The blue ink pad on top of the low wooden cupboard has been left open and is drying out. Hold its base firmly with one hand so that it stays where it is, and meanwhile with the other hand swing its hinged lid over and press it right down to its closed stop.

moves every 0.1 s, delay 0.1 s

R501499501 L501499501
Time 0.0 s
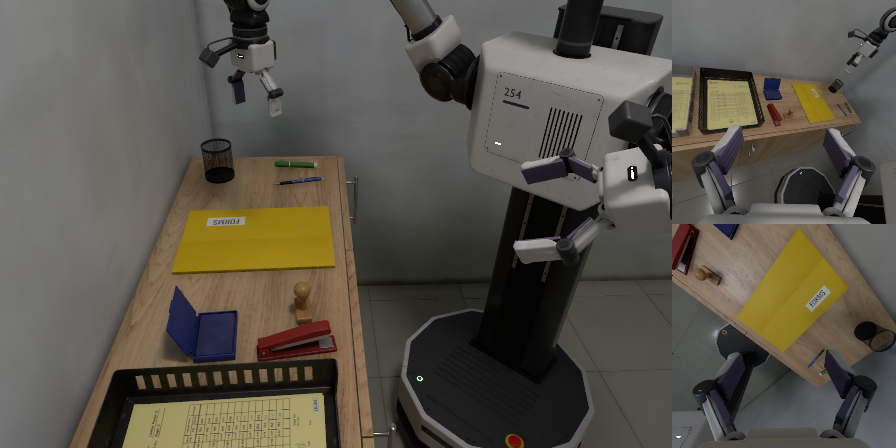C534 R464595488500600500427500568096e513514545 L551573363421546540527467590096e643515394

R500503498499499500500
R499510493498497501500
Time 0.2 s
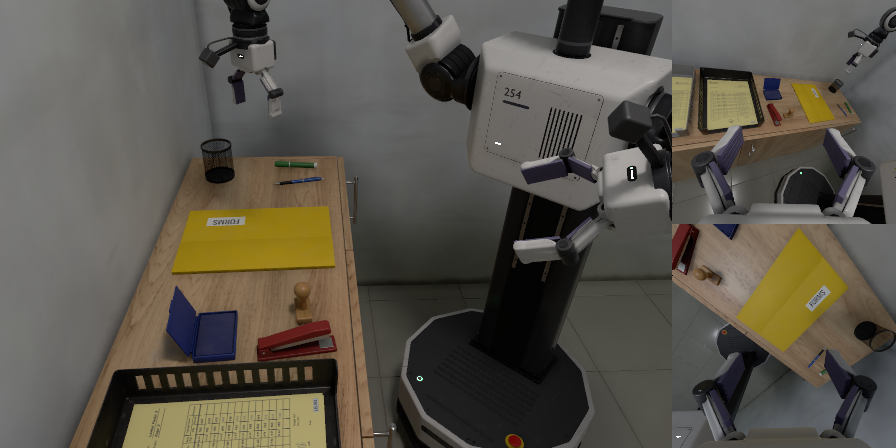C534 R464595488500600500427500568096e513514545 L551573363421546541527467590096e643515394

R497521484497494502500
R494531476495491503485
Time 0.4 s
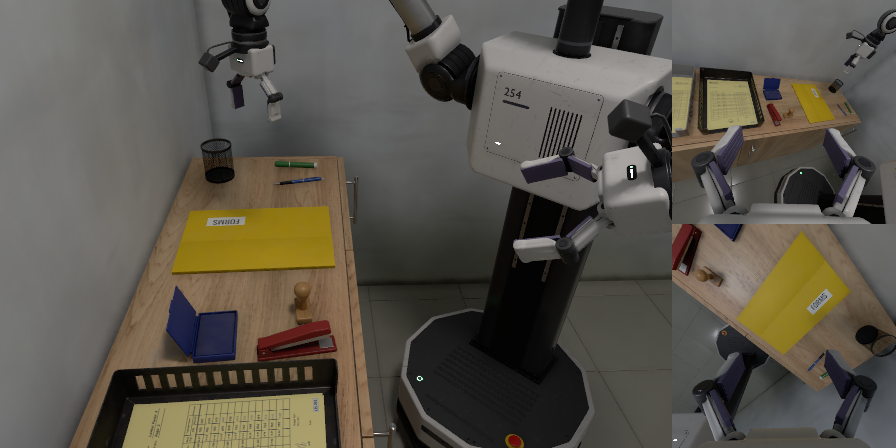C534 R463598486500600498425501566096e512514544 L551573363421546540527467590096e643515395

R492539470493490503500
R491542468492489503500
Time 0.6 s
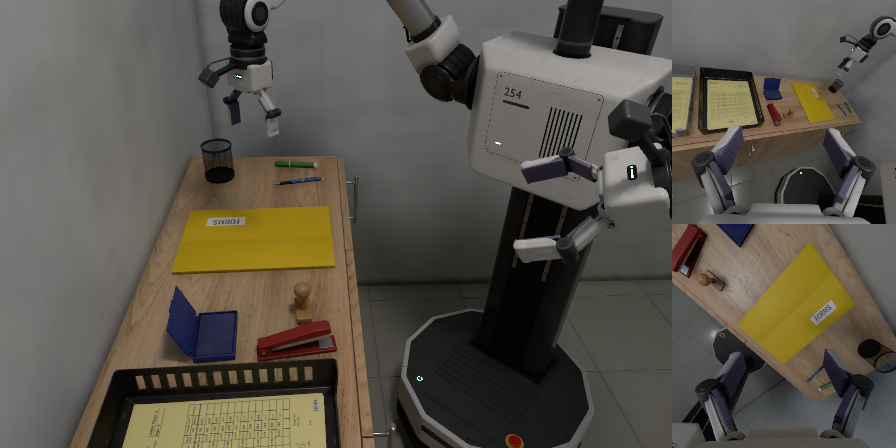C534 R462605481498600495421502561086e510516539 L551573363421546540527467590096e643515395

R491543468492488504500
R491544467492487504500
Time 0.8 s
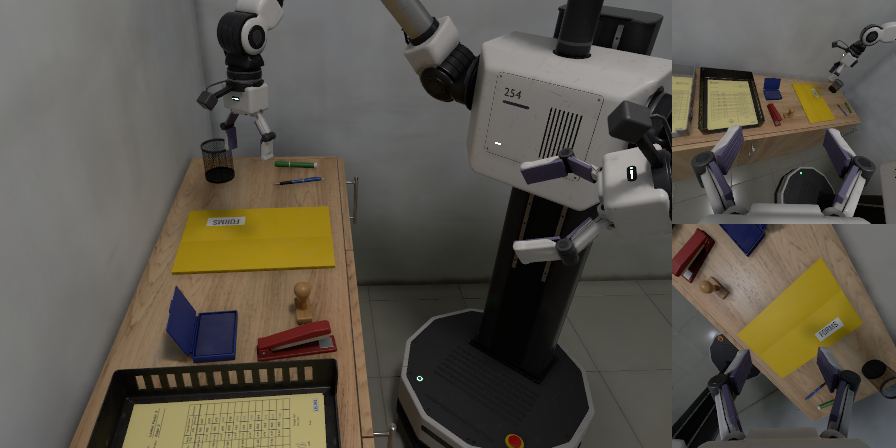C534 R460614474497599490416503555081e506518533 L551573363421546540527467590096e643515395

R492543467491488504500
R491544467491488504500
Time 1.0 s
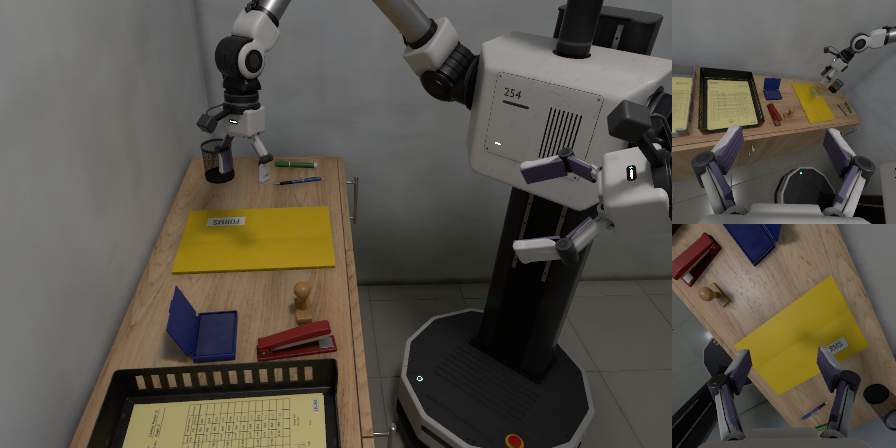C534 R458623467496599485412503547081e503521526 L551573363421546540527467590096e643515395

R491544467491488504500
R491544467491488504500
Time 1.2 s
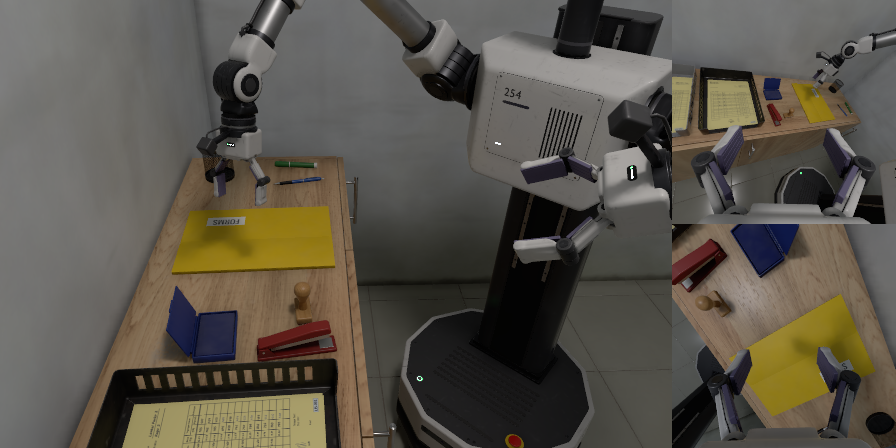C534 R456630462495598481409504541081e500526519 L551573363421546540527467590096e643515395

R491544467491488504500
R490544467491488505500
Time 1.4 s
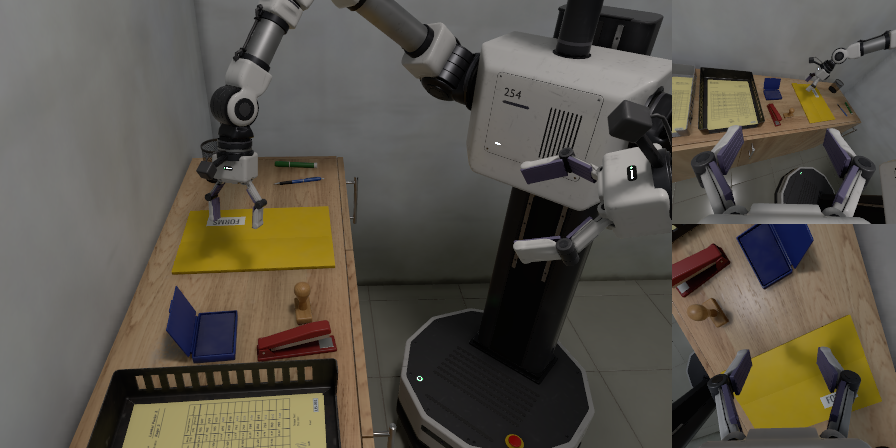C534 R454641454495596474405504531081e497532511 L551573363421546540527467590096e643515395

R490543468491488505500
R491542469492488504500
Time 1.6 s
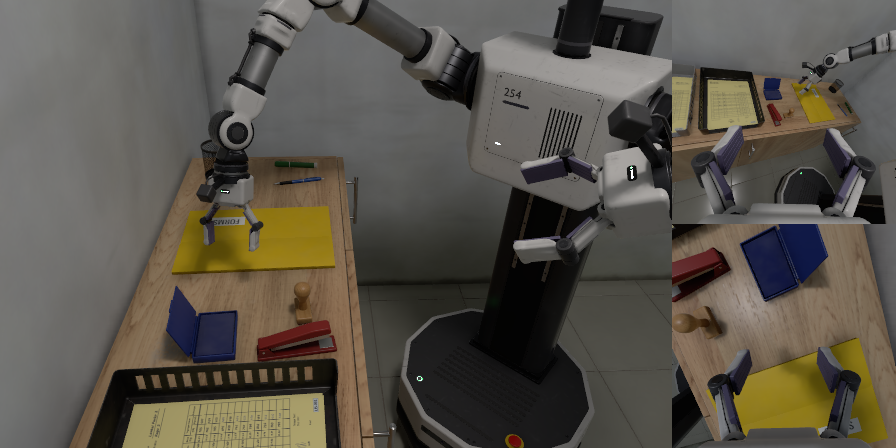C534 R452650447495595468403502523081e494539504 L551573363421546540527467590096e643515395

R493534474493490503500
R496524481494493502500
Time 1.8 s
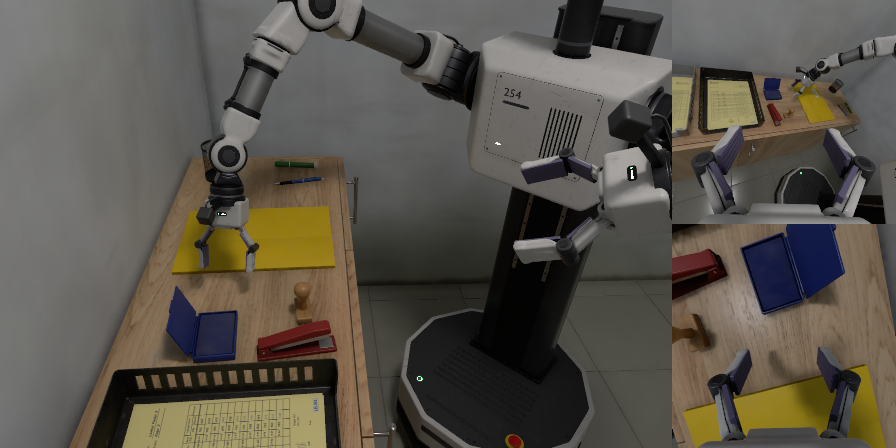C534 R450659441496593464401501515081e492547498 L551573363421546540527467590096e643515395

R498512489496496502500
hold
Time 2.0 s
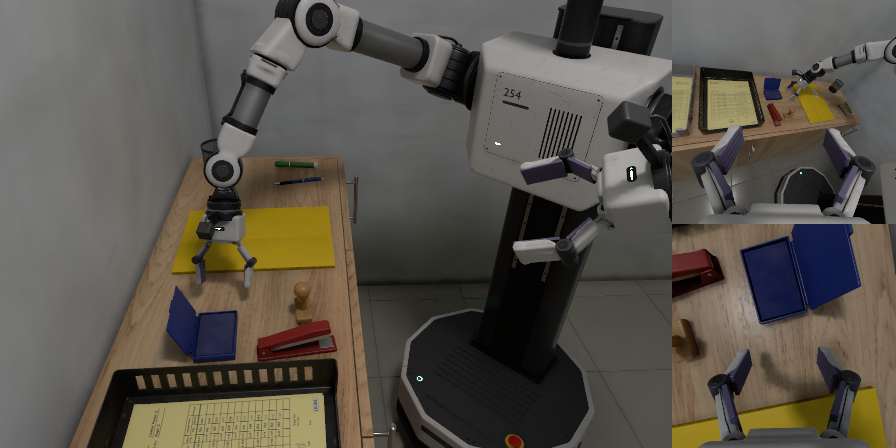C534 R449663437497592461401501510081e491553494 L551573363421546540527467590096e643515395

hold
R501499501
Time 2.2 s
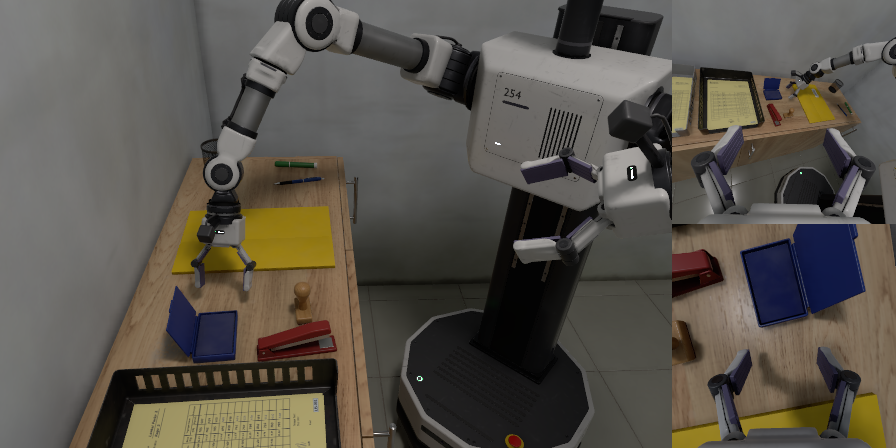C534 R449664436496592460400500510081e490554493 L551573363421546540527467590096e643515395

hold
hold
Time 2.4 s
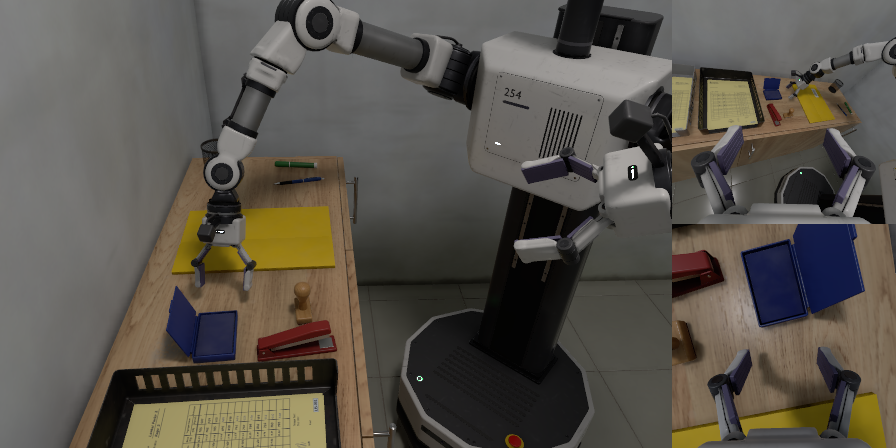C534 R449664437496592460400500510081e490554493 L552573363421546540527467590096e643515395

hold
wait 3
R500501498
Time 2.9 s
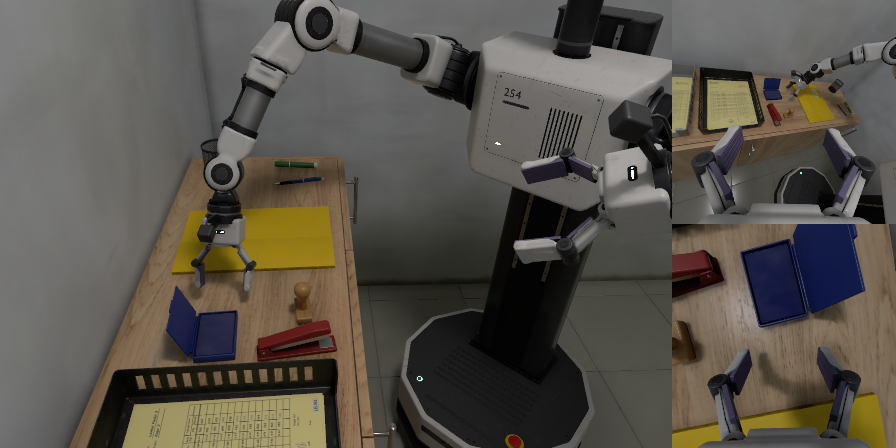C534 R449664437496591460400500510081e490554493 L552573363421546540527467590096e643515395

R500503495
R500508490
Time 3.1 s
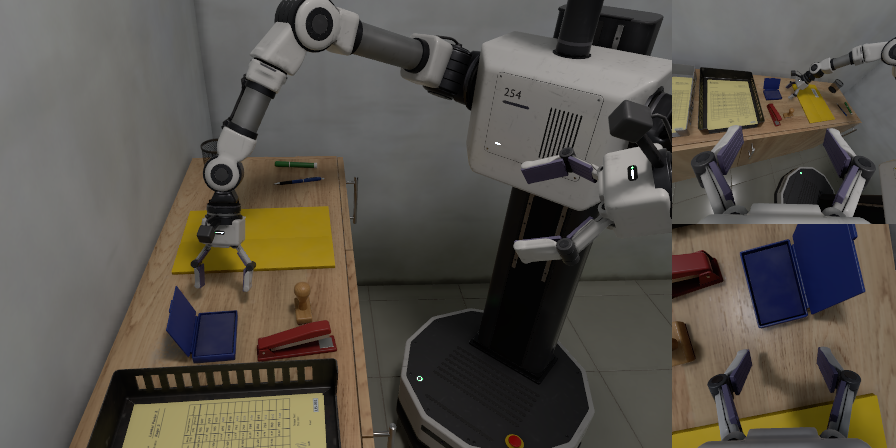C534 R449664436496592460400500510081e490554493 L552573363421546540527467590096e643515395

R500510486
R500513484
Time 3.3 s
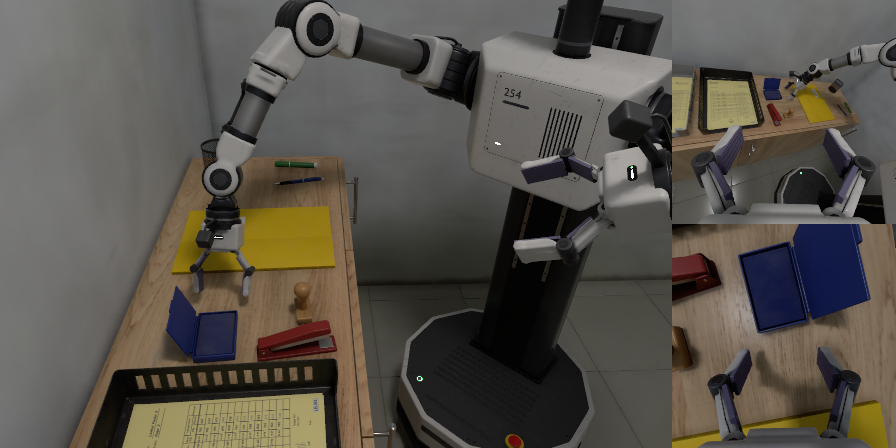C534 R449666434496592460400500510081e491556491 L551573363421546540527467590096e643515395

R499511483
R500508486
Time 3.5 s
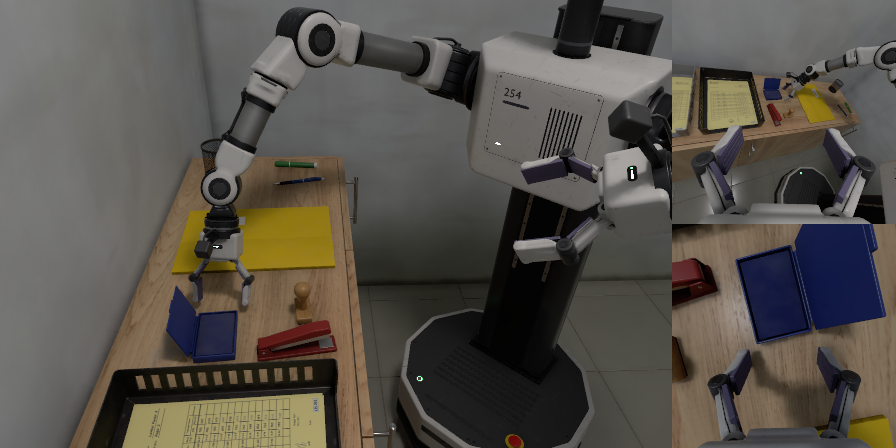C534 R448669430496592460400500510081e491559487 L551573363421546540527467590096e643515395

R500503489
R500500493
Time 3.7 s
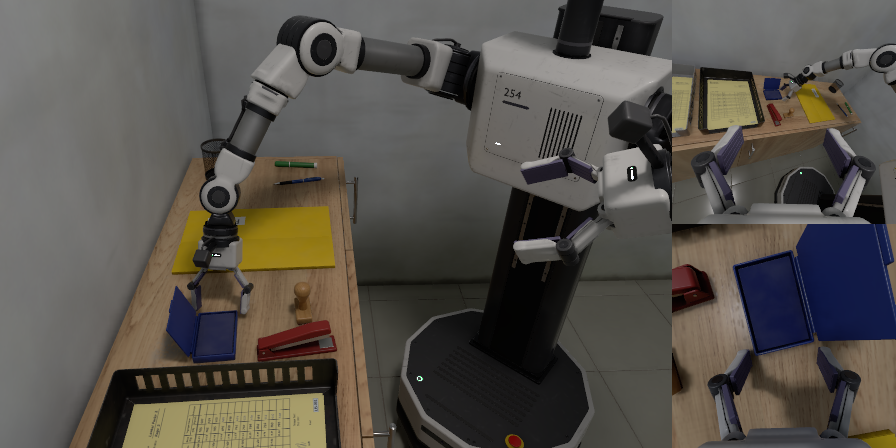C534 R448671427496592460400500510081e492562485 L551573363421546540527467590096e643515395

R500499495
hold
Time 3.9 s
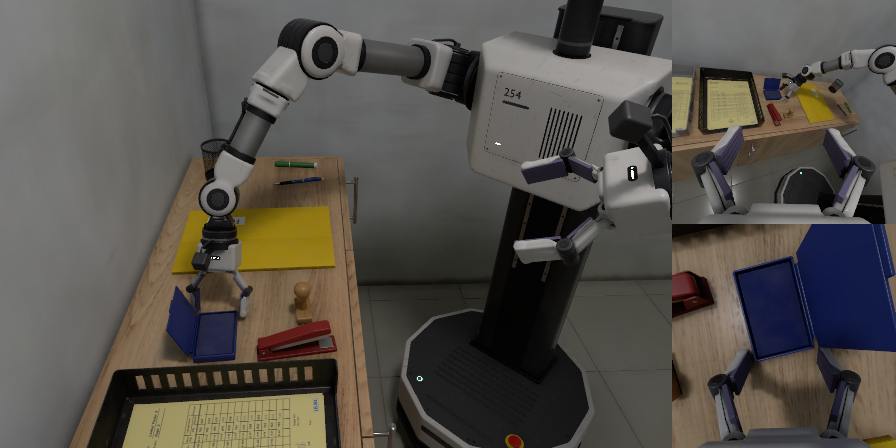C534 R448671426496592460400500510081e492563483 L552573363421546540527467590096e643515395

hold
hold
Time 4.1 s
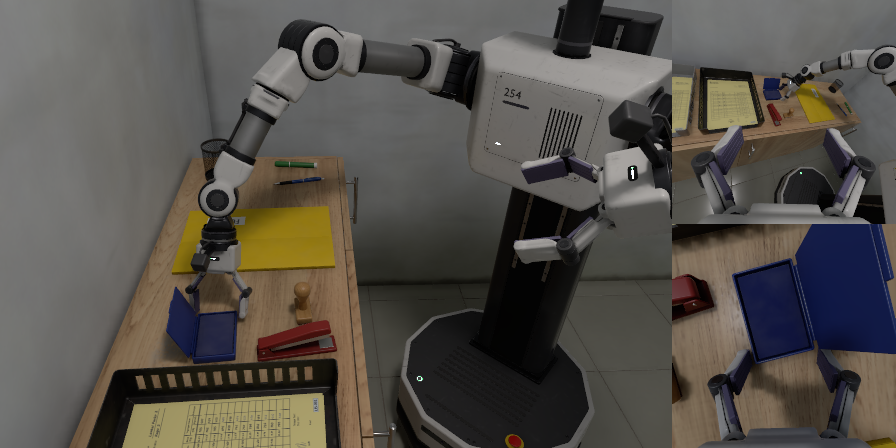C534 R448671425496592460400500510081e492564483 L552573363421546540527467590096e643515395

R501499501
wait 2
R502498502
hold
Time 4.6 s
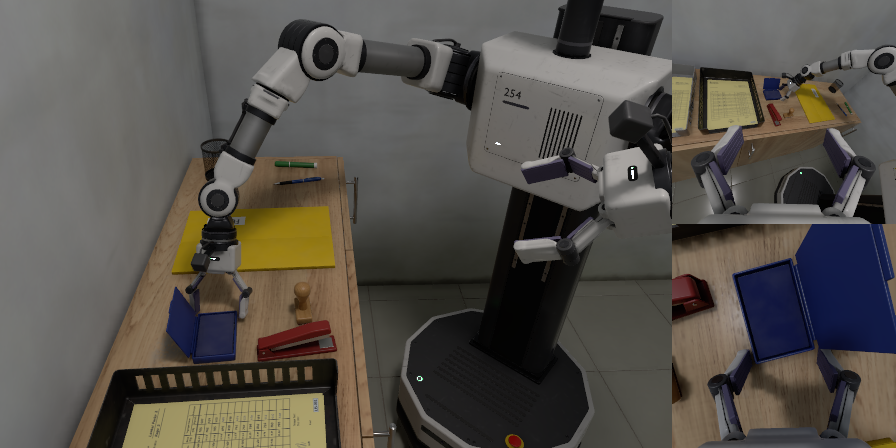C534 R448671425496592460400500510081e492564483 L552573363421546540527467590096e643515395

hold
hold
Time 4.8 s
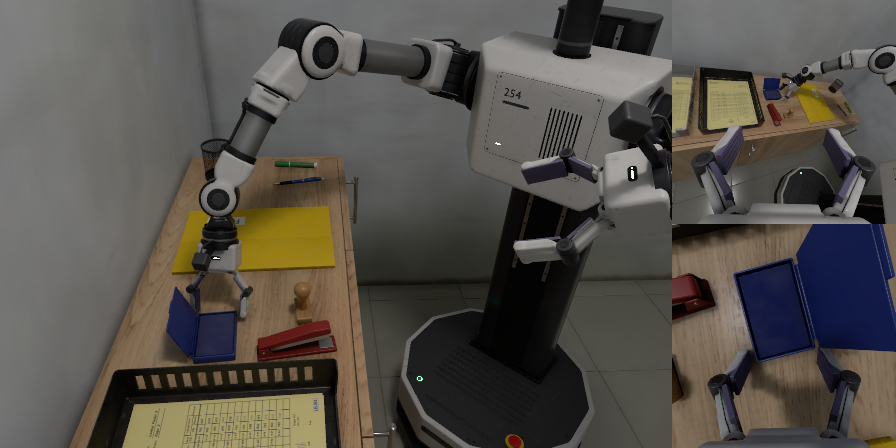C534 R448670425496591460400500510081e492563483 L551573363421546540527467590096e643515395

R501500500
R501500499499500500475
hold
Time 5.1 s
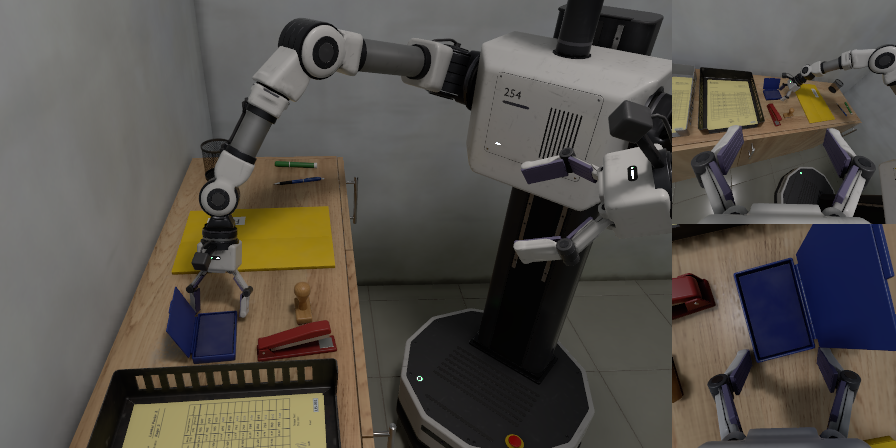C534 R448670425496591460400500510081e492563483 L551573363421546540527467590096e643515395

hold
hold
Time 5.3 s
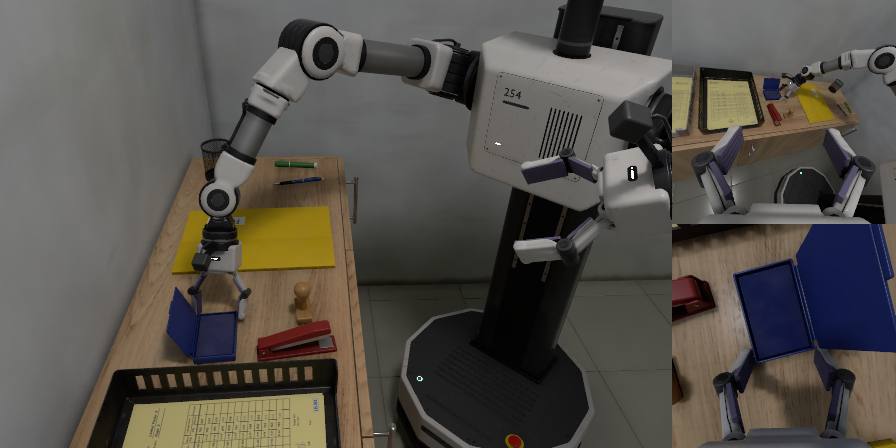C534 R448671425496591459400500510074e492564483 L551573363421546540527467590096e643515395

R501498501 L500500501
R501493501 L498504500499501500500
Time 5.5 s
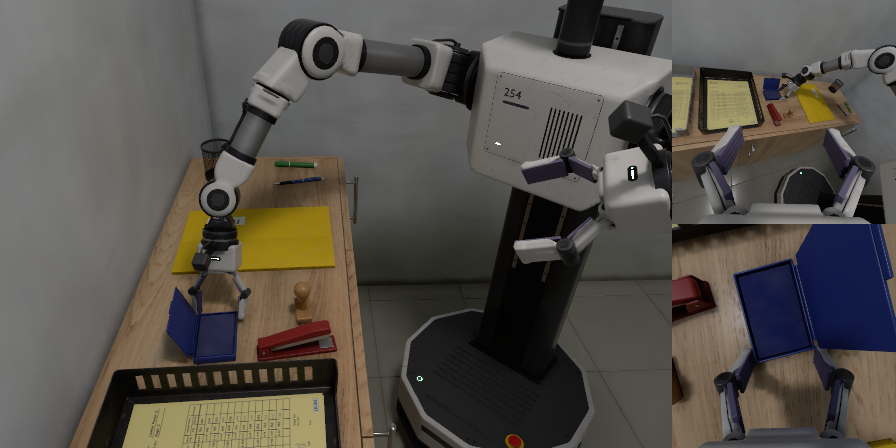C534 R448671425496591459400500510073e492564483 L552573363421546540527467590096e643515395

R501485501 L494510498497502499500
R502472500500498500500 L487520495495503498500
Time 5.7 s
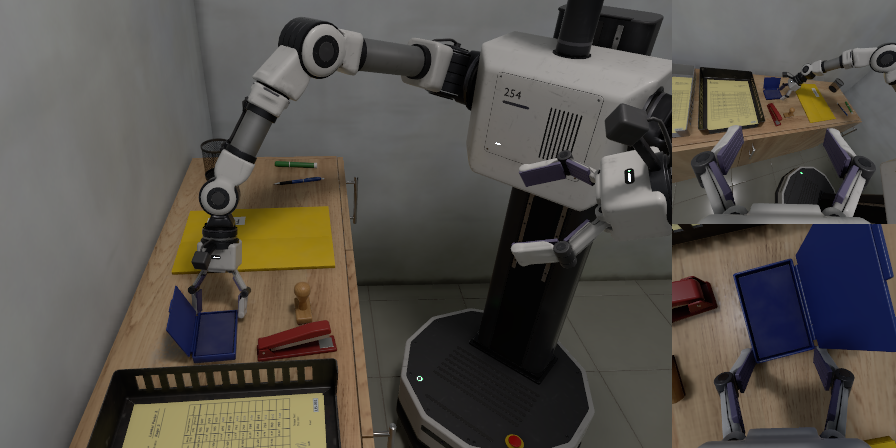C534 R448669425496591459400500510073e492563483 L551574362421546541528468590096e642515394

R505461498500496500500 L481529493494504498460
R511456494500493500500 L476535492493505498460
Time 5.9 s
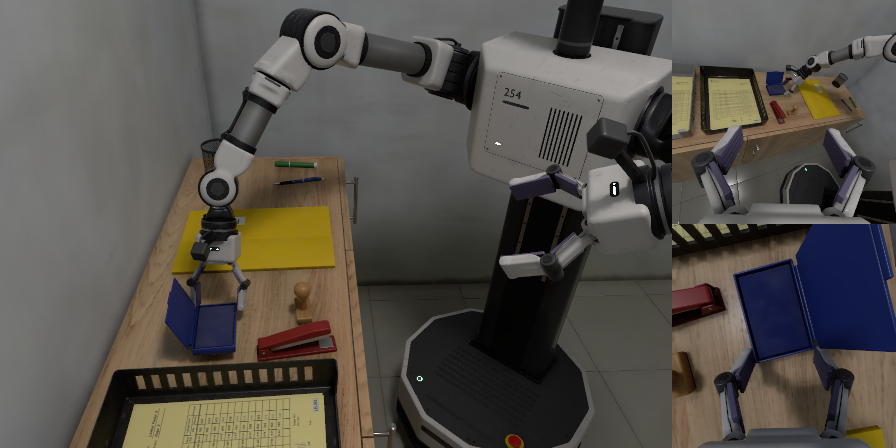C534 R449663425496591459400500508073e493559484 L547579361423549541530471591096e638517393

R519457490500491500500 L475537491492505497460
R530463484501488500500 L474538491491505497460
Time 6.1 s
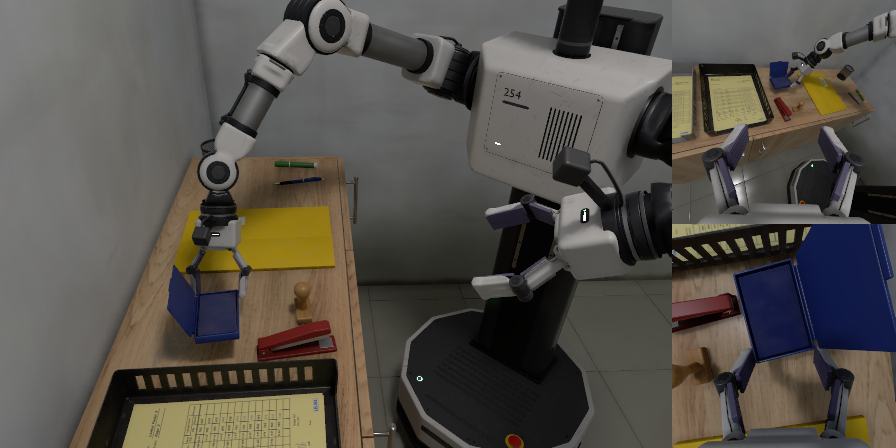C534 R451654423498591459400500503073e495553485 L542587359426553541533474591075e631521391

R539472479500485500500 L475538490491505497460
R546483474500483499500 L475538490491505498460
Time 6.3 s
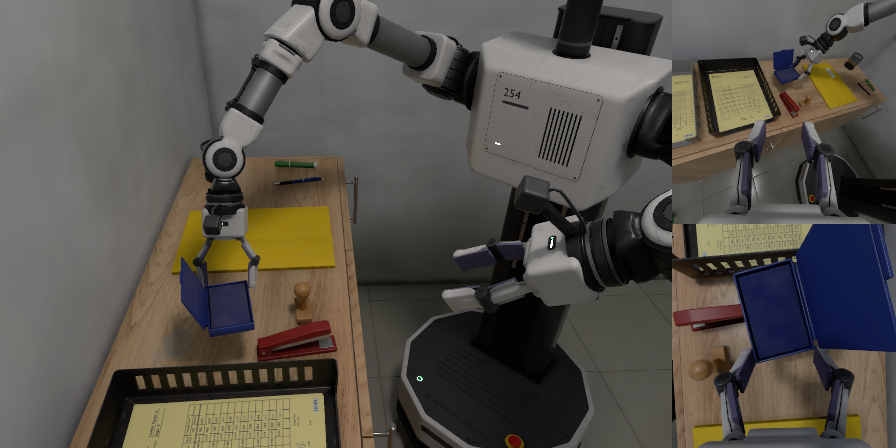C534 R457648420501592460400499495073e499547485 L537594357429557541536479591043e623526389

R550491471500482499500 L474539490491505498465
R551497471500483499500 L474538490491505497500
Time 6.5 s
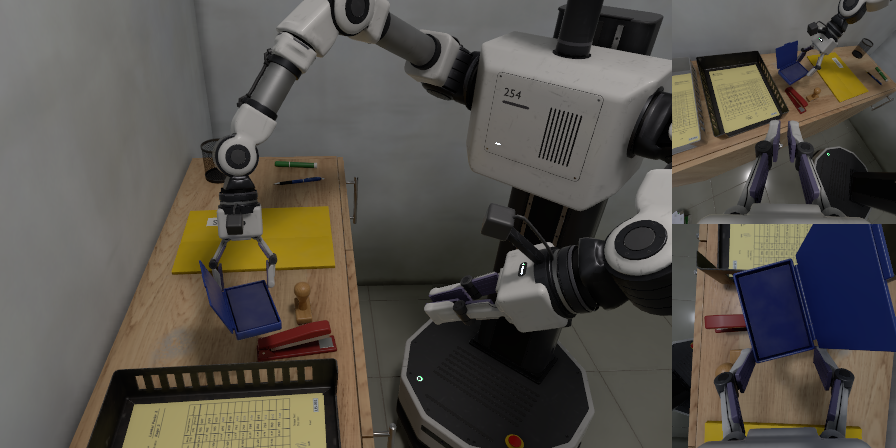C534 R466645414506592460401499483073e505544481 L531602355432561540539484591000e617532388

R552499471499483499500 L474538490491505497500
R552499472499482499500 L474538491491505497500
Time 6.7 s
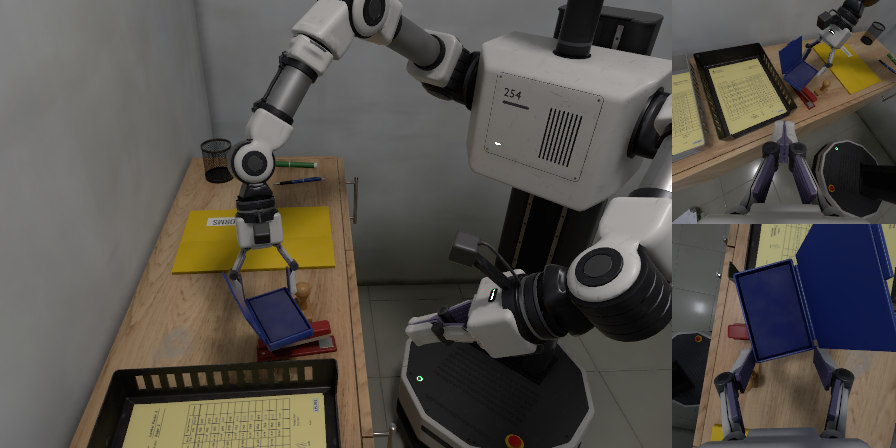C534 R476645408511592462404499472073e510543475 L526610353435565540543488590000e610539386

R551499472499482499500 L474538491491505498500
R548499474499484499500 L475536491491505498500
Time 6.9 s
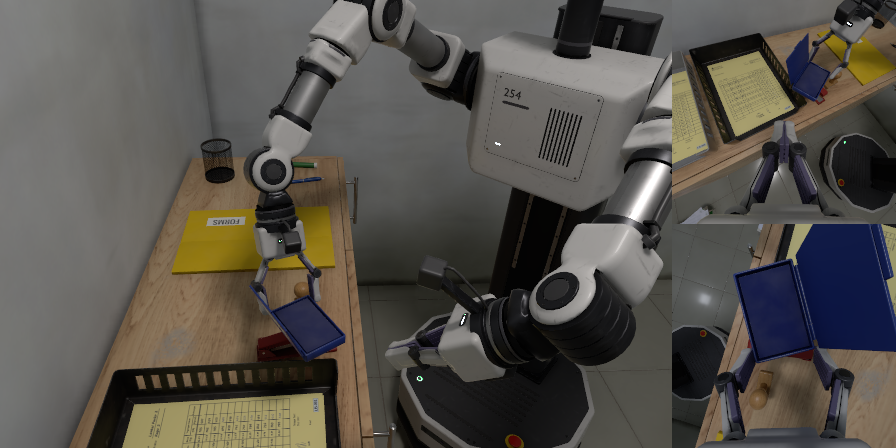C534 R486645403515592463408499460073e517543470 L520618351438568538546492588000e604547385

R544499476499485499500 L477533492492505498500
R533499482499489499500 L483525494494503499500
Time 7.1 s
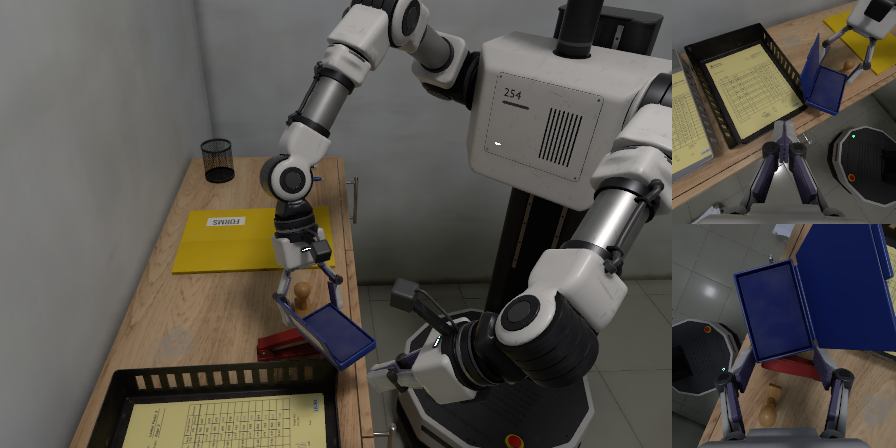C534 R496645397519592465413499451073e523543465 L515625349441572537550496587000e599556384

R522499489499493499500 L489516497495501499500
R511499496499496499500 L495507499497500500500
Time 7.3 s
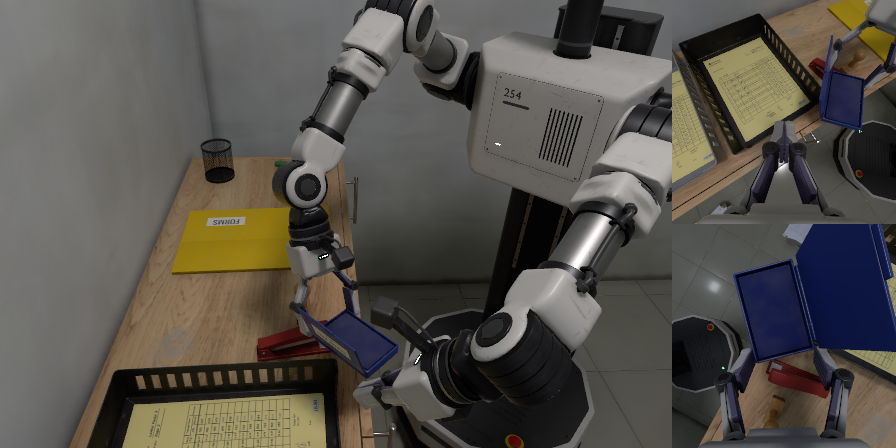C534 R501645394521592466416499445073e528544462 L513630347442573536551498586000e596564383

R504499500
hold
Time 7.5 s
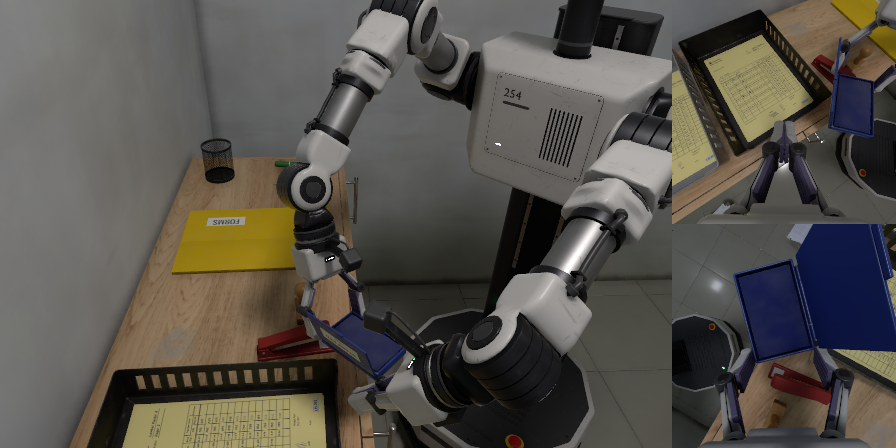C534 R503644393523591467418500443073e529545461 L511632347443574535552500586000e595567383

hold
hold
R501499501
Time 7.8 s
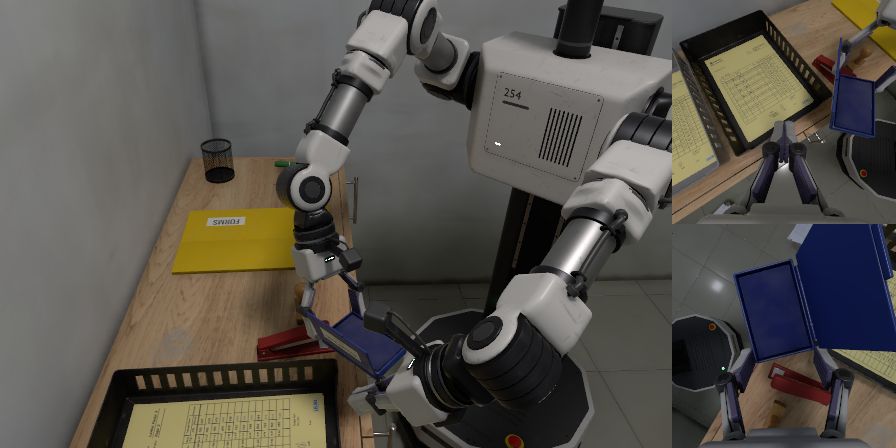C534 R503645393523591467418500443073e529545460 L511632347442574535552500586000e595567383

L502498503
L503498504
hold
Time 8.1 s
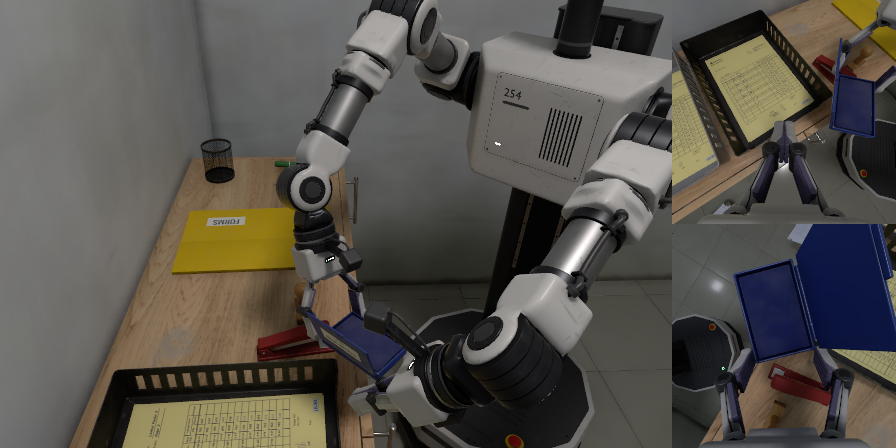C534 R503645393523591467418500443073e529545460 L511632347442574535551500586000e595567383

hold
L501498502
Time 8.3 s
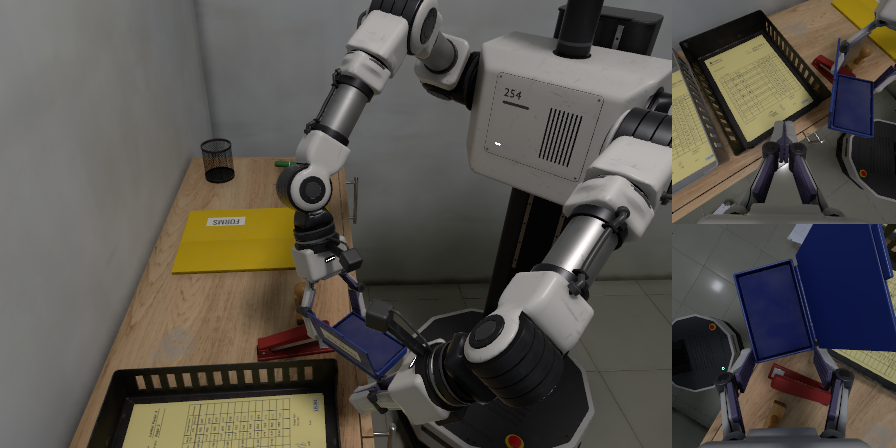C534 R503645393523591466418500443073e529545460 L511631347442574534551500586000e595566383

hold
hold
L498499506
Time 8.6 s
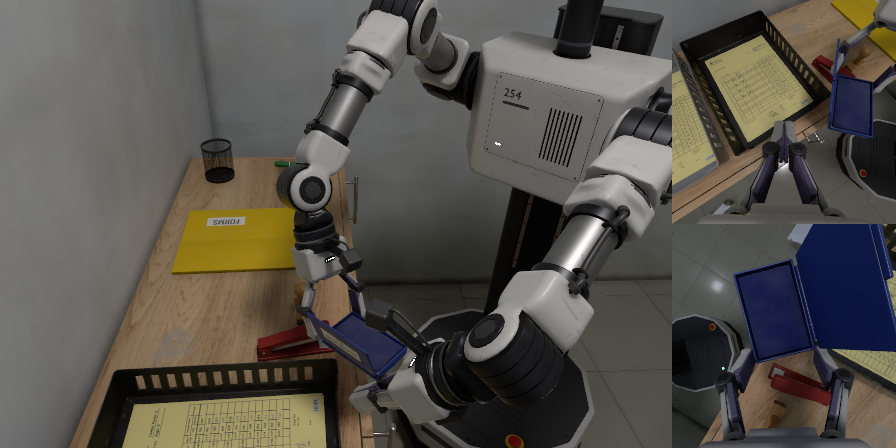C534 R503645393523591467418500443073e529545460 L511631347442574534551500586000e595566383

L492500512
L483501521
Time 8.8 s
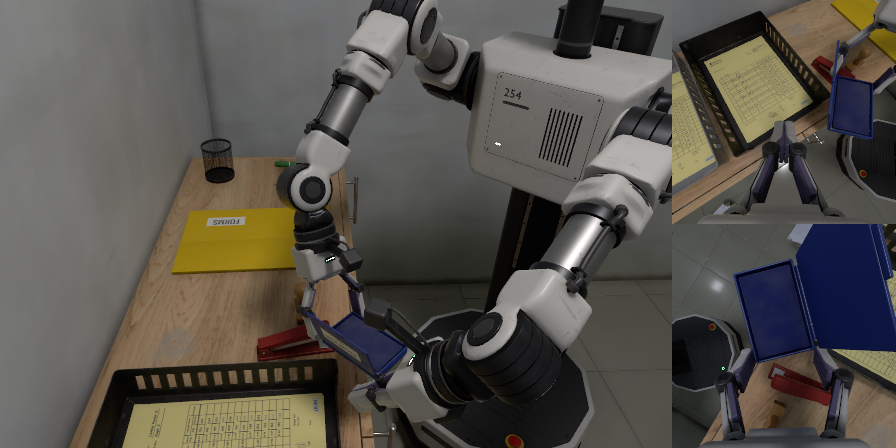C534 R503645393523591467418500443073e529545460 L511631348442574535551500586000e595566384

L476502528
L473501535
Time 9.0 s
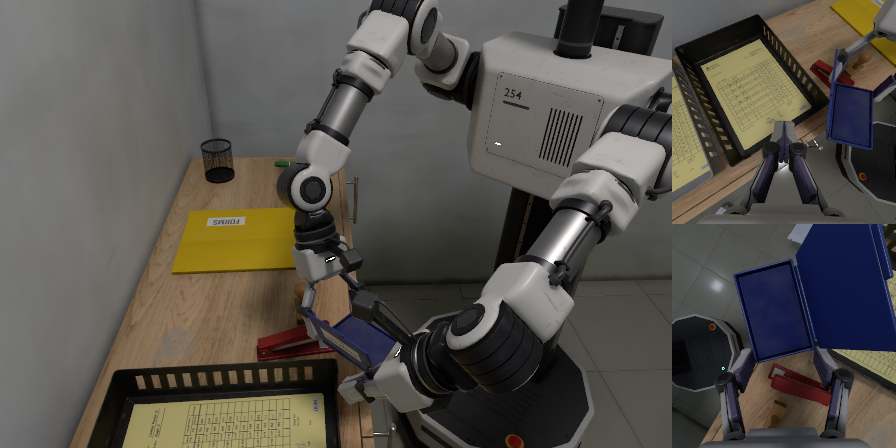C534 R504645393523591467418500443073e529545460 L506632352442574535552500586000e593566386

L476499539
L487493540
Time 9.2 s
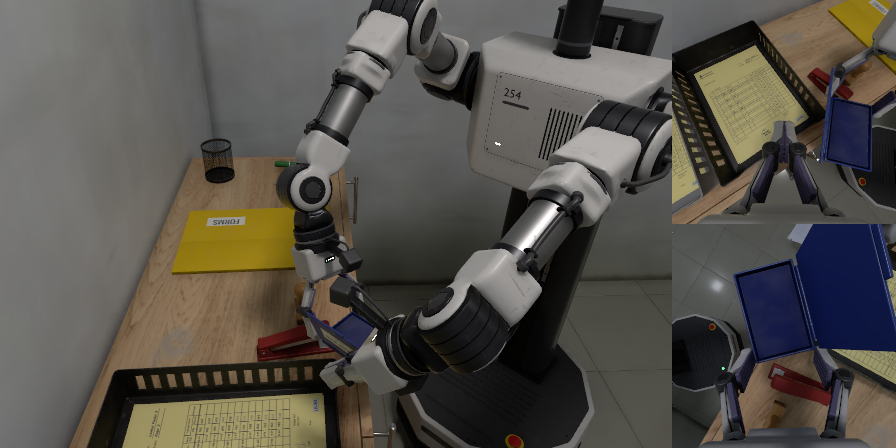C534 R503645393523591467418500443073e529545460 L501632359443574535552500586000e589566389

L500488537
L511486533
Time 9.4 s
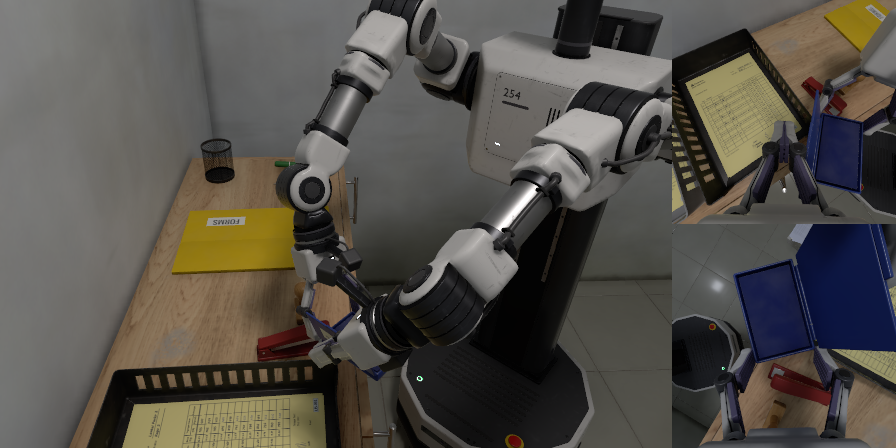C534 R503645393523591467418500443073e529545460 L498631367442574534551500586000e586562394

L516489532
L517495533
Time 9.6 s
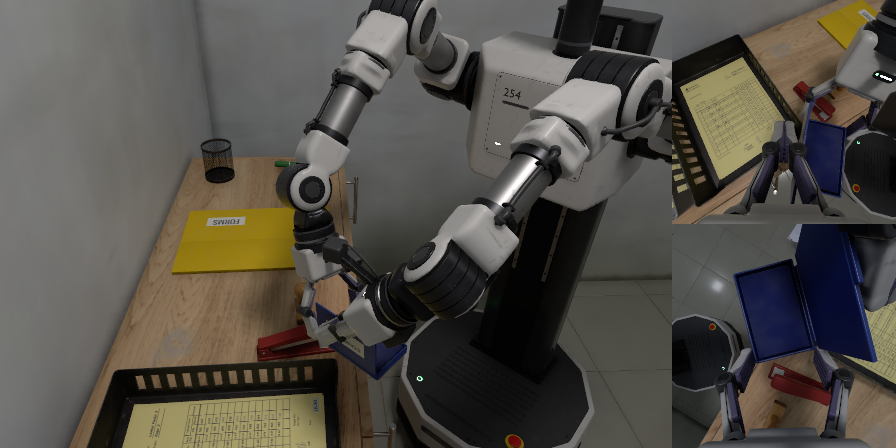C534 R503645393523591467418500442073e529545460 L501628373442574534551501586000e587554399

L515501533
L513510531
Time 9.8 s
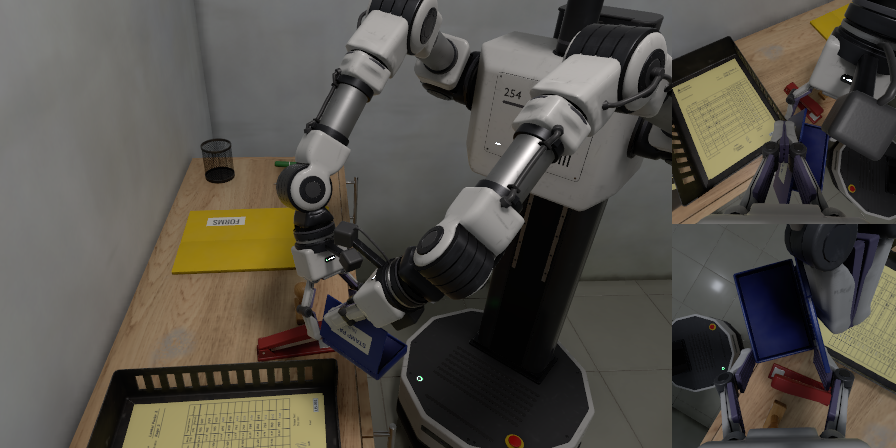C534 R503645393523591467418500443073e529545460 L504628380442574534551501586000e587547404

L511517527
L508520519
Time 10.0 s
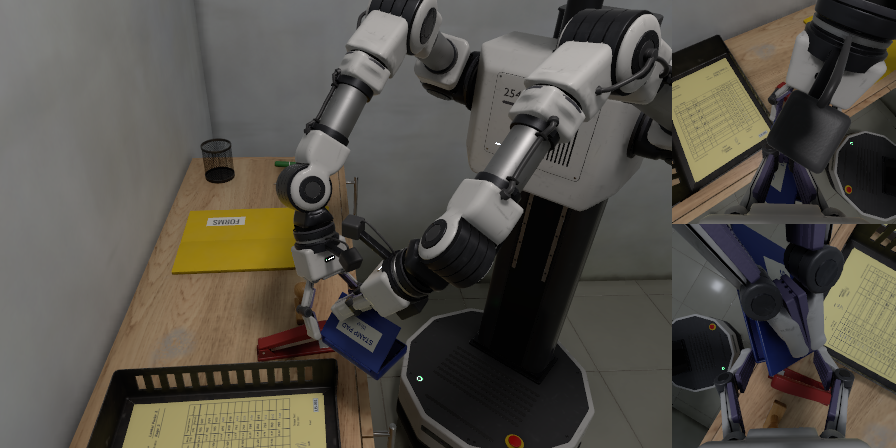C534 R503645393523591466418500443073e529545460 L506630386442574534551501586000e587544409

L505519513
L503515508
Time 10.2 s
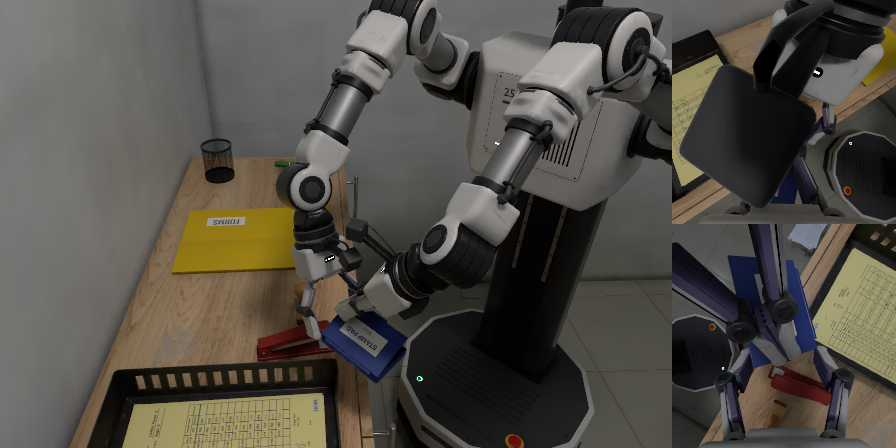C534 R503645393523591466418500443073e529545460 L507635389442574534551500586000e585544411

L502510505
L502506503
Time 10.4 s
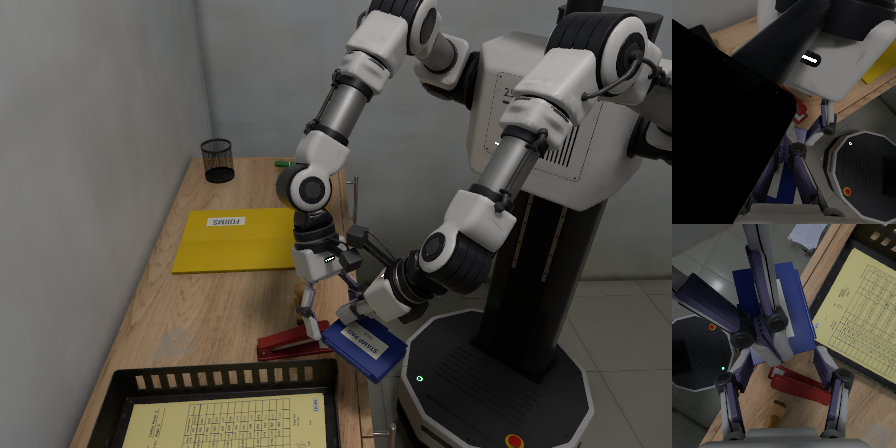C534 R503645393523591466418500443073e529545460 L507638390442574534551500586000e584545411

L502504502
L502502502
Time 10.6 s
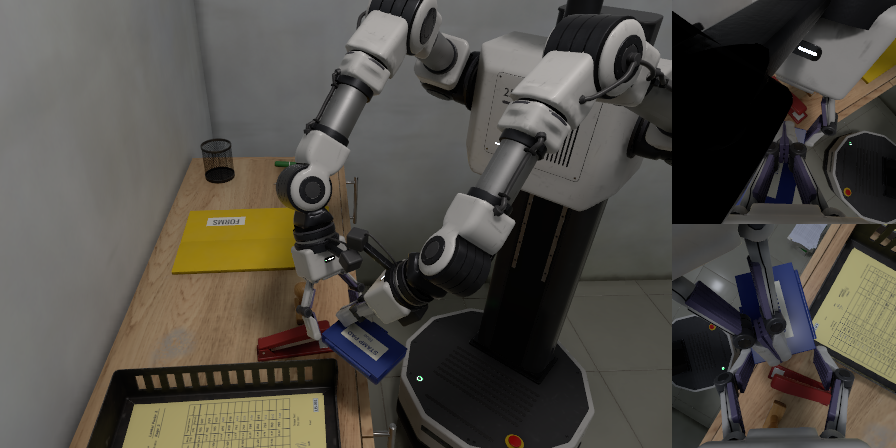C534 R503645393523591466418500443073e529545460 L507639391442574534551500586000e584546411

hold
hold
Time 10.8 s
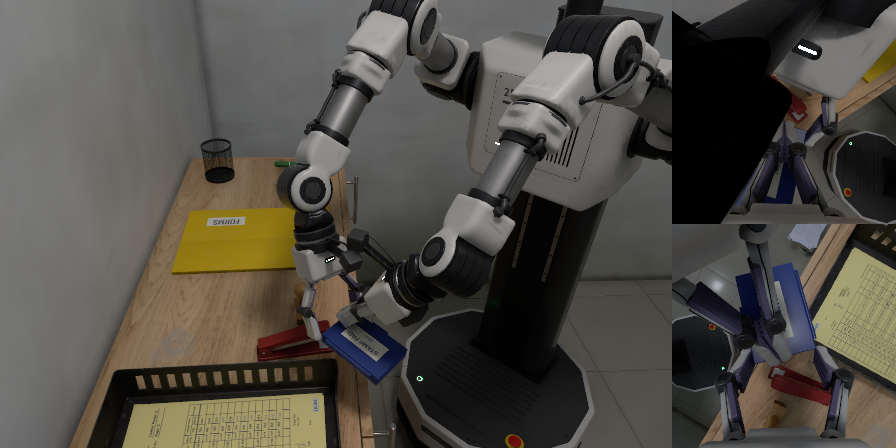C534 R503645393523591467418500442073e529545460 L508639391442574534551500586000e584546411

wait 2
L504495500
R500498501 L506487498
R496498504500502499500 L511475495
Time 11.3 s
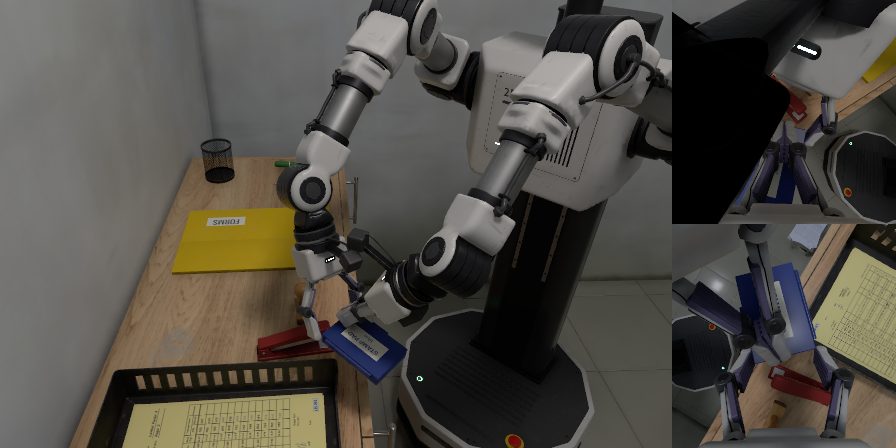C534 R503645393523591466418499443073e529545460 L508639391442574534551500586000e584545411

R490499508499504499500 L516466492500500500540
R479499514498508500500 L523462488500500500540
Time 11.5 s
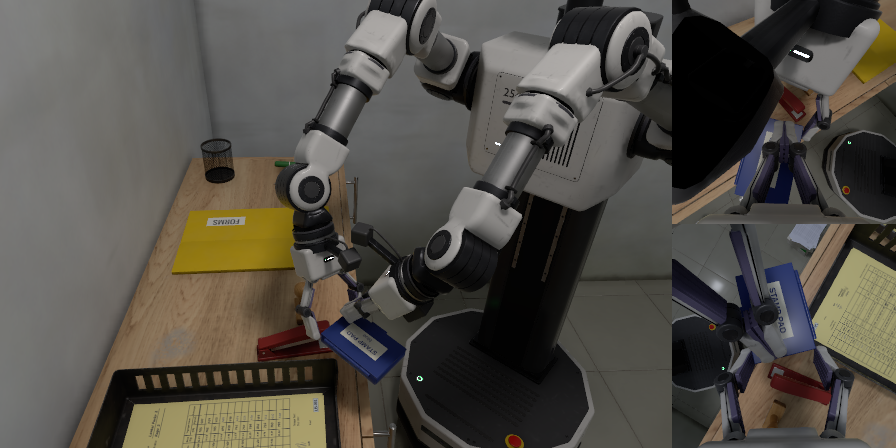C534 R503645393523591466418500443073e529545461 L510634390442574534551500586000e586542412

R470499520498511500500 L526462486500501500540
R461499526498514500500 L528462484500501500540
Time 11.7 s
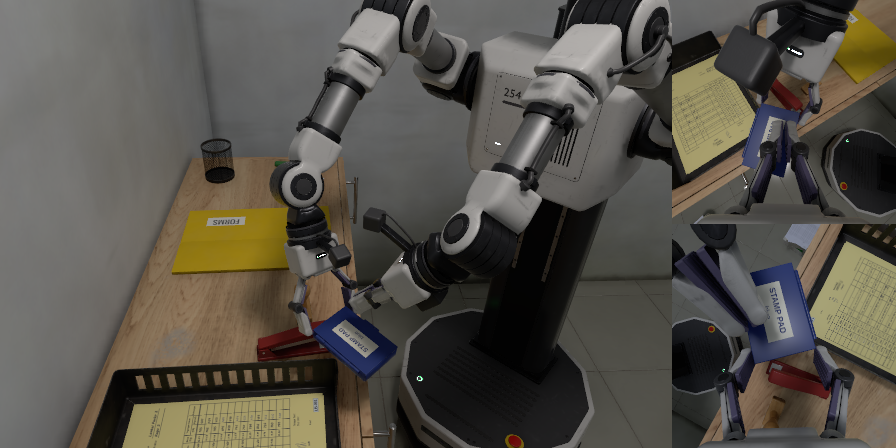C534 R499645395522591464415500447073e526544463 L514627387442574534551500586012e590537411

R456499528498515499500 L526465485500500499540
R453499530497516499500 L520473489500500499540
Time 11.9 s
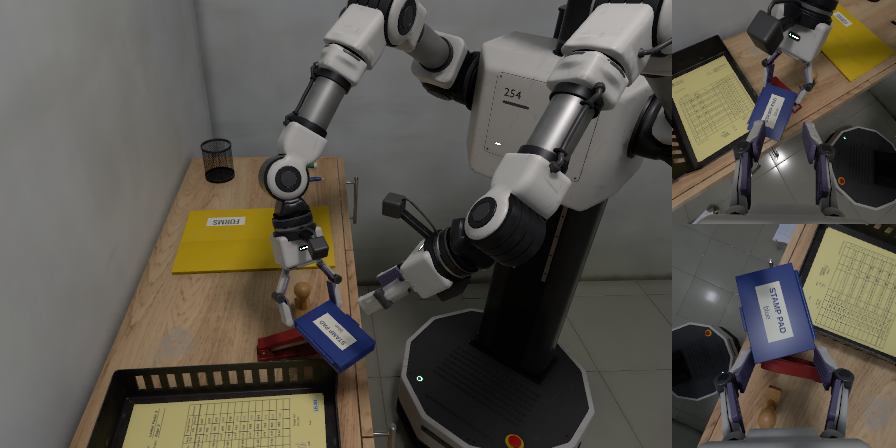C534 R491645400519590461411499455073e520543467 L519619384442574534552501586052e596531410

R453499530497517500500 L513482494500500499533
R454499530498517500500 L507492498
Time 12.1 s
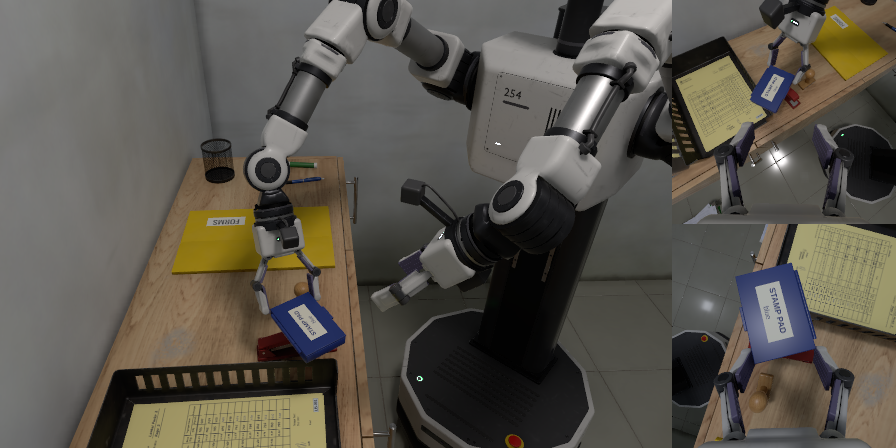C534 R482645406516589457406500465073e513543473 L524613381442574534551500586085e600527409

R455500529498516500500
R456503528498516500500 L501499500
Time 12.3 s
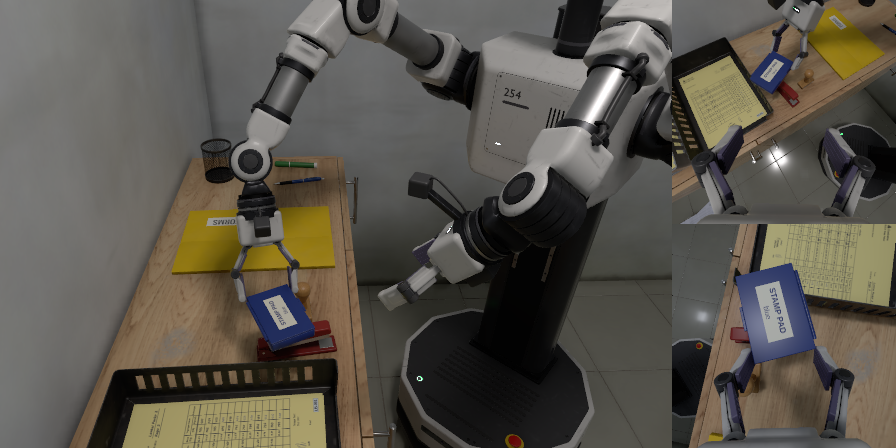C534 R472645412511588454403500477073e507543479 L525612381442574534551500586096e602526409

R459507526498515500500
R465515523498514500500
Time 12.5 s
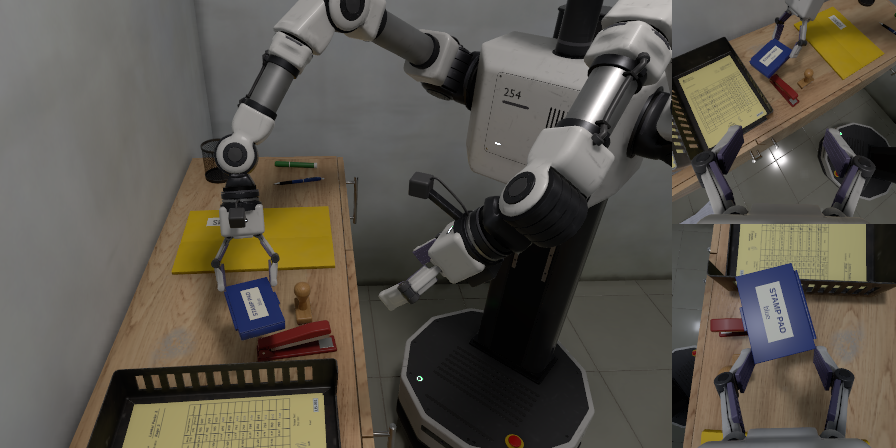C534 R463645417506587451401500487073e502544485 L525612380443574534551500586096e602526409

R471522519498512500500
R479528513499510501500
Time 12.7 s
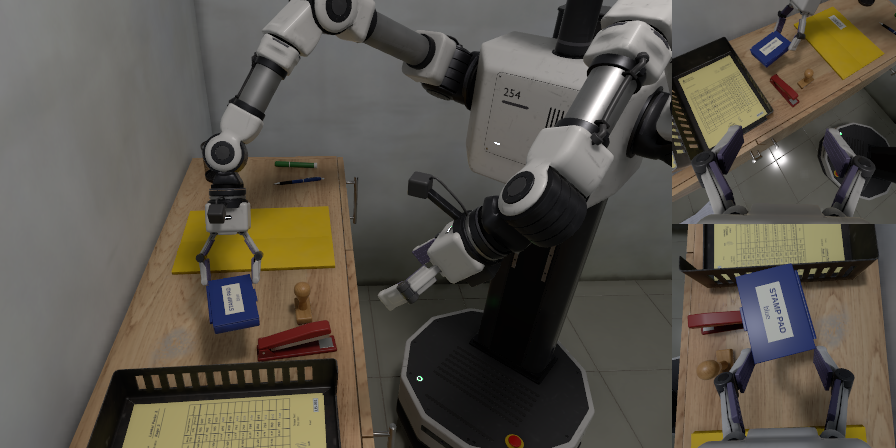C534 R455648422502586450400500497073e497546489 L525612380443574534551500586096e602526409

R487530509500508501500
R494531505500506501500
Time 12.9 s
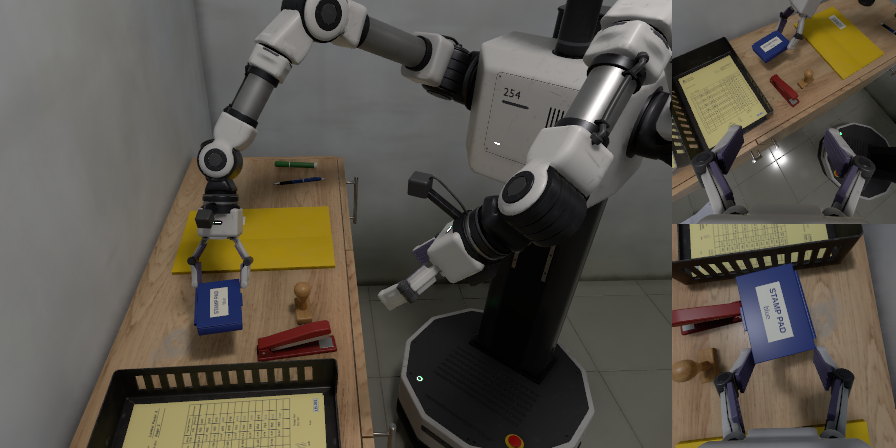C534 R450653425498586449400500504073e494551490 L525612381443574534551500586096e602526409

R498529502
R501525501499502500500
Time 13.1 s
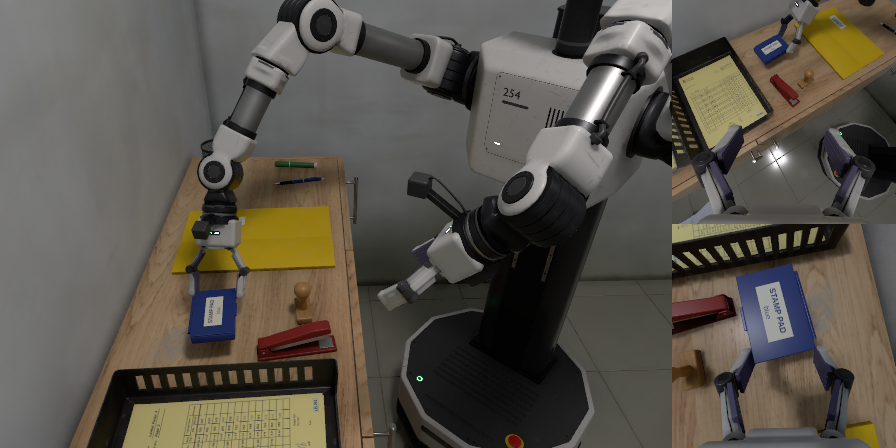C534 R448660426496586449400500509073e492555489 L525612380443574534551500586096e602526409

R501520501
R501513500
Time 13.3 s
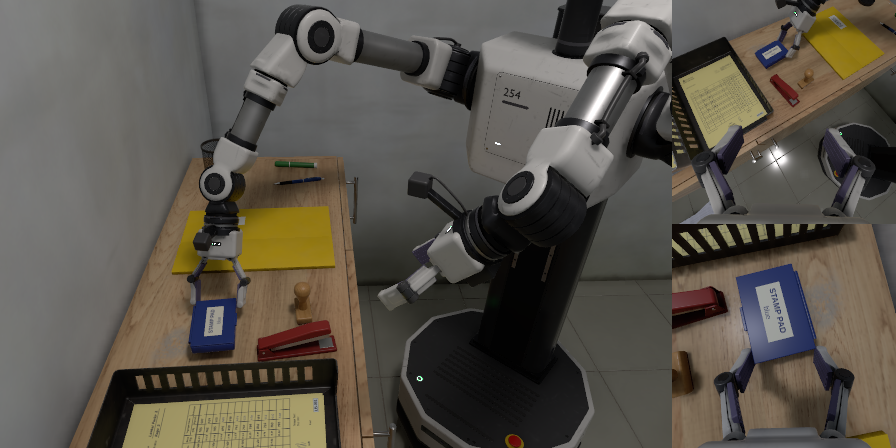C534 R448666426495586449400500510073e491559488 L525612380443574534551500586096e602526409

R502508500500500501510
R502503500
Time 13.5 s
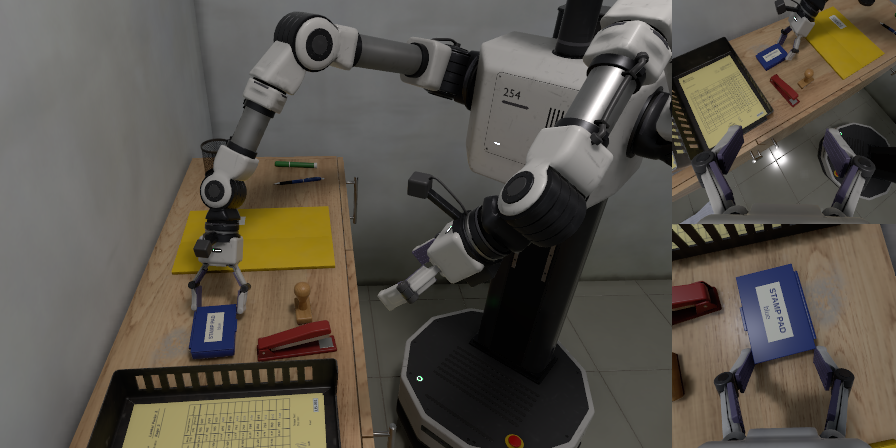C534 R448669426495586449401501510073e490562487 L525612380443574534551500586096e602526409

hold
hold
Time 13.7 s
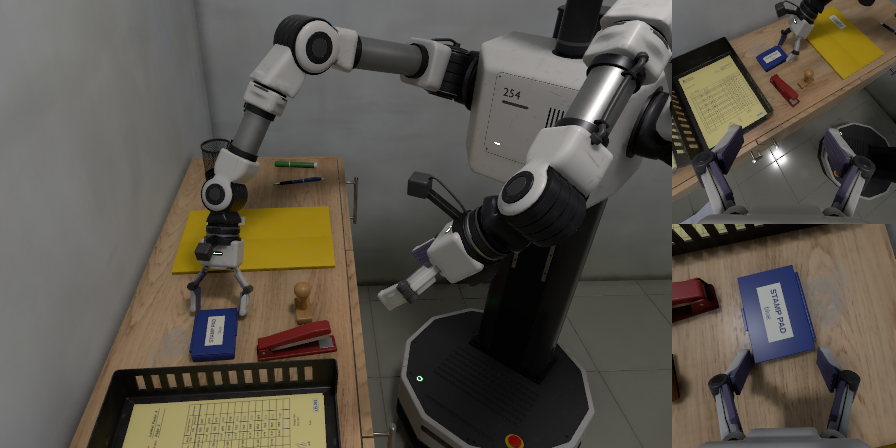C534 R448670426495586449401500510084e490562487 L525612380443574534551500586096e602526409

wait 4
R503499500 L502499499
hold
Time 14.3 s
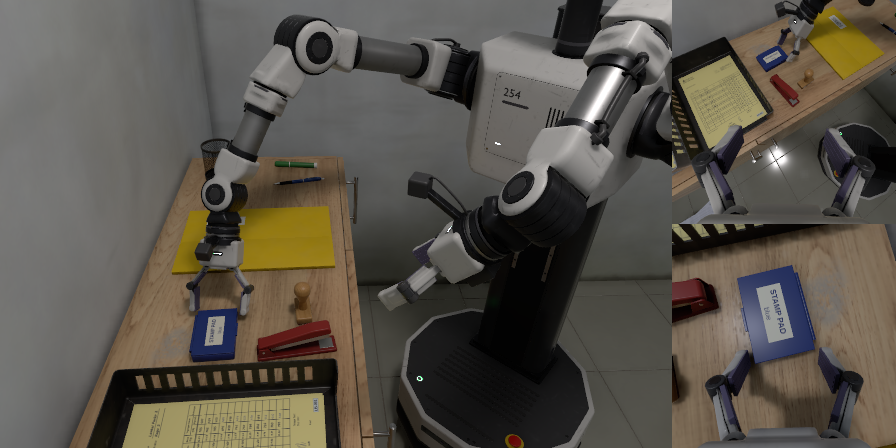C534 R448670426494586449401500510084e490562487 L525612380443574534551500586096e602526409

hold
hold
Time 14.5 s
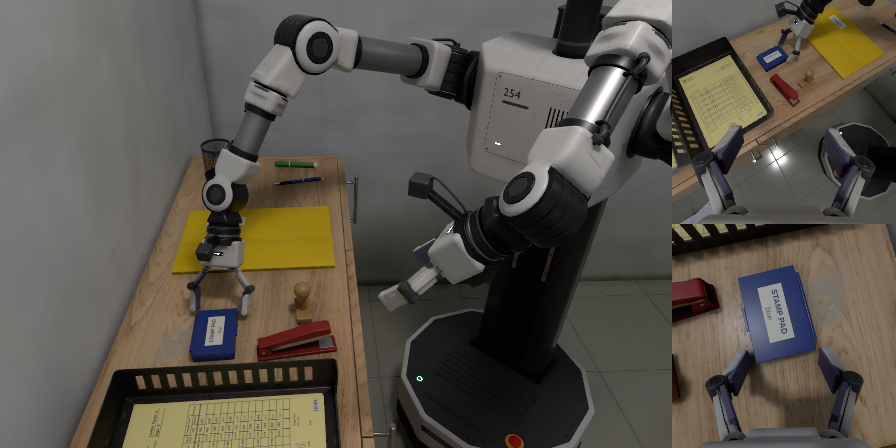C534 R448670426494586449401500510084e490562487 L525612380443574534551500586096e602526408

R501493505
R502486512
R506475521
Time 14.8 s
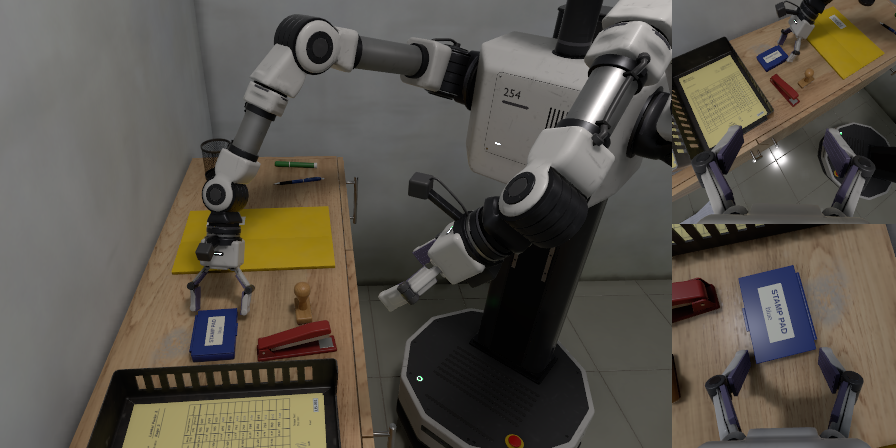C534 R448670426494586449401500510084e490562487 L525612380443574534551500586096e602526408

R510468528500500500512
R513464532
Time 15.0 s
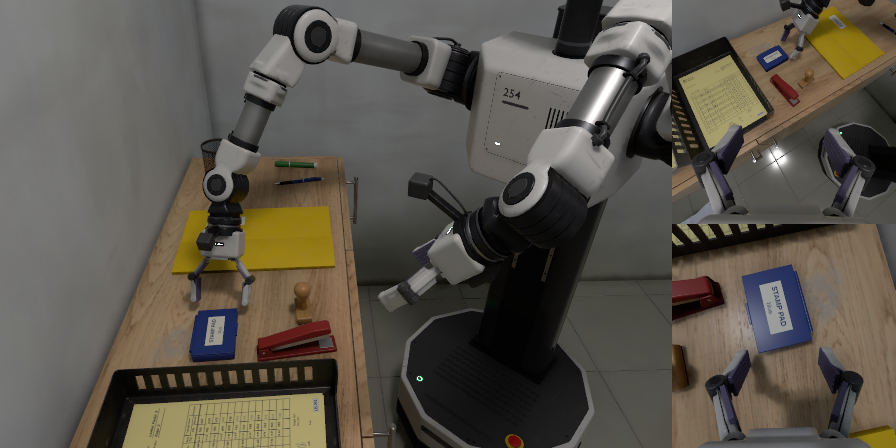C534 R449665430494586449401500511084e490557491 L525612380443574534551500586096e602526408

R514465532
R512472525
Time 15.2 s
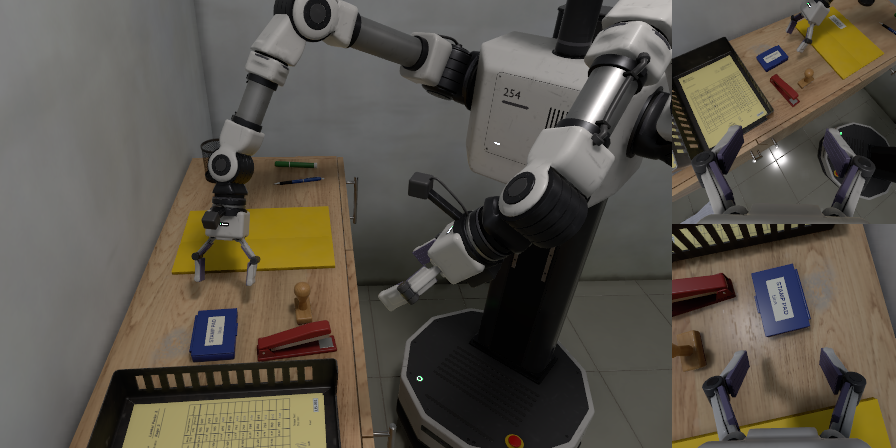C534 R451658436494585448401499511093e490549499 L525611380443574535552500586096e602526408

R509481517 L501500500
R505491508
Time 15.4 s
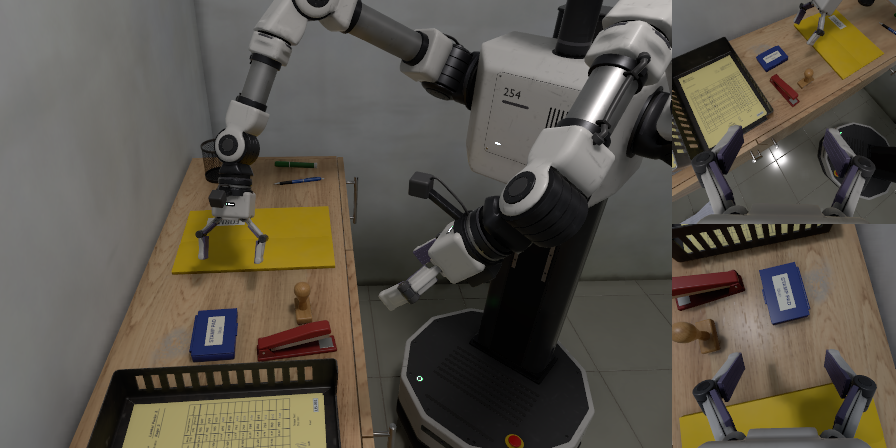C534 R453652442494585448401499511096e490543506 L525611380443574534552500586096e602526408

hold
hold
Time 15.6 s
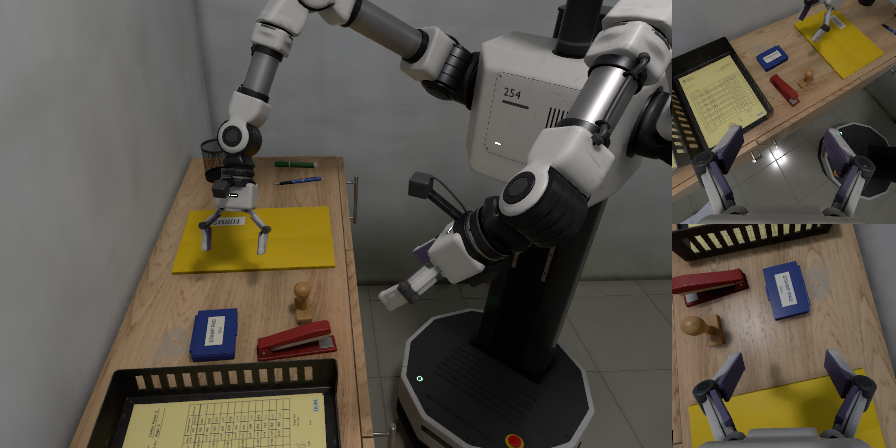C534 R454650444494585448401499511096e491541509 L525612380443574534551500586096e602526408

hold
hold
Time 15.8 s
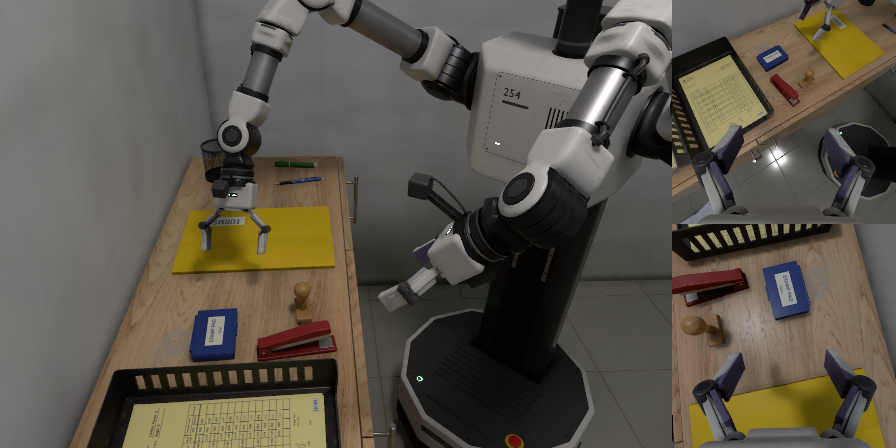C534 R454650444494586449401500511096e491541509 L525612380443574534551500586096e602526408

hold
hold
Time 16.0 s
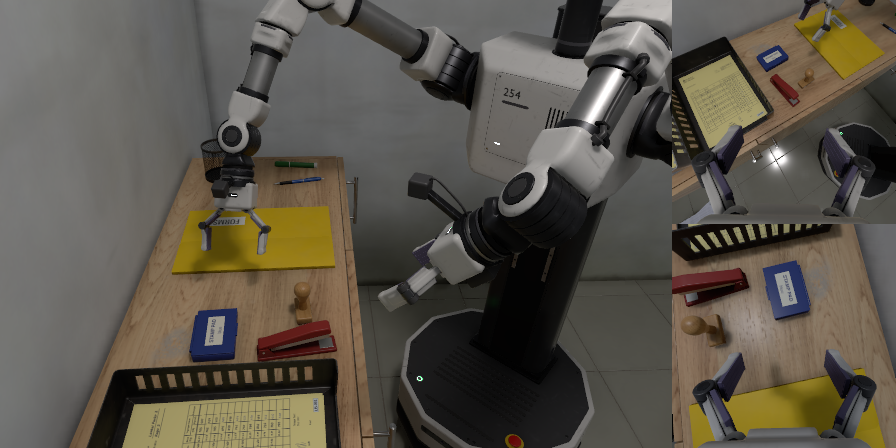C534 R454650444494586449401500511096e491541509 L525612380443574534551500586096e602526408

hold
hold
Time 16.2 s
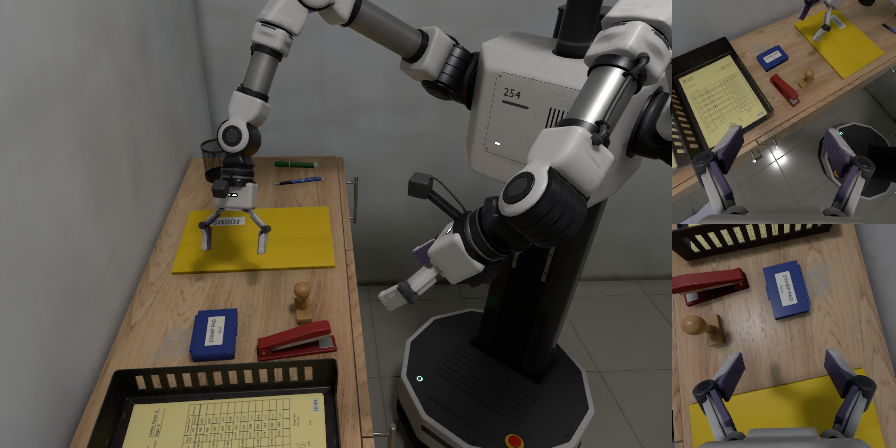C534 R454650444494586449401500511096e491541509 L525612380443574534551500586096e602526408

hold
hold
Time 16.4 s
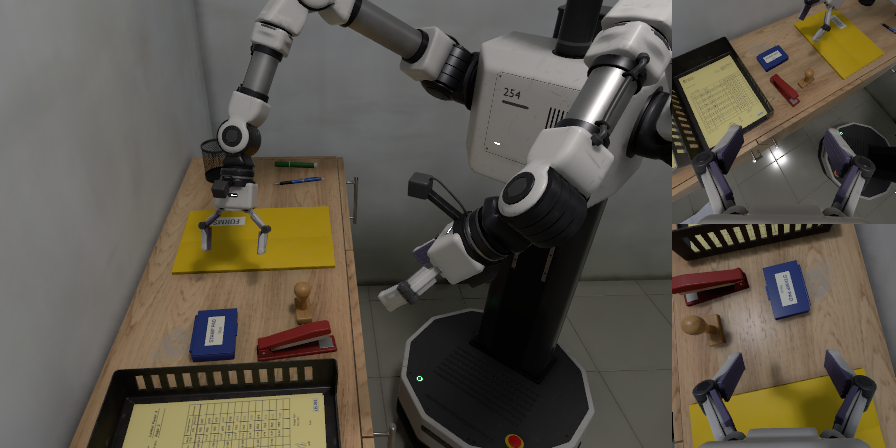C534 R454650444494586449401500511096e491541509 L525612380443574534551500586096e602526408

hold
hold
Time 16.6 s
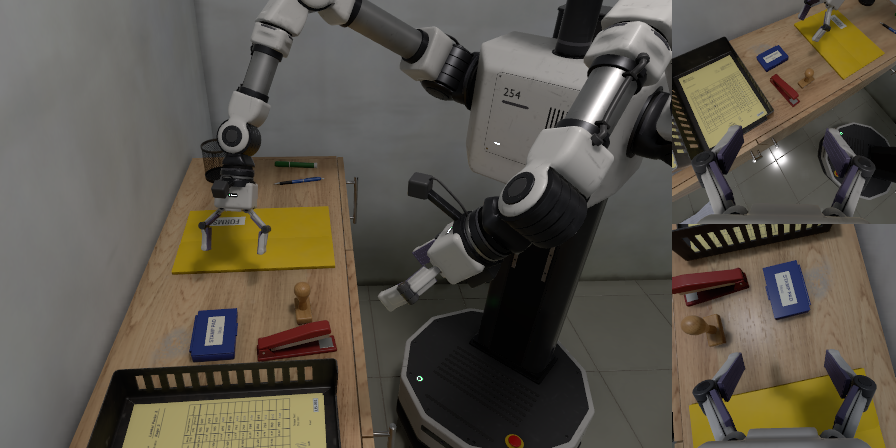C534 R454650444494586449401500511096e491541509 L525612380443574534551500586096e602526408

done
